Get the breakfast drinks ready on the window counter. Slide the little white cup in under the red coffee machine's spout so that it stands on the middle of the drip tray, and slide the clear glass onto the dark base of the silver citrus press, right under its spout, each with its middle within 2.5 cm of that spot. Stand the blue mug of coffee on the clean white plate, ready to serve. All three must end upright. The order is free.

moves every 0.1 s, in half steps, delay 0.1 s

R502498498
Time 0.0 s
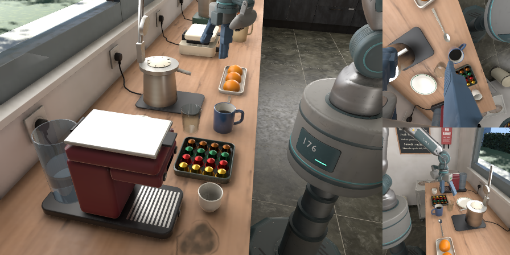C536 R529591475501600500553499415090e603473452

R498512489497498506500
R488532474492494513500
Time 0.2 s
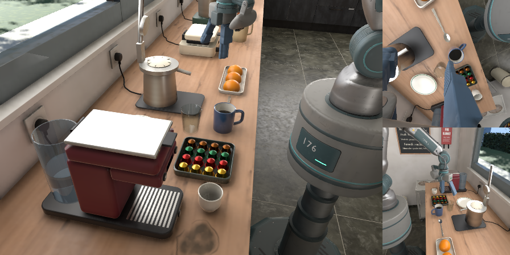C536 R529591475501600500553499415090e603473452

R483550460487490518500
R480554454482486523500
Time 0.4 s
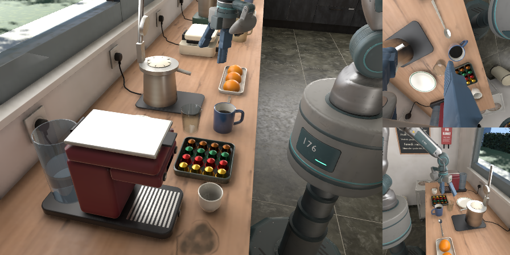C536 R527596472496600496556499417090e602473452

R479552456479486527500
R481548460479486527500
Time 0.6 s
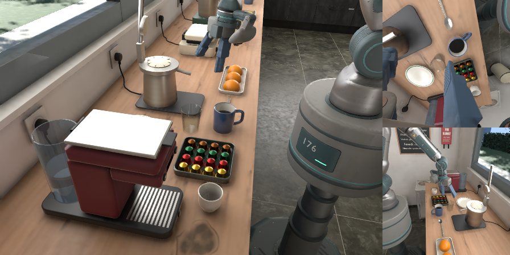C536 R524602467488599489560498420090e600474452

R482544464482488523500
R482540464486490522500
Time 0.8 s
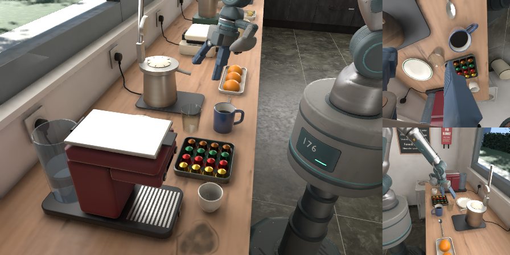C536 R522607463480596481564498423090e597475454

R485536469489492518500
R490532474492494513500
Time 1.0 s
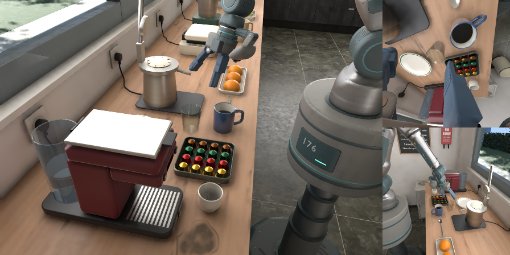C536 R520611460474594476566500425090e594476455

R495520483495496507500
R500508490
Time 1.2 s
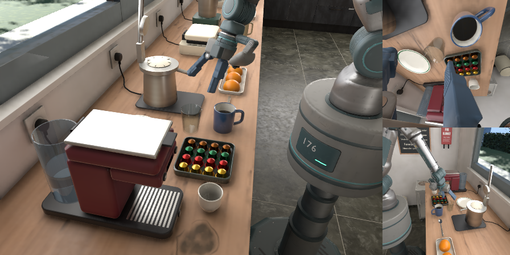C536 R519615457471592473568500426090e590478456

hold
hold
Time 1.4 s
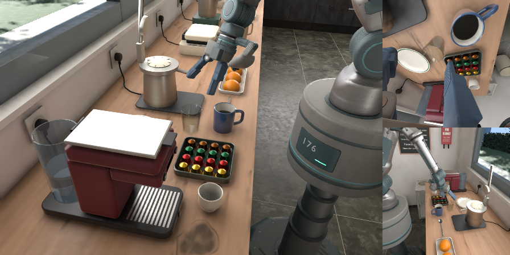C536 R519615457471592473568500427090e589478457

hold
hold
hold
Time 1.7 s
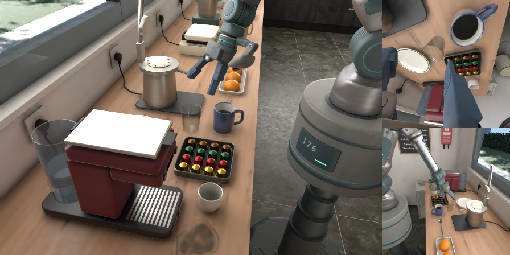C536 R519615457471592473568500427090e589478457

R504496499
R504494499
hold
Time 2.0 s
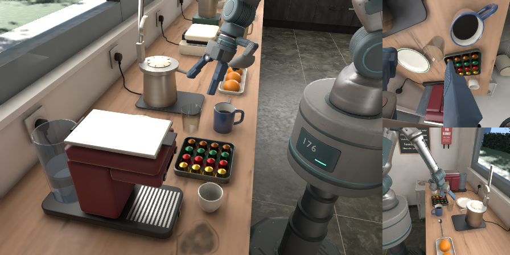C536 R519615457471592473568500427090e589478457

hold
hold
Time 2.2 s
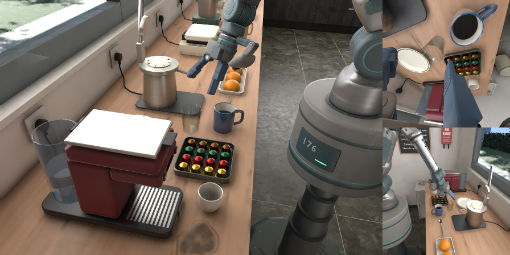C536 R519615457470592473568500427090e590478457

R494524491498500502500
R485550483
R478572478
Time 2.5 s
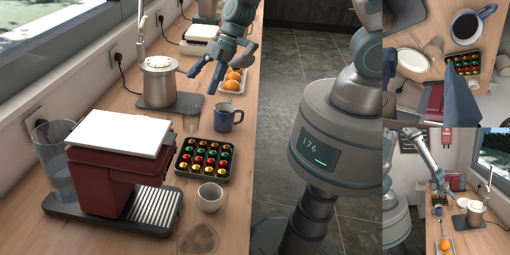C536 R518616456470591472568500427090e588479457

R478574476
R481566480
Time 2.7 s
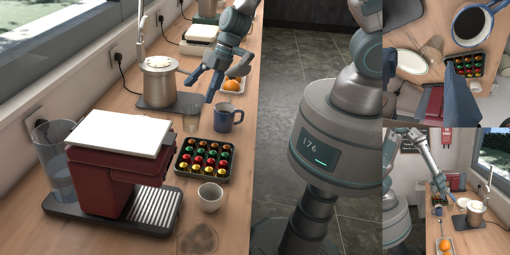C536 R515624454470591472568500427090e580483458

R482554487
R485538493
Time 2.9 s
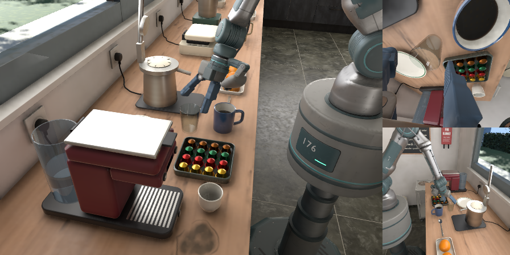C536 R513631452470591472568500427090e573487458

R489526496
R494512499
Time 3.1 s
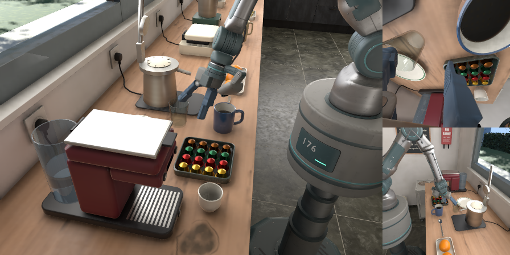C536 R511636451470591472568500427090e569491459

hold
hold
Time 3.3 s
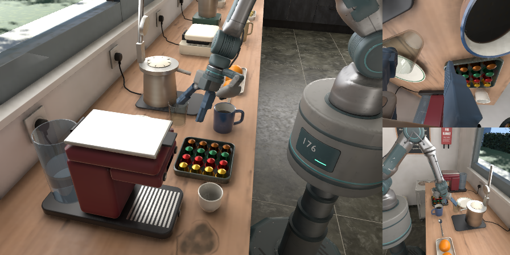C536 R510638451470591472568500427090e567492459

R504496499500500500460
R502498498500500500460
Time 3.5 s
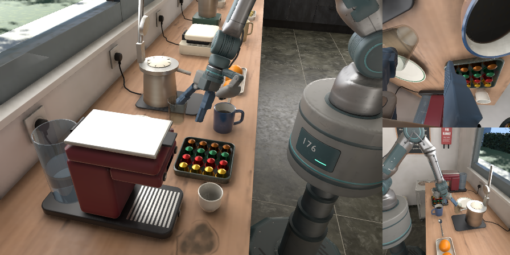C536 R510638451470591472568500427090e567492459

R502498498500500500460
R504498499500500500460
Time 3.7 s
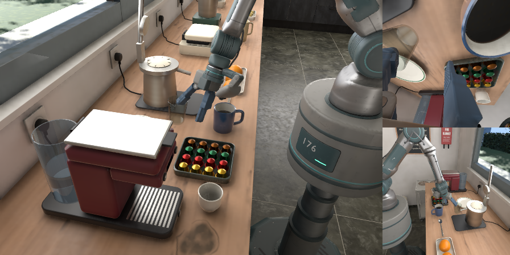C536 R510638451470591472568500427081e567492459

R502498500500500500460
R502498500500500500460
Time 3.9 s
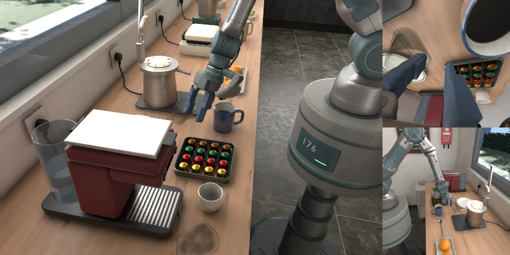C536 R510638451470591472568500427041e567492459

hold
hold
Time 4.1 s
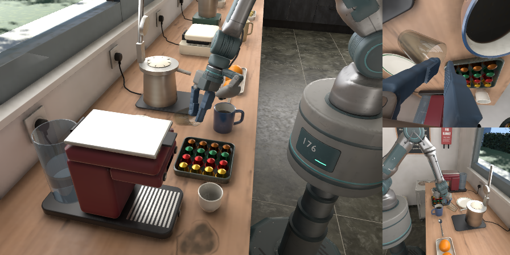C536 R510638451470591472568500427001e567492459

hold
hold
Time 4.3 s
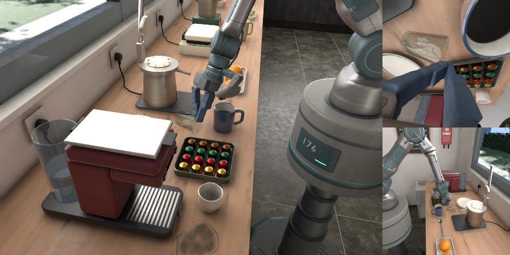C536 R510638451470591472568500427000e567492459

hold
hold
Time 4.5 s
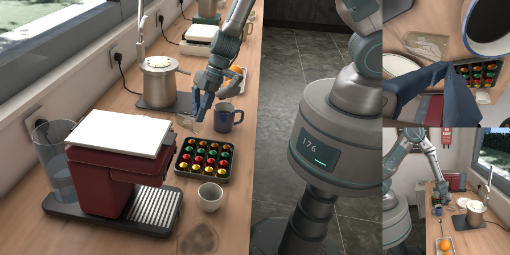C536 R510638451470591472568500427000e567492459

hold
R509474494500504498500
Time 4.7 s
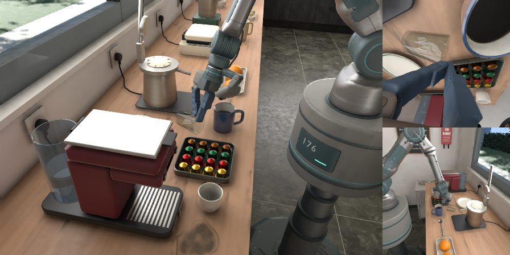C536 R510638451470591472568500427000e567492459

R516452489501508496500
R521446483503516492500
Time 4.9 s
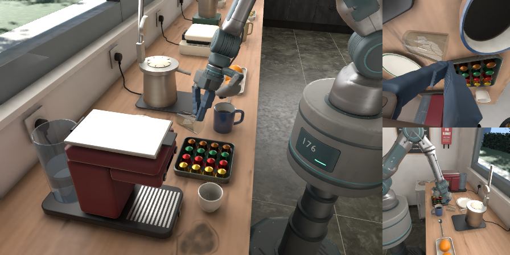C536 R510635450471591472567499426000e568491458

R521460483504524487540
R513472486504528487540
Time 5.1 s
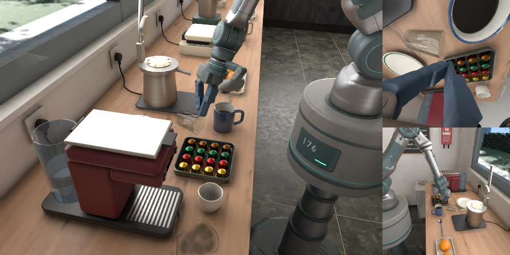C536 R513630449472593475562498421000e573487456

R506478489506530489540
R502482490506532491540
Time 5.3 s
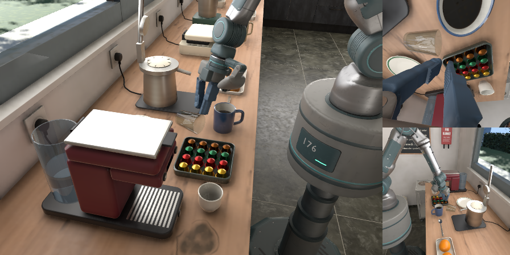C536 R513628447474594480554497416024e576485453

R497482491505534493540
R495486495503536494538
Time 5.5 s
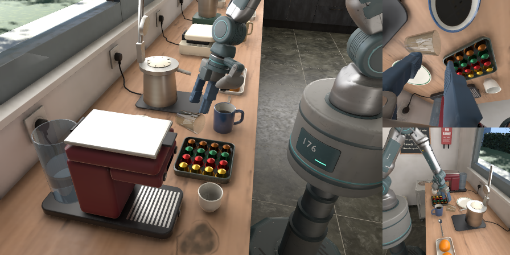C536 R513626446475596485544497410056e578483450

R492486497503536496500
R492486499502534498500
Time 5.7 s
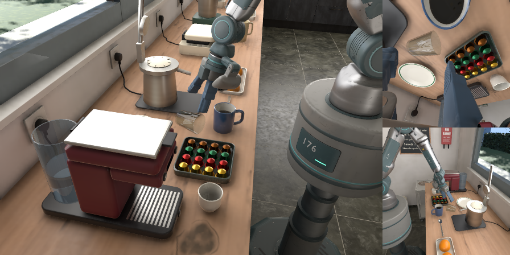C536 R512625446476596489532497405090e579483448

R492488501502534498500
R491490503502534498500
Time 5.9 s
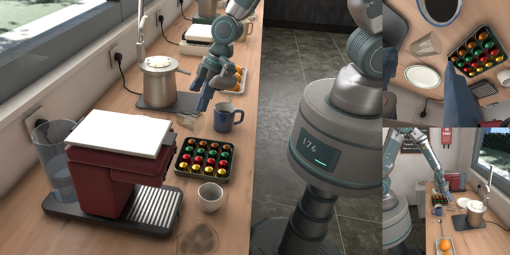C536 R511624446475597493520498402090e580482447

R491492504504534499500
R491494504504534501500
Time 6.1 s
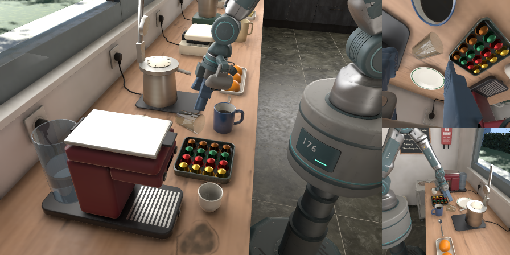C536 R510623447476597497509499400090e580482446

R493496505504534503500
R493498503505532505500
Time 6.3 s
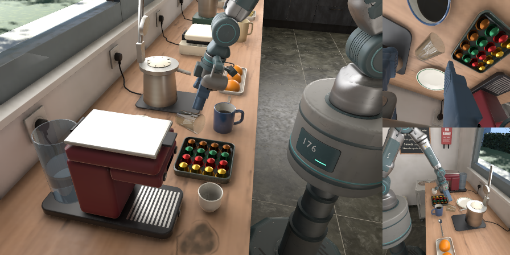C536 R509623447475597502497501400090e579482444

R493498503505532505500
R492500501503532507500
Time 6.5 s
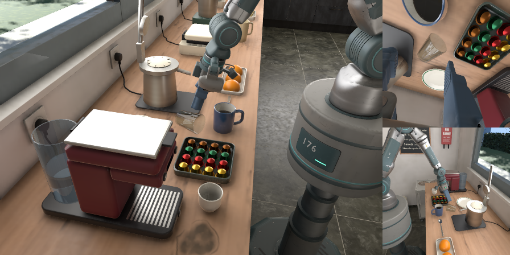C536 R508623448474596507486503401090e579482443

R493500503503532507500
R495502503503532509500
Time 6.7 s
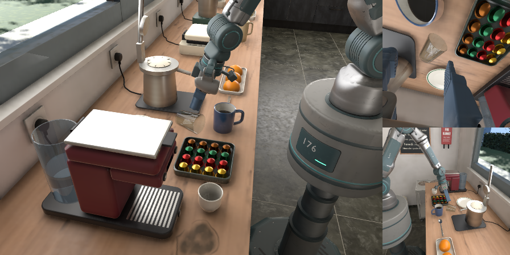C536 R507623448473596511474504403090e578483442

R495504503503532509500
R495508503502532511500
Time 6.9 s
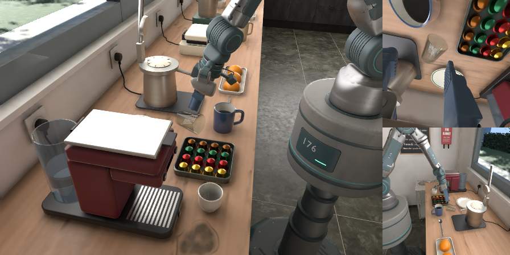C536 R506624448472595515464504407090e578483441

R495508503504532511500
R495510503502530513500
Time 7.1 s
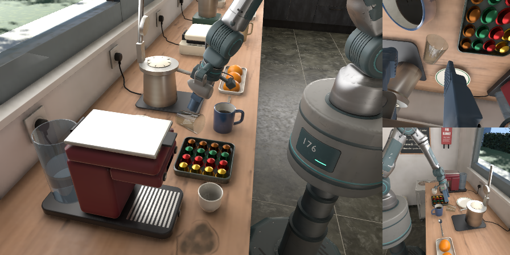C536 R505625449471594519453504412090e576484440

R493512505502528513500
R492518509500522510500
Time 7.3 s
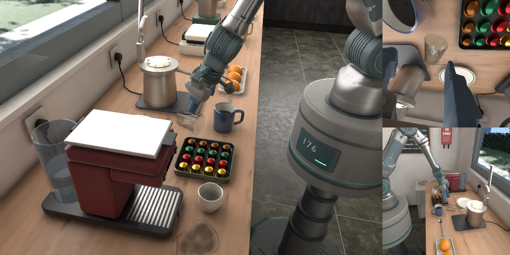C536 R504626449469592523444502417090e575485438

R490520508501514508500
R495514505499508506500
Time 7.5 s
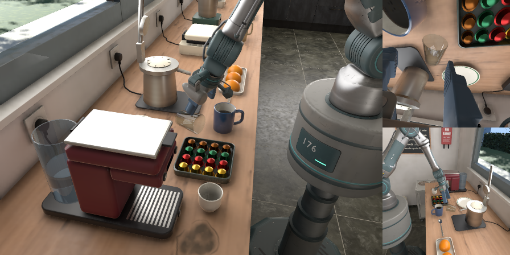C536 R503628450468591526439501421090e572487437

hold
R504496499
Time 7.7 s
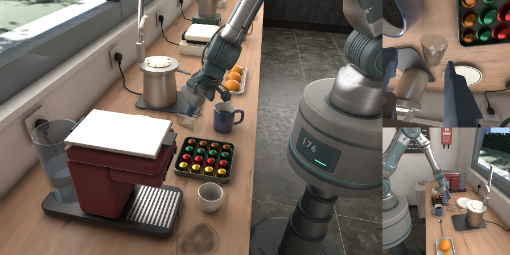C536 R502630451467591526437499423090e570488437

hold
hold
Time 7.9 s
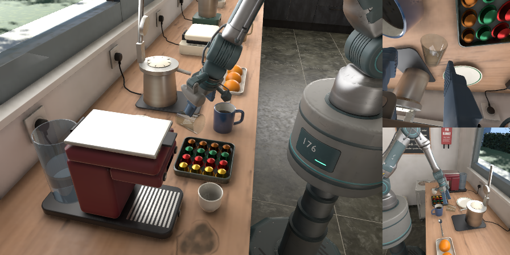C536 R502630451467590526437499423090e571488437

hold
R496520509502500498500
R488544520502498498500
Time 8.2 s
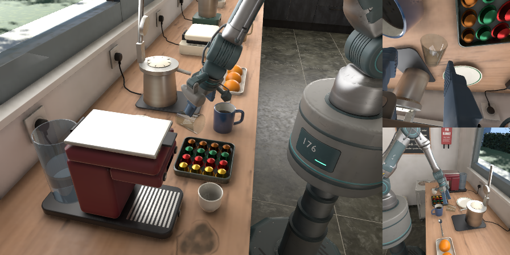C536 R502630451467590526437499423090e571488437

R481564525500498498500
R480566523
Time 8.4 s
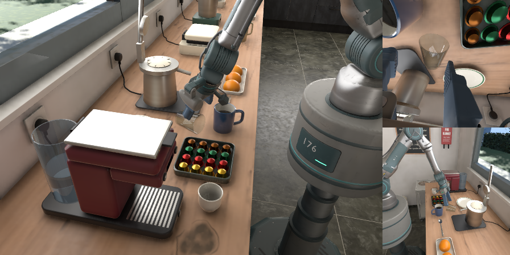C536 R500636453467591527437501422090e566491438

R484558522
R489548518
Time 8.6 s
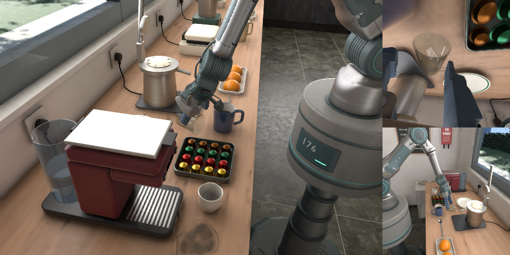C536 R498643456468591526438501422090e560497439

R493534517
R498524512
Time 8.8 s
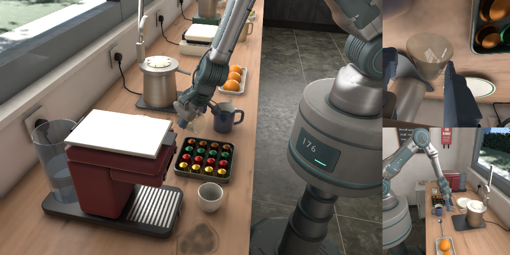C536 R497648458468591527437501422090e556501441

R501510506
hold
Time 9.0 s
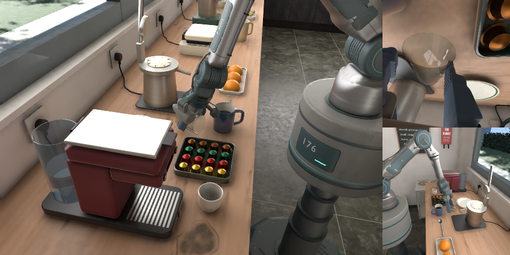C536 R496650459467591526438500422090e554503441

R504498501
R504498501
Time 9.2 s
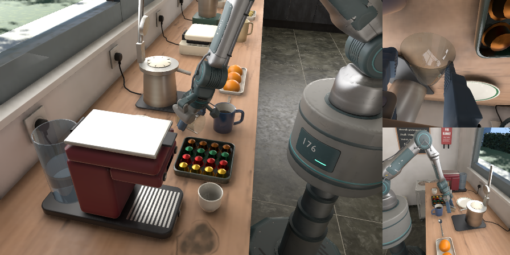C536 R496650459467591527438500422090e554504442

hold
R502498500500500500460
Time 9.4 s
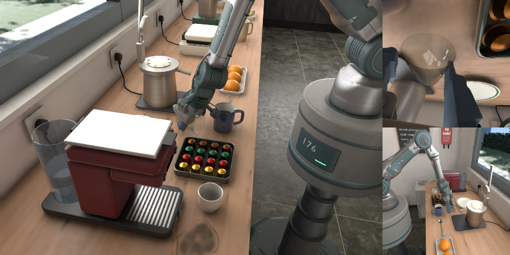C536 R496650459467591527438500422090e554504442

R502498500500500500460
R502496498500500500460
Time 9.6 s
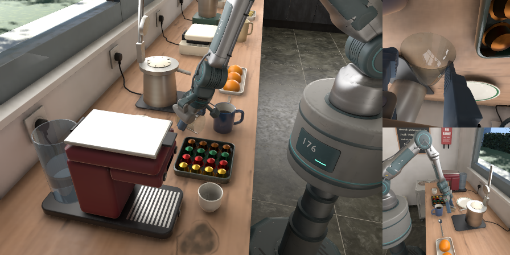C536 R496650459467591527438500422082e554504442

R504496499500500502460
R504496499500500502490
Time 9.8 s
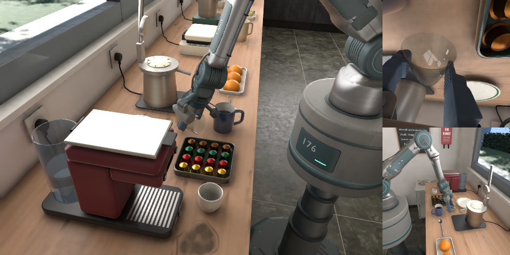C536 R496650459467591526438500422070e554504442

R504498501500500500490
R502498500500500500490
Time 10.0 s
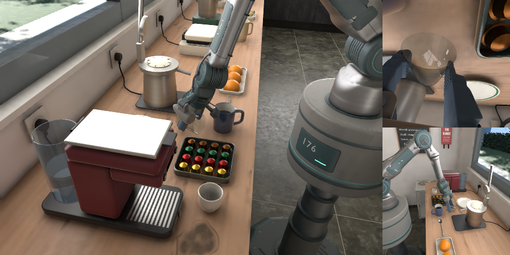C536 R496650459467591526438500422070e554504442

hold
hold
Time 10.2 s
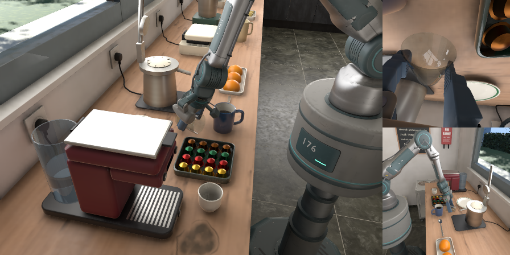C536 R496650459467591526437500422070e554504442

hold
R499474504500502502500
R494452513499508504500
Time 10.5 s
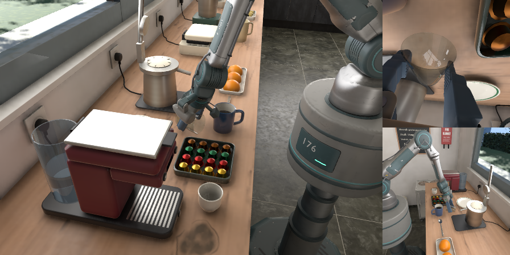C536 R496650459467591526438500422070e554504442

R488440532495518505500
R491446551493528505500
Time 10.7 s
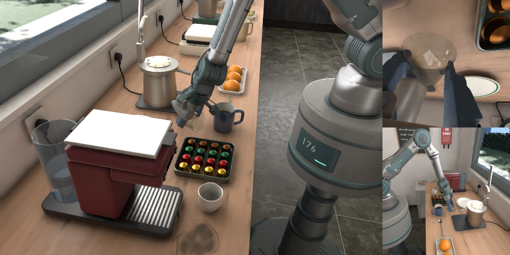C536 R495646460467590527436499423070e556501442

R502458567489534502500
R520470573488534500500
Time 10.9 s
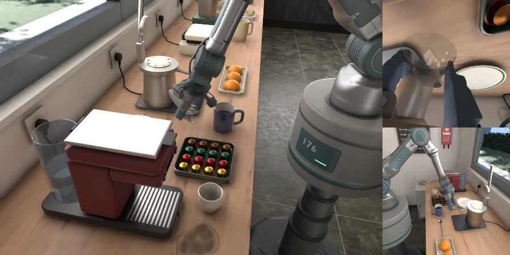C536 R494640465468591527429496430070e559498445

R536482569487532496500
R544486561487528494500
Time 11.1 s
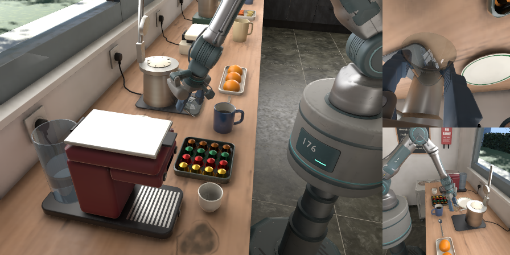C536 R495638473471592527421493439070e562496450

R548490551485526493500
R547492545483524493500
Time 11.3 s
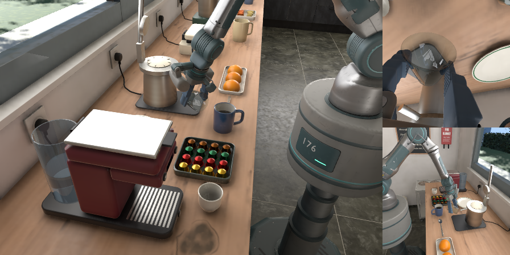C536 R500636479476594525415491448070e564494454

R546492541483524495500
R544492536480522496500
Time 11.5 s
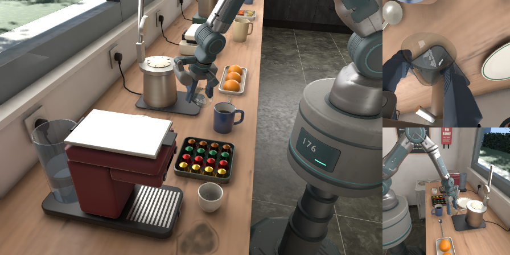C536 R504636484480596521411490456070e566493458

R541492532480522498500
R537490529480524500500
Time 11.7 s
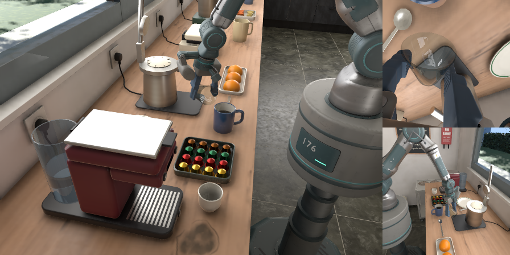C536 R509636488482597516407489465070e568492462

R534490526477526502500
R532490526475526504500
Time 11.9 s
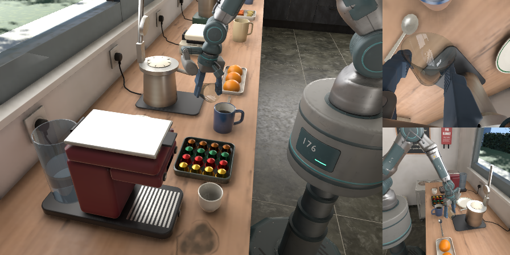C536 R512635490483598510405486473070e571491466

R526490523475528506500
R521490518475528506500
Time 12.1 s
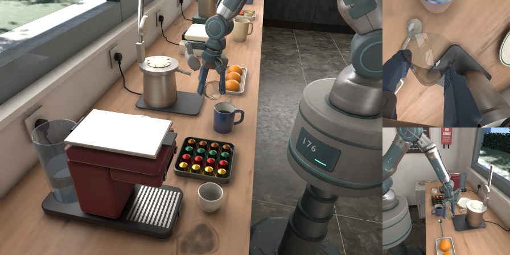C536 R515634493482598503403483484070e573490469

R516492511474528508500
R511494508474528508500
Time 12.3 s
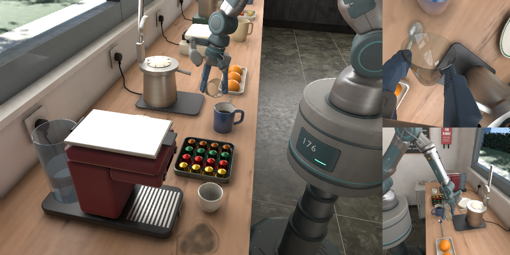C536 R517633495480598496402479495070e575490473

R507494505474528508500
R503494505474526510500
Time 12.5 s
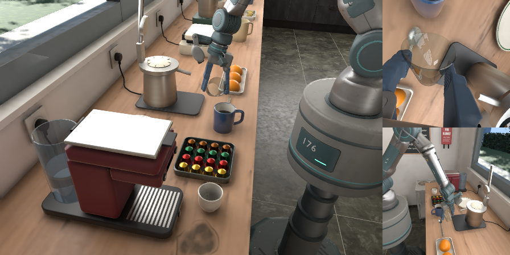C536 R518633496476596489403477507070e577490476

R500494502472526509500
R498496500472526509500
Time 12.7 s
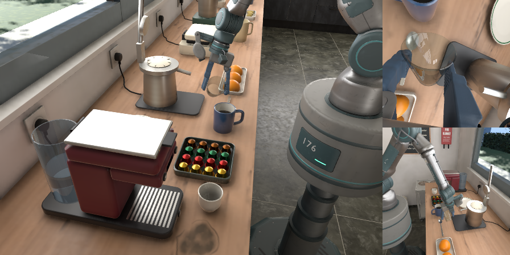C536 R518633496471594483405475519070e578491479

R496496499472524509500
R494498497472524509500
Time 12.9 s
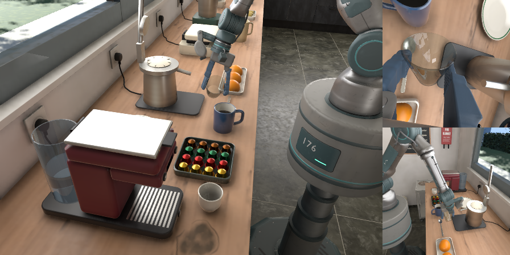C536 R518633496466591476408474530070e578492482

R492498497470524509500
R492500497470524509500
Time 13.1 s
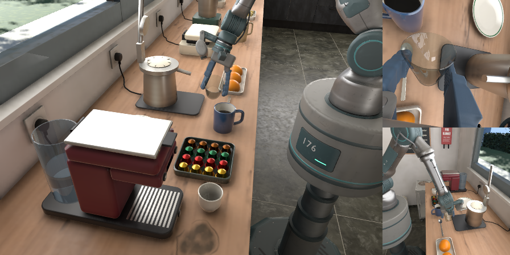C536 R517633496461587470412475540070e578494485

R492500497470522511500
R492502497470522511500
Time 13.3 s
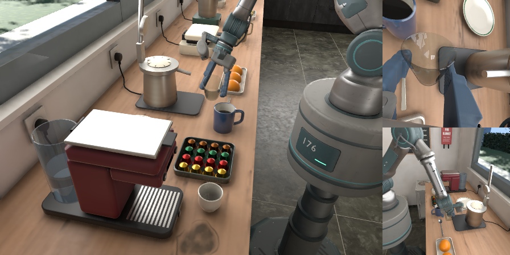C536 R515633496456582465417477550070e578496489

R491502496468522508500
R491504496468522508500
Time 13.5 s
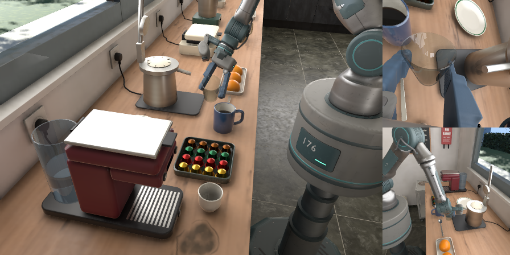C536 R514633496449577460422479559070e578499492

R490506498468522508500
R491506503470522511500
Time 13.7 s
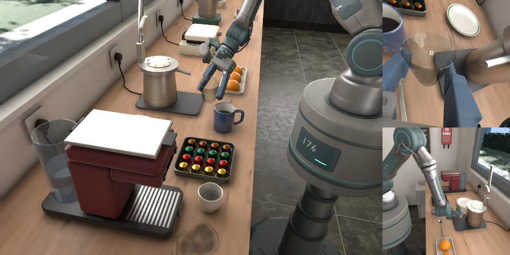C536 R513634496444570456428485567070e577502496

R491506504472520509500
R491508506474518508500
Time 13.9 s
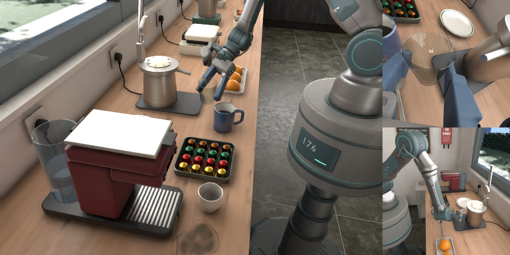C536 R512635496438563453434490574070e576506500

R488514510479514506500
R487516514483510505500
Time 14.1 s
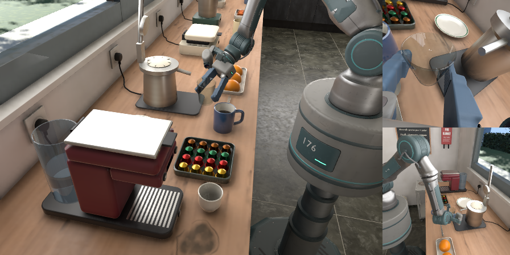C536 R510636497433557452439495579070e575510503

R492510509491506503500
hold
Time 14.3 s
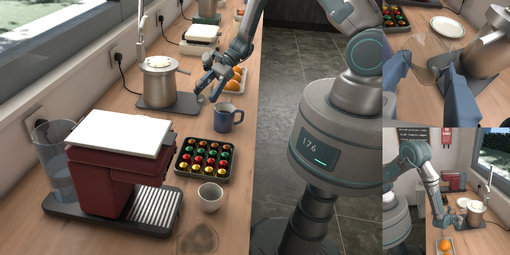C536 R509638498430553451442499581070e574514506

hold
R504496499500500500500
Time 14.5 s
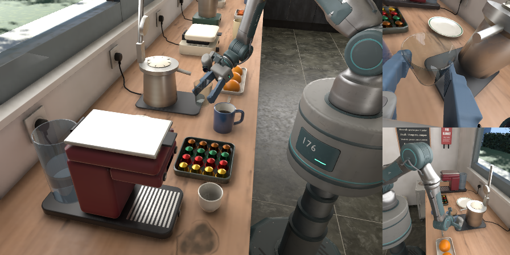C536 R508639499430552451443500582070e574515507

R500498502
R481502515498500502500
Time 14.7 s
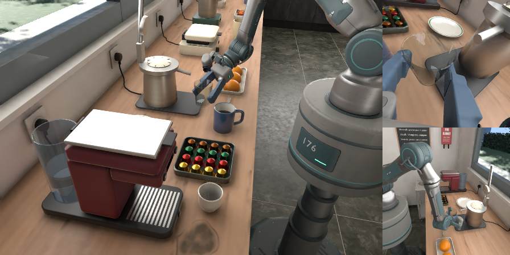C536 R508638498430552452443500582070e574515507

R463504528
R453508534
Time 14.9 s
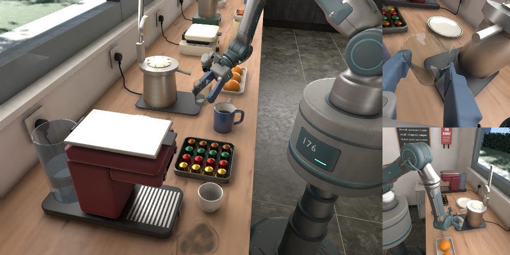C536 R507639500429551451443500582070e573516507

R458512531500502500500
R472514521
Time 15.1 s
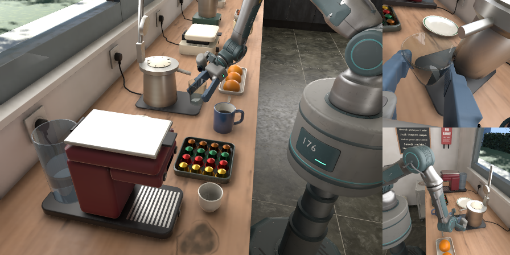C536 R501640503430551451443500582070e571519508

R486514512
R495508505
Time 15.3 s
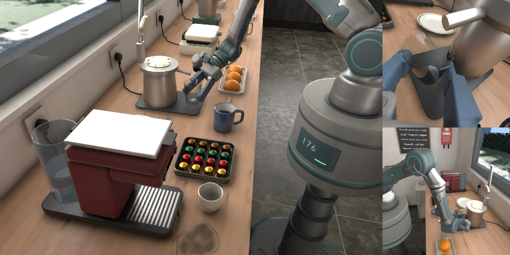C536 R498642506429551451443501582070e570522509

hold
hold
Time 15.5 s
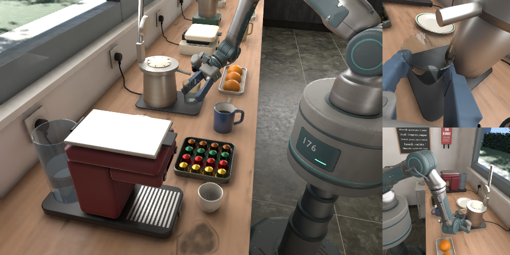C536 R497642507429550451443501582070e569523509

R502506498
R502506498502500500520
R502502498
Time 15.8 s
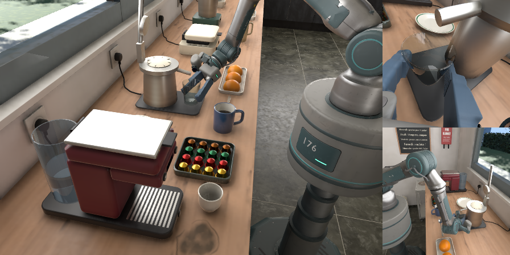C536 R497642507429550451443501582070e569523509

R502496498
hold
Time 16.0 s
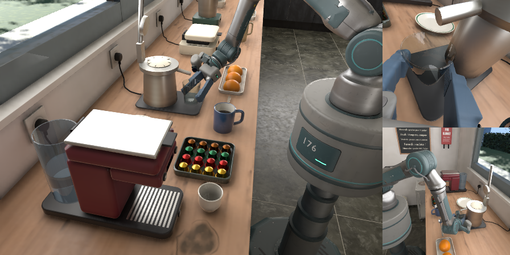C536 R497642507429551451443501582080e569523509

hold
R505496497500500500500
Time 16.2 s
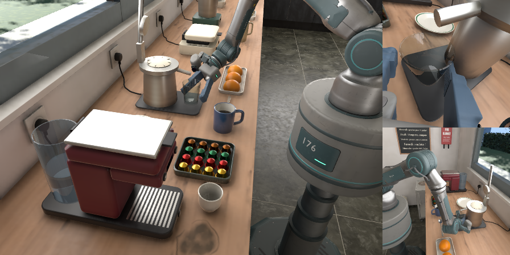C536 R497642507429551451443500582090e569523509

hold
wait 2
R516488515502500498500
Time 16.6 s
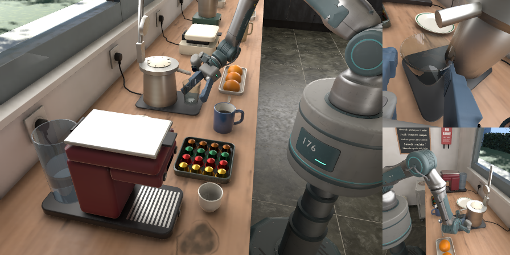C536 R497642507429551451443501582090e569523509

R527478531505502495500
R537460541510504488500
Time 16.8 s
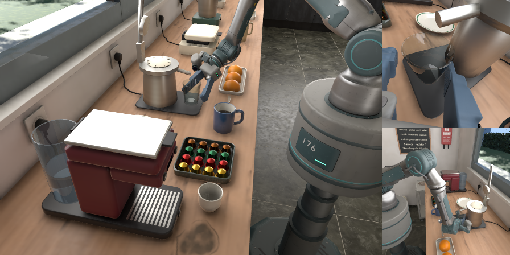C536 R498641508430552452444500583090e570522509

R538448539516506478500
R535442529519508473500
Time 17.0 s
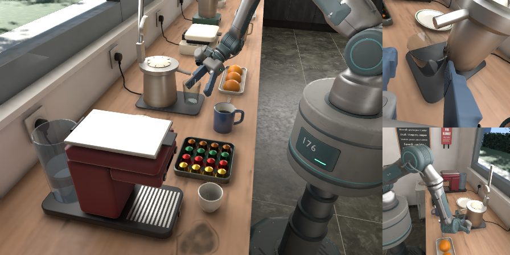C536 R502637513432557455445500584090e574518509

R536444515521510471500
R538448501522508469500
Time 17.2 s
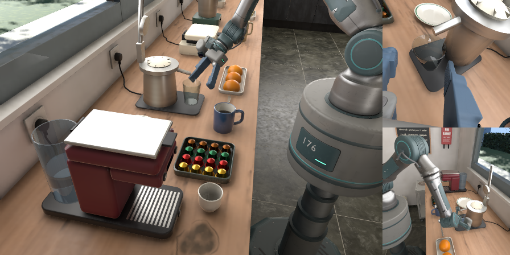C536 R506631515436567461448500585090e578509504

R543452489522506469500
R547460476520502467500
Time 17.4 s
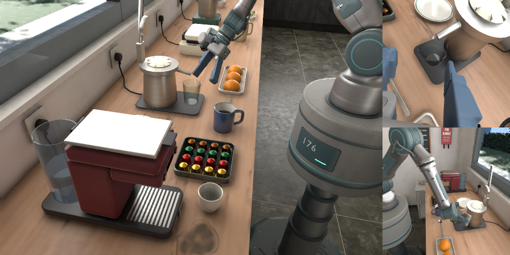C536 R510626515443576468450499587090e581500498

R550468460518500467500
R549474444517498464500
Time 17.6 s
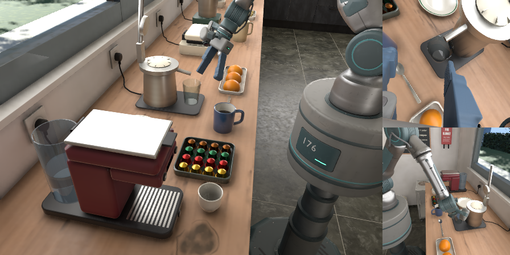C536 R514623512452584474450499587090e584493491

R547476429517498464500
R541478420516498466500
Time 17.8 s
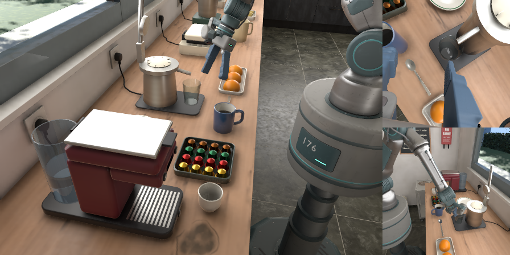C536 R519621506463590478450500587090e586488483

R534480413515496470500
R526482409513496472500
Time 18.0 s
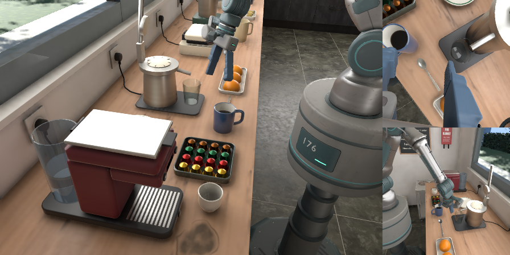C536 R523619498473595484449501586090e588484475

R521484408513498474500
R519490414514500476500
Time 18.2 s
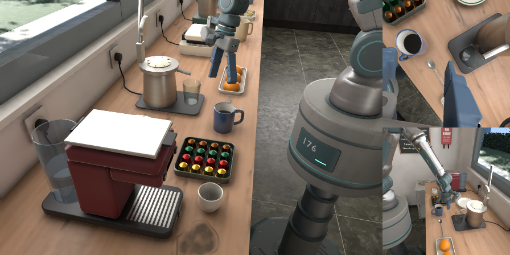C536 R525617488483598488448501586090e588481468

R518494424514500478500
R515504438511498482500
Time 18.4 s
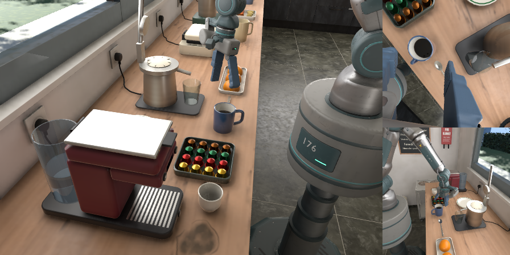C536 R526616480491599494448501586090e588479462

R512510453511498486500
R509510473
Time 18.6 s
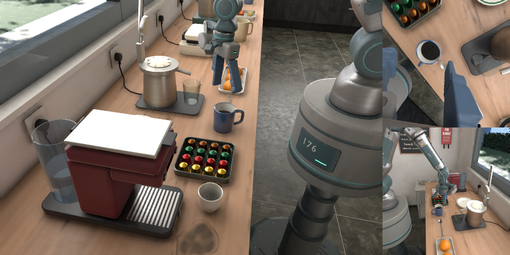C536 R527617474497600498447500585090e587479457

hold
hold
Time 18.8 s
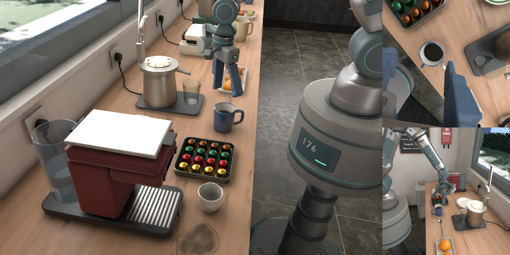C536 R528618472500600500447500585090e586480455

hold
R504532501500502498500
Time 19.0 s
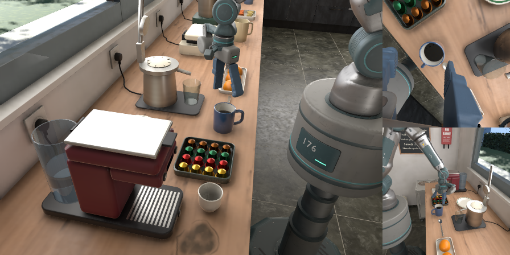C536 R528618472500600500447500585090e586480455

R506564501
R506582499
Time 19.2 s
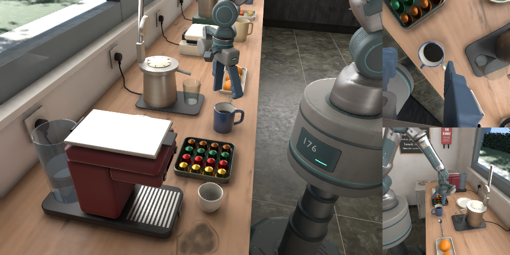C536 R528622472501600500448500585090e584481456

R507572495
R510554492
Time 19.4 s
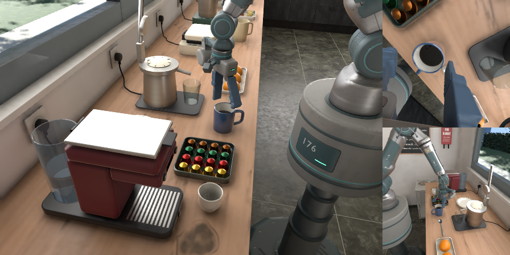C536 R528631472501600500448500586090e578485458

R510536492
R507518493
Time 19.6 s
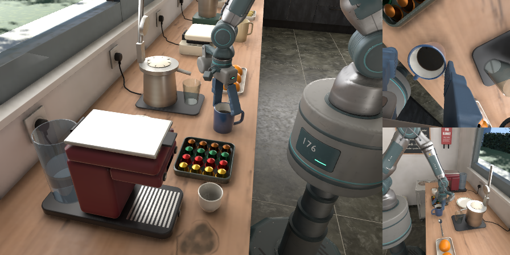C536 R529636471501600500448500586090e573488458

hold
hold
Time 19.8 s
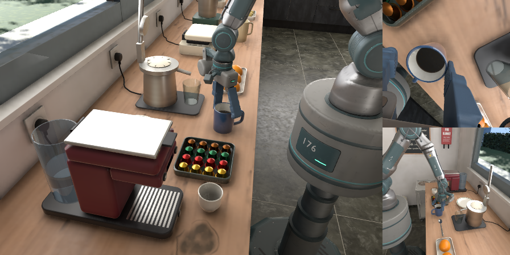C536 R529638471501600500448500585090e571489459

hold
R504498499500500500460
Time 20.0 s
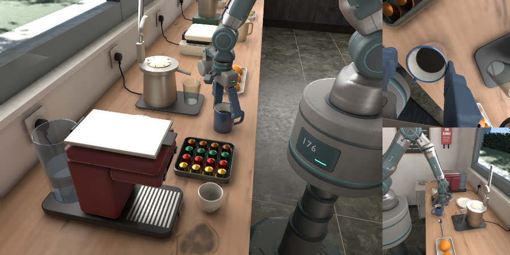C536 R529638471501600500448500585090e571489459

R504498499500500500460
R502498498500500500460
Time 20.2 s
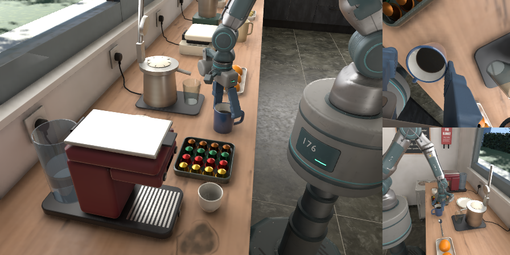C536 R529638471501600500448500585090e571489459

R502498498500500500460
R502498498500500500490
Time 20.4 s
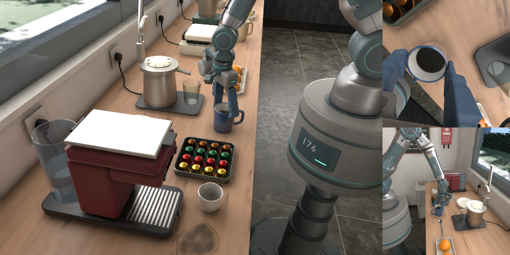C536 R529638471501600500448500585075e571489459

R502498498500500500490
R502498498500500500490
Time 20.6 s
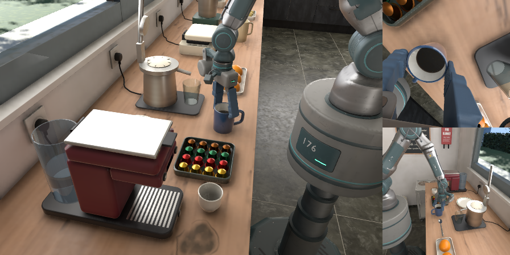C536 R529638471501600500448500585075e571489459

hold
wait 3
R490484500
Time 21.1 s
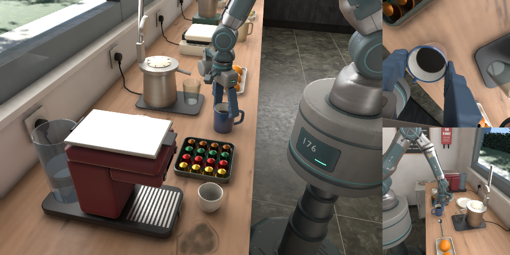C536 R529638471501600500448500585075e571489459

R472468499
R443460498
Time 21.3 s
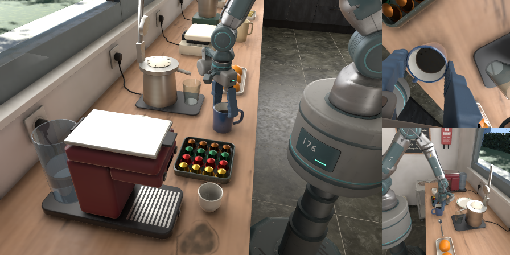C536 R528637471501600500448500585075e571489458

R424460494
R406464493498502502500
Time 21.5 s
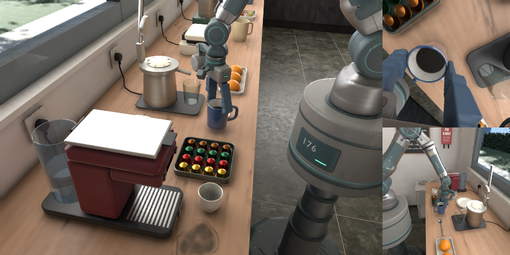C536 R521633470501600500448500585075e572488457

R398468490
R395472487
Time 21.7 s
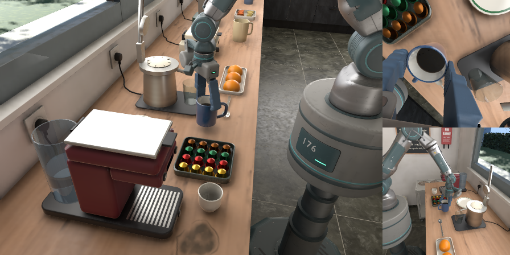C536 R511630470501600500449501586075e569490457

R395476485
R395478485500502502500
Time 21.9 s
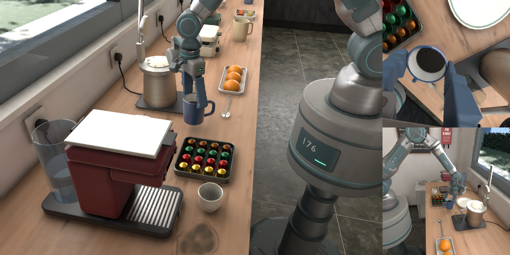C536 R500627469501600500449501586075e565493456

R395482483
R396488481
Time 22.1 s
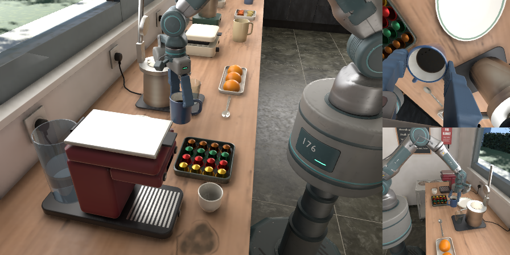C536 R489626467501600500449501586075e560498455

R398492480
R404494481
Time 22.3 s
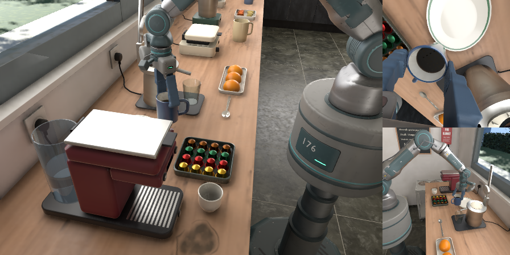C536 R478625466501600500449501586075e555503454

R414496483500502502500
R428500483
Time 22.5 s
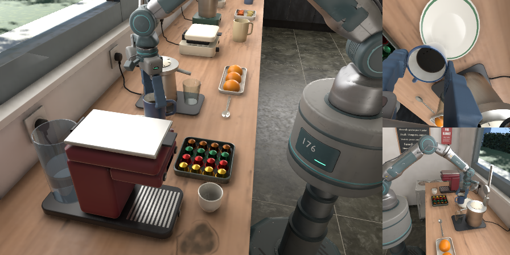C536 R468625464501600500450501586075e550510453

R440502485
R453504490
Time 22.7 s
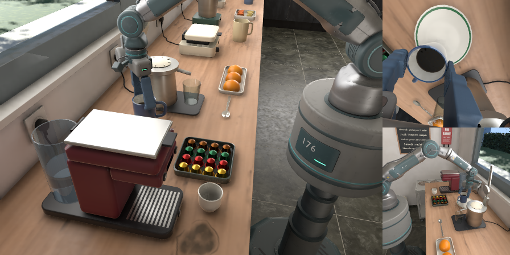C536 R460626462501600500450500587075e545516452

R465504492
R483502495
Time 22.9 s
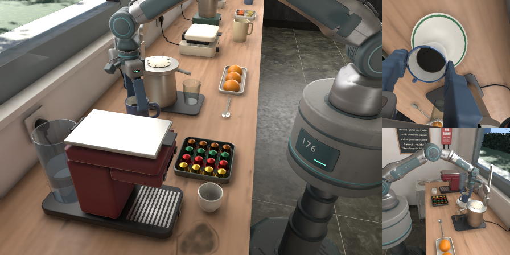C536 R455627462501600500450500587075e542521452

hold
hold
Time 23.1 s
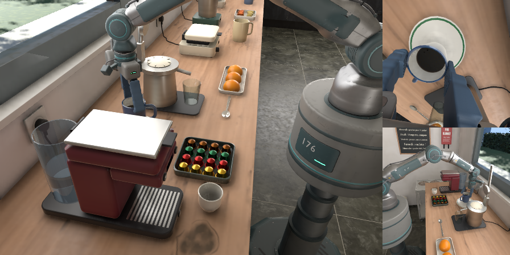C536 R453628461500600500450500587075e540524452

hold
hold
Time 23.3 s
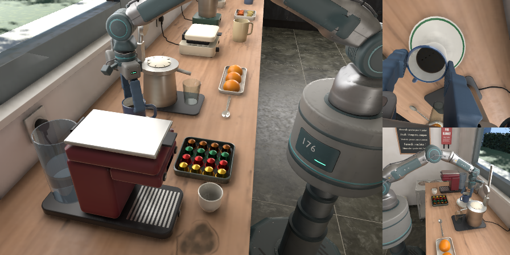C536 R454628461500600500450500587075e540524452

hold
R494510497498500498500
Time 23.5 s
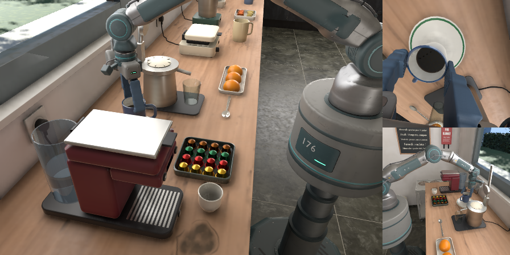C536 R453628461500600500450500587075e540524452

R487524496
R489534496498498498500
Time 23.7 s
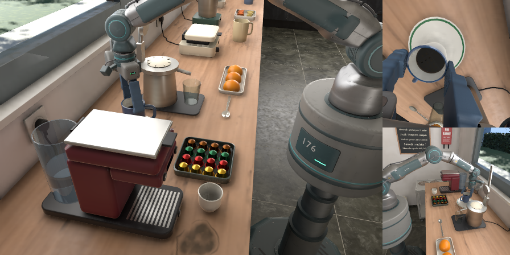C536 R452629461501600500450501587075e540525452

R496530497
R504522499
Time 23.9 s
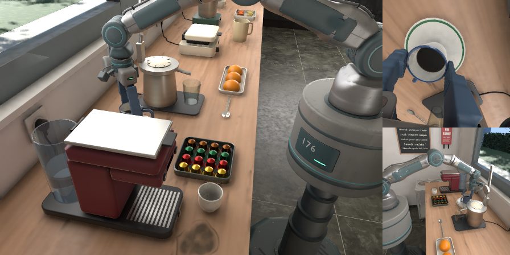C536 R451634461502600500449501586075e538530452

R504512499
R504504499
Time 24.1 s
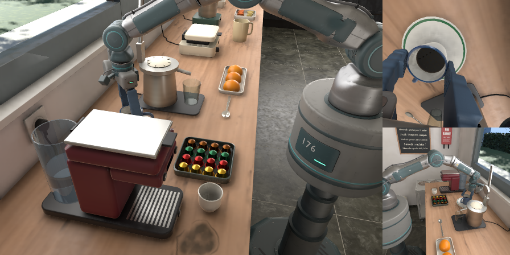C536 R451636461501600500449501586075e537532452

hold
hold
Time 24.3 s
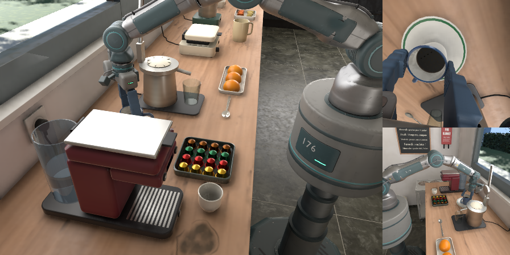C536 R451636461501600499449501586075e537532452

R502500498500500500515
R504496499
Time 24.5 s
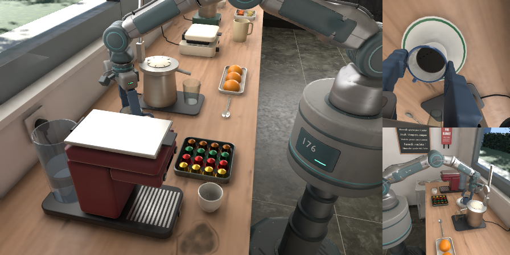C536 R451636461501600500449501586075e537532452

hold
R504494501
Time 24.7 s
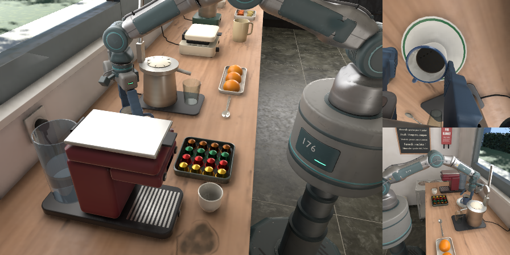C536 R451636461501600500449501586090e537532452

hold
hold
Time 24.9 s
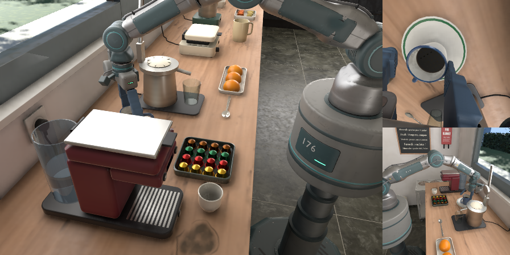C536 R451636461501600500449501586090e537532452

hold
R499466504502498500500
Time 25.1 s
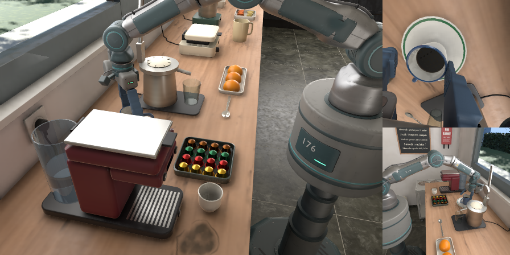C536 R451636461501600499449501586090e537532452

R499434506506494499500
R504402503510488500500
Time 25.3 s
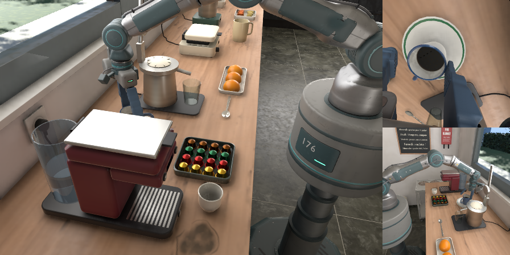C536 R450632461501600500449500586090e537532452

R518394491514480499500
R540402469519476497500
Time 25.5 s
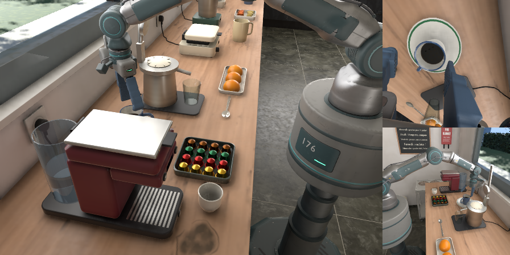C536 R451623461501600504444497583090e539527451

R562420446521474496500
R575438430521472496500
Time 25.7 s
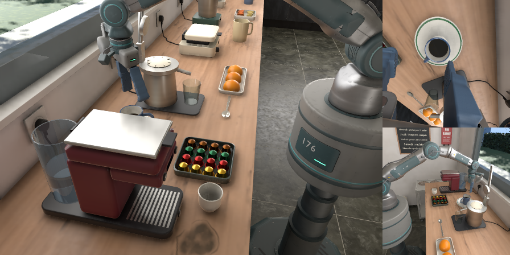C536 R455613458502599511437492577090e543519447

R580446427523470496500
R582454429523468496500
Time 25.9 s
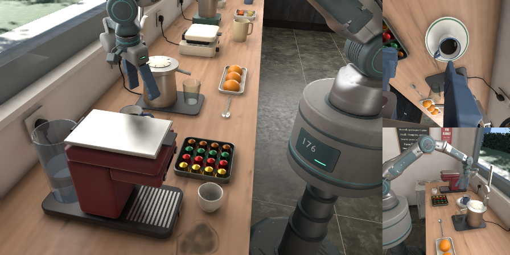C536 R463607450501598519429488570090e549510442

R582456429523468494500
R577462431523468494500
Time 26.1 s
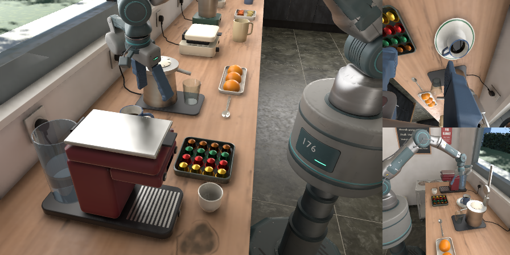C536 R471603443500596527421483560090e555502436

R574466430525468494500
R572472430525468496500
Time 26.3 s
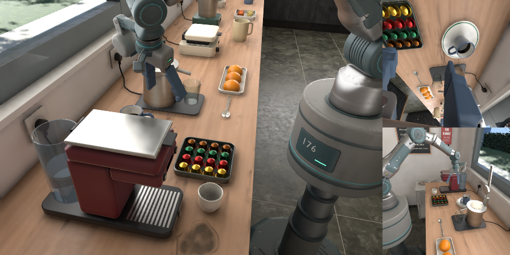C536 R478599436498594535415480548090e562497430

R572476430523468496500
R570480429523468496500
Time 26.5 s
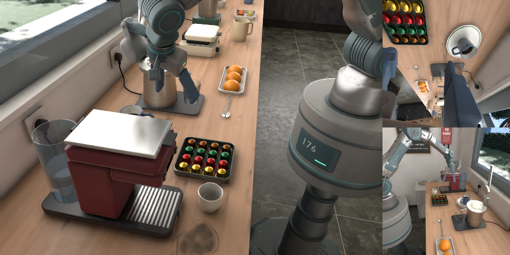C536 R485597429494590543410477536090e567493425

R566486426525468494500
R564492424525468494500
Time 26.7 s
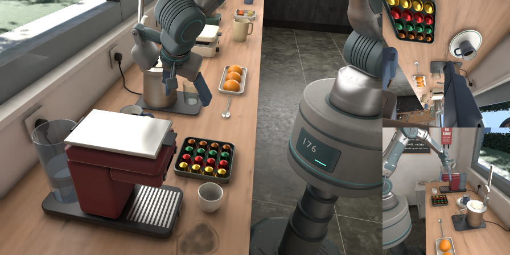C536 R491595422490586550406475523090e572490420

R562498424523468494500
R560506423523468496500
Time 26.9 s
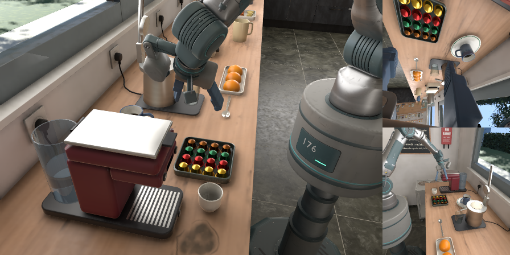C536 R497595414485582556404476510090e576489415

R559512421523468496500
R553520418523468496500
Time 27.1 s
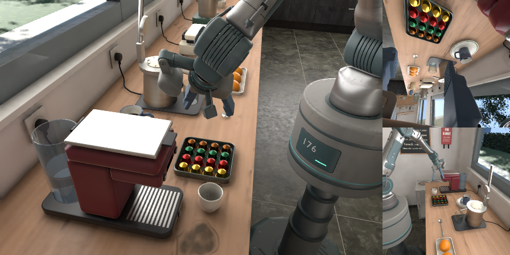C536 R503595406479577560403477496090e580488410

R551528418523468496500
R547538417523466496500
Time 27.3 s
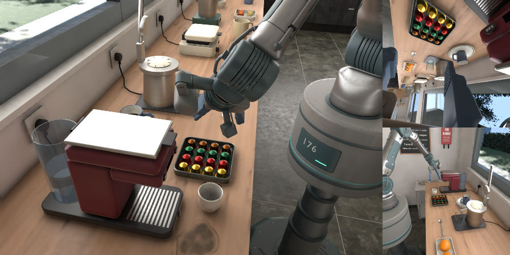C536 R508598397473572564404479483090e582490404

R544546414525468496500
R538554413523468496500
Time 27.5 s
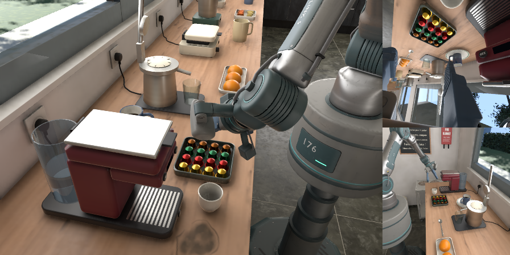C536 R513602388466567566406482470090e584493396

R534564413523468496500
R527570415521470496500
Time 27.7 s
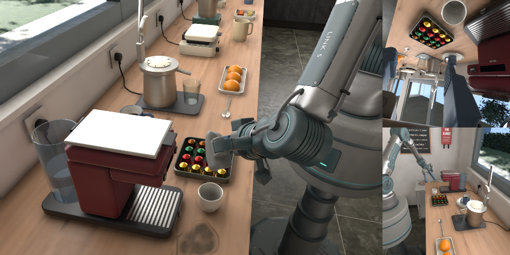C536 R516608379460561568410487458090e584498388

R523576419519472497500
R518578424517474497500
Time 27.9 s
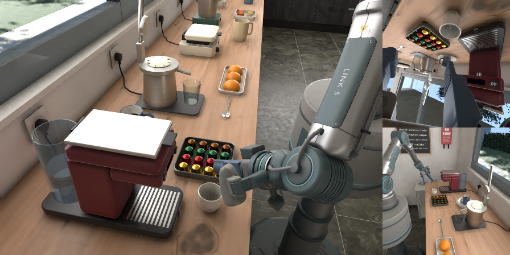C536 R519615370453556568415492448090e585505379

R514580431515478497500
R508570443511482498500
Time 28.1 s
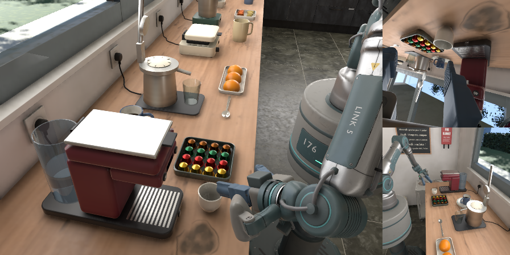C536 R520624361448553567420497441090e586514371

R504558456506486499500
R502532478
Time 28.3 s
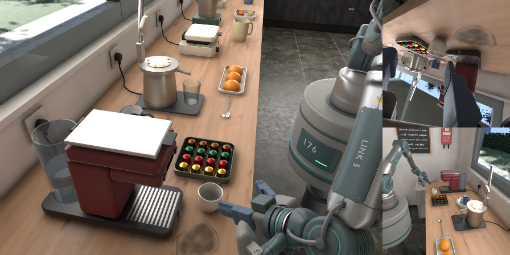C536 R521631355445550566423500436090e587522365

R501510494500498500500
hold
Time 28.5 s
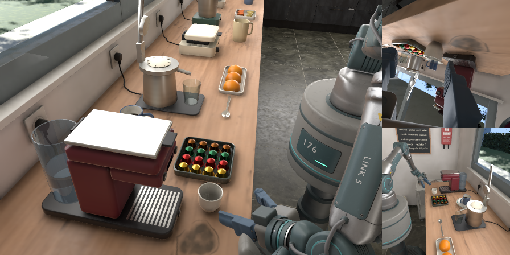C536 R521634353443550566424500435090e587527362

hold
hold
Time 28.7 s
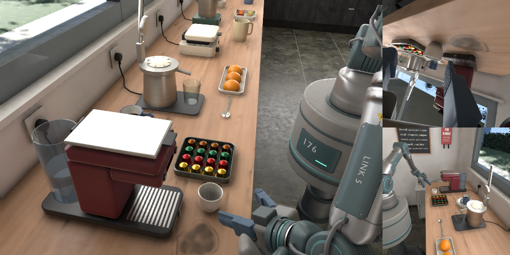C536 R521634353443550566424500435090e587527362

hold
R499498504
R499498506
hold
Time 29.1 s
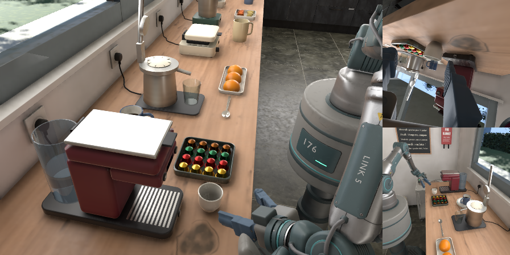C536 R521634353443550566424500435090e587527362

hold
R501496504
hold
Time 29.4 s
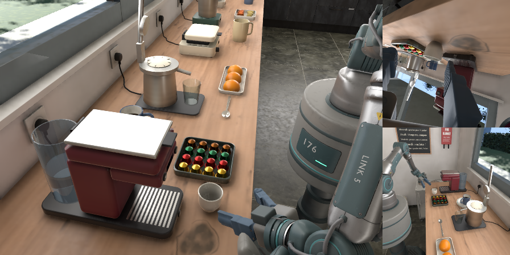C536 R521634354443550566424500435090e587527362

R494502513
R476514532500498500500
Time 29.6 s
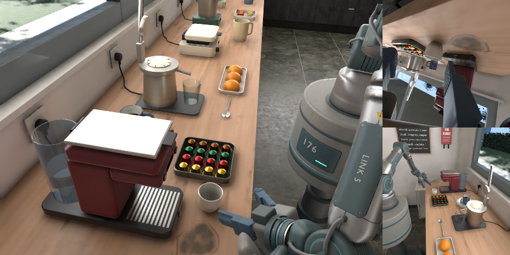C536 R521634354443550566424500435090e587527362

R460526552
R450536564
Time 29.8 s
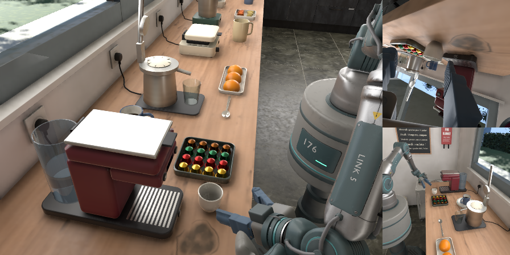C536 R519635356443550565425500434090e585527363

R454536563
R463534556
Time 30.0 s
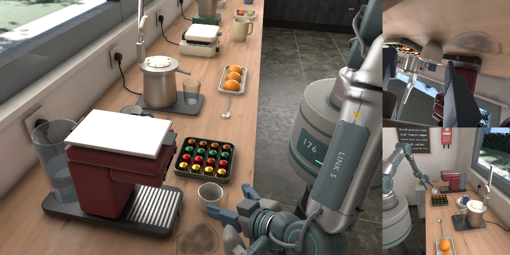C536 R514639363443550565425500434090e581528365

R478526545
R487518536
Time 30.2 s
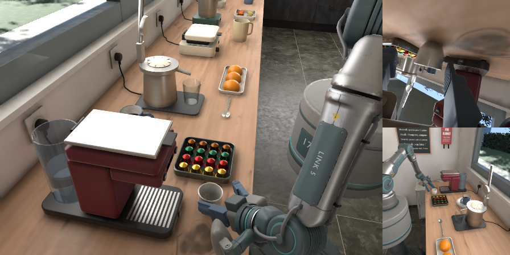C536 R510643368443550565425500434090e577530366

R493510525
hold
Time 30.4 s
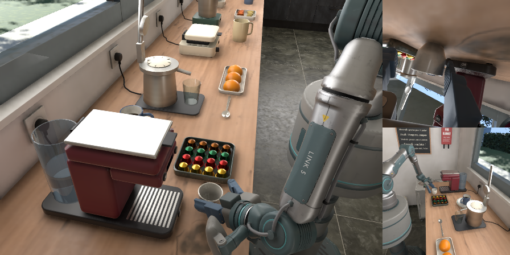C536 R508645372443550565425500434090e575531367

hold
hold
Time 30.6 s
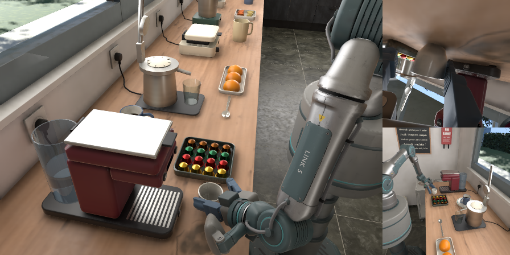C536 R508646373443550565425500434090e574531368

R501498504500500500460
R501498504500500500460
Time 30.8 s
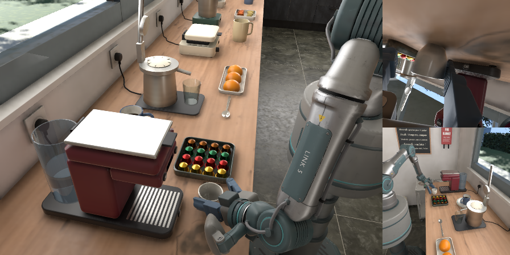C536 R508646373443550565425500434090e574531368

R499498504500500500460
R500496502500500500460
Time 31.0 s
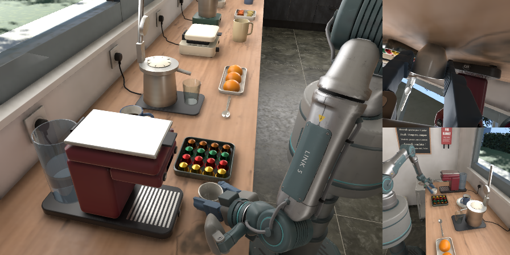C536 R508646373443550565425500434065e574531368

R500496502500500500490
R502496502500500500490
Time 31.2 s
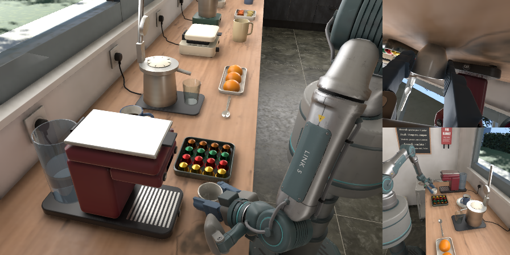C536 R508646373443550565425500434065e574531368

R502498502500500500490
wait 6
R498474502498498500500
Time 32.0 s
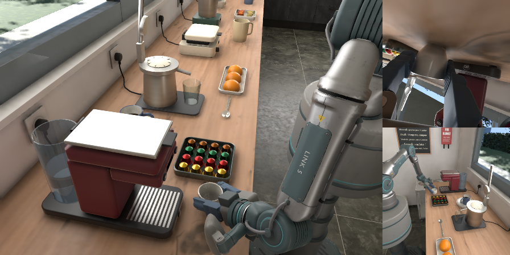C536 R508646373443550565425500434065e574531368

R494452499500492500500
R477444494500482500500
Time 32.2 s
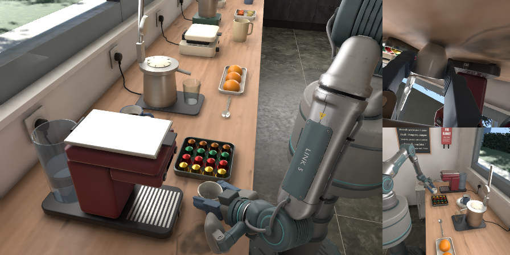C536 R507643373442550564426500433065e574530368

R461456489500472500500
R450472485500464500500
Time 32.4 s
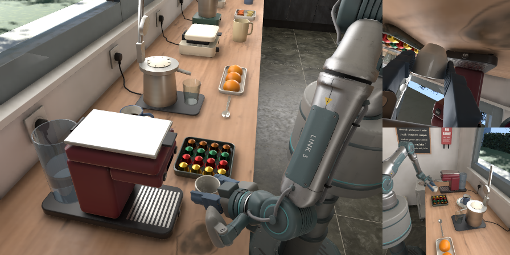C536 R505638372437550560431500428065e575525370

R450482483500462500500
R456492484500464500500
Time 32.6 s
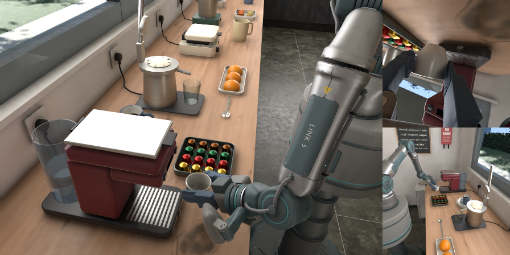C536 R499636370430550551441501419065e575522373

R462494485500468500500
R470496486500474500500
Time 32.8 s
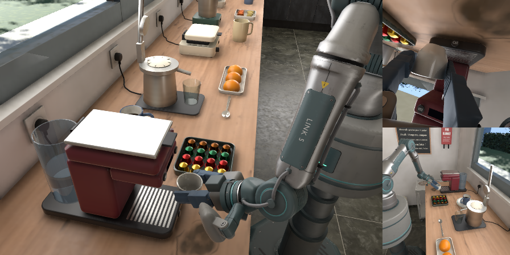C536 R494635369425550542451501413065e574520375

R475496490500480500500
R487496496500488500500
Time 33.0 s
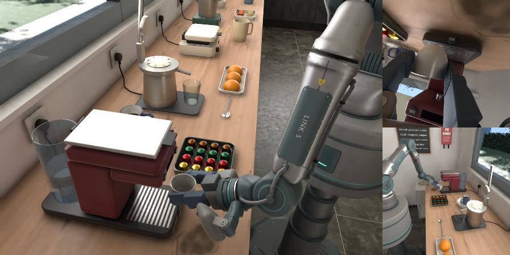C536 R491635367421550536459501409065e573519376

hold
hold
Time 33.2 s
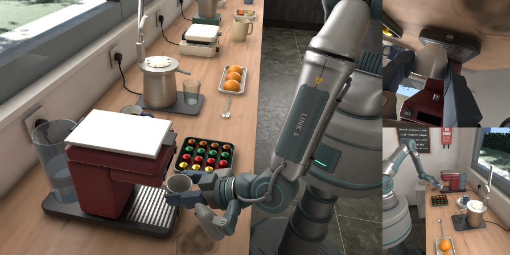C536 R490635367420550533462501407065e572519377

R502498502
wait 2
R491498496498490500500
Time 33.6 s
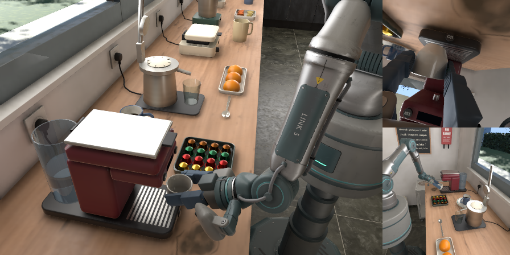C536 R490635367420550533462501407065e572519377

R477498490498482502500
R458500486500478502500
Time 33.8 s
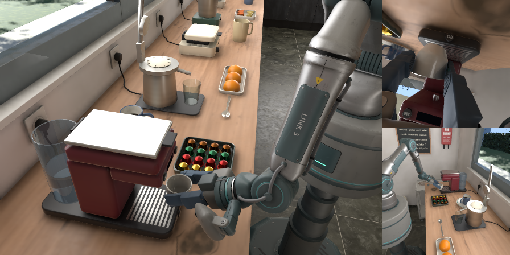C536 R489635366419550531464500407065e572519378

R446504482500478500500
R444506482500484500500
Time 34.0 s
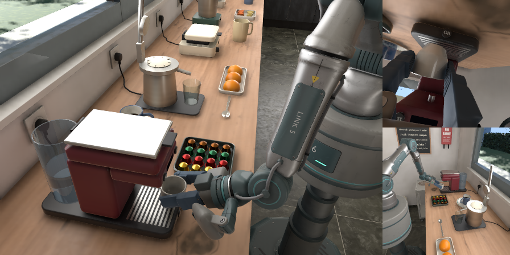C536 R486636365417550525472500404065e570519379

R454510486
R471514491
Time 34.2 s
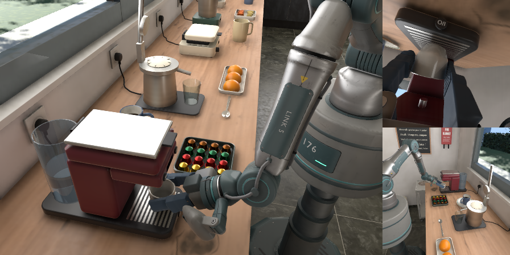C536 R479637362416550520478500403065e567521381

R486514498
R496508501
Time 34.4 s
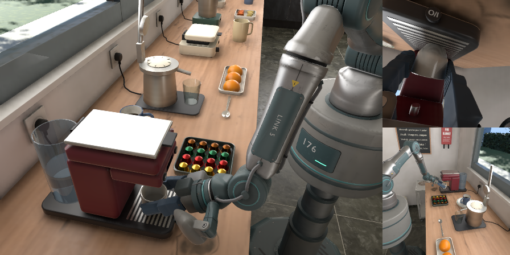C536 R476638361415550519478500402065e565523380

hold
hold
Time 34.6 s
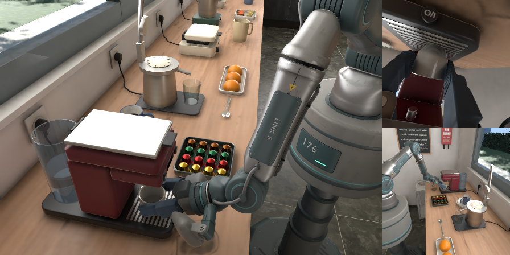C536 R475639361415549519478500402065e565524380

R502500502498500500525
R502496502
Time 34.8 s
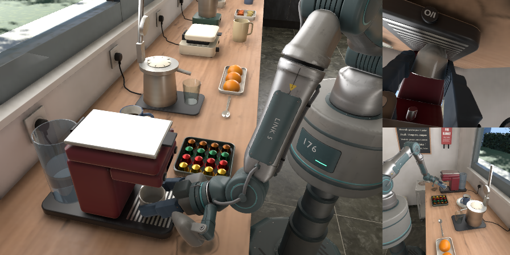C536 R475639361415549519478500402065e565525380

hold
R502494502
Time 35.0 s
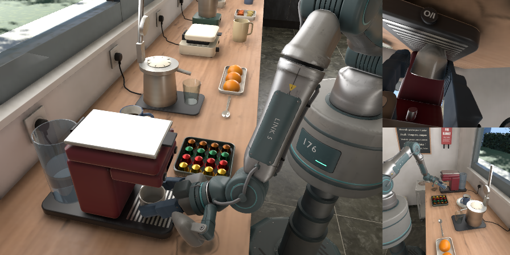C536 R475639361415550519478500402083e565524380

hold
hold
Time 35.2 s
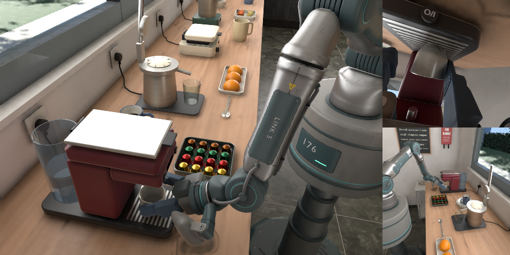C536 R475639361415550519478500402090e565524380

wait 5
R521492494
R543484485
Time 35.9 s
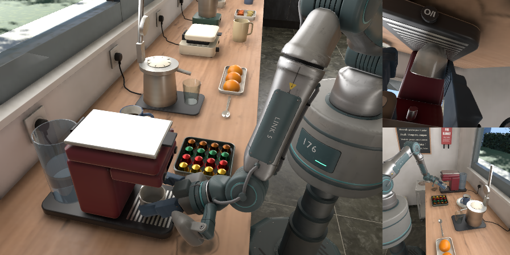C536 R475639361415550519478500402090e565524380

R569472480
R581466480
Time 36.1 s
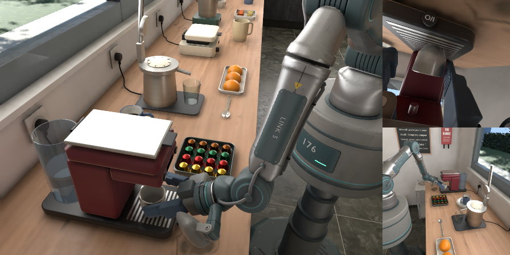C536 R479638359415550518478499402090e567522379

R580458482
R572456484
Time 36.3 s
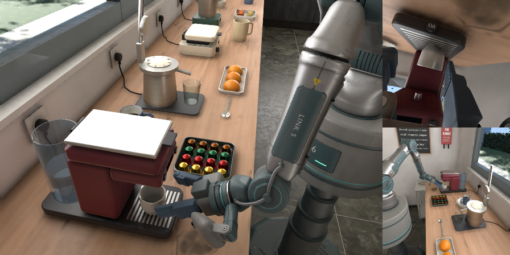C536 R487634357415549518478499402090e572518377

R559458490
R546464494
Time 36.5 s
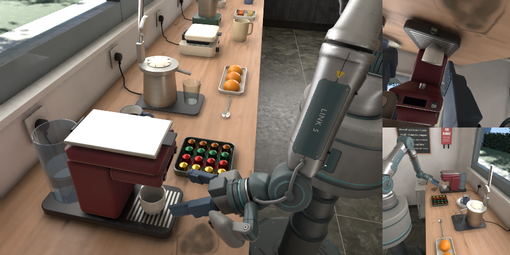C536 R494630355415549518479499402090e578514377

R525478496
hold
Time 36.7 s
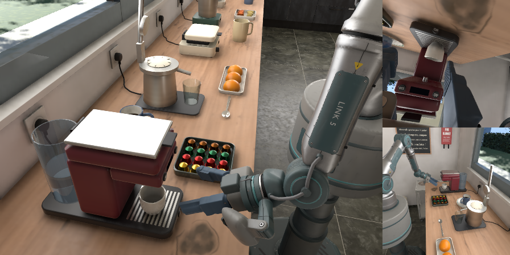C536 R499627354415549518479499402090e582510377

R500498502
hold
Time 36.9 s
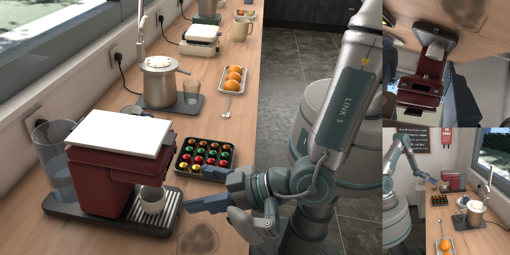C536 R501626353415550519478500402090e582510377

hold
hold
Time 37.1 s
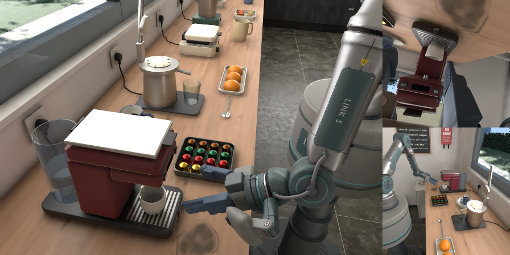C536 R500626353415550519478500402090e582510377

hold
hold
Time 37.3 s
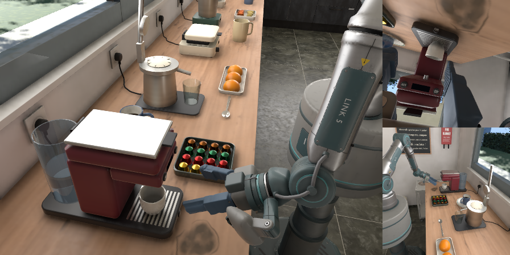C536 R500626353415550519478500402090e583510377

hold
hold
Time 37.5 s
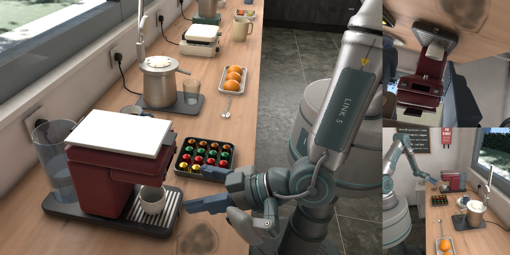C536 R500626353415550519478500402090e583510377

hold
hold
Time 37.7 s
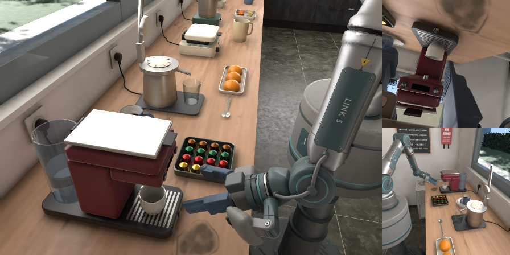C536 R500626353415550519478500402090e583510377

done
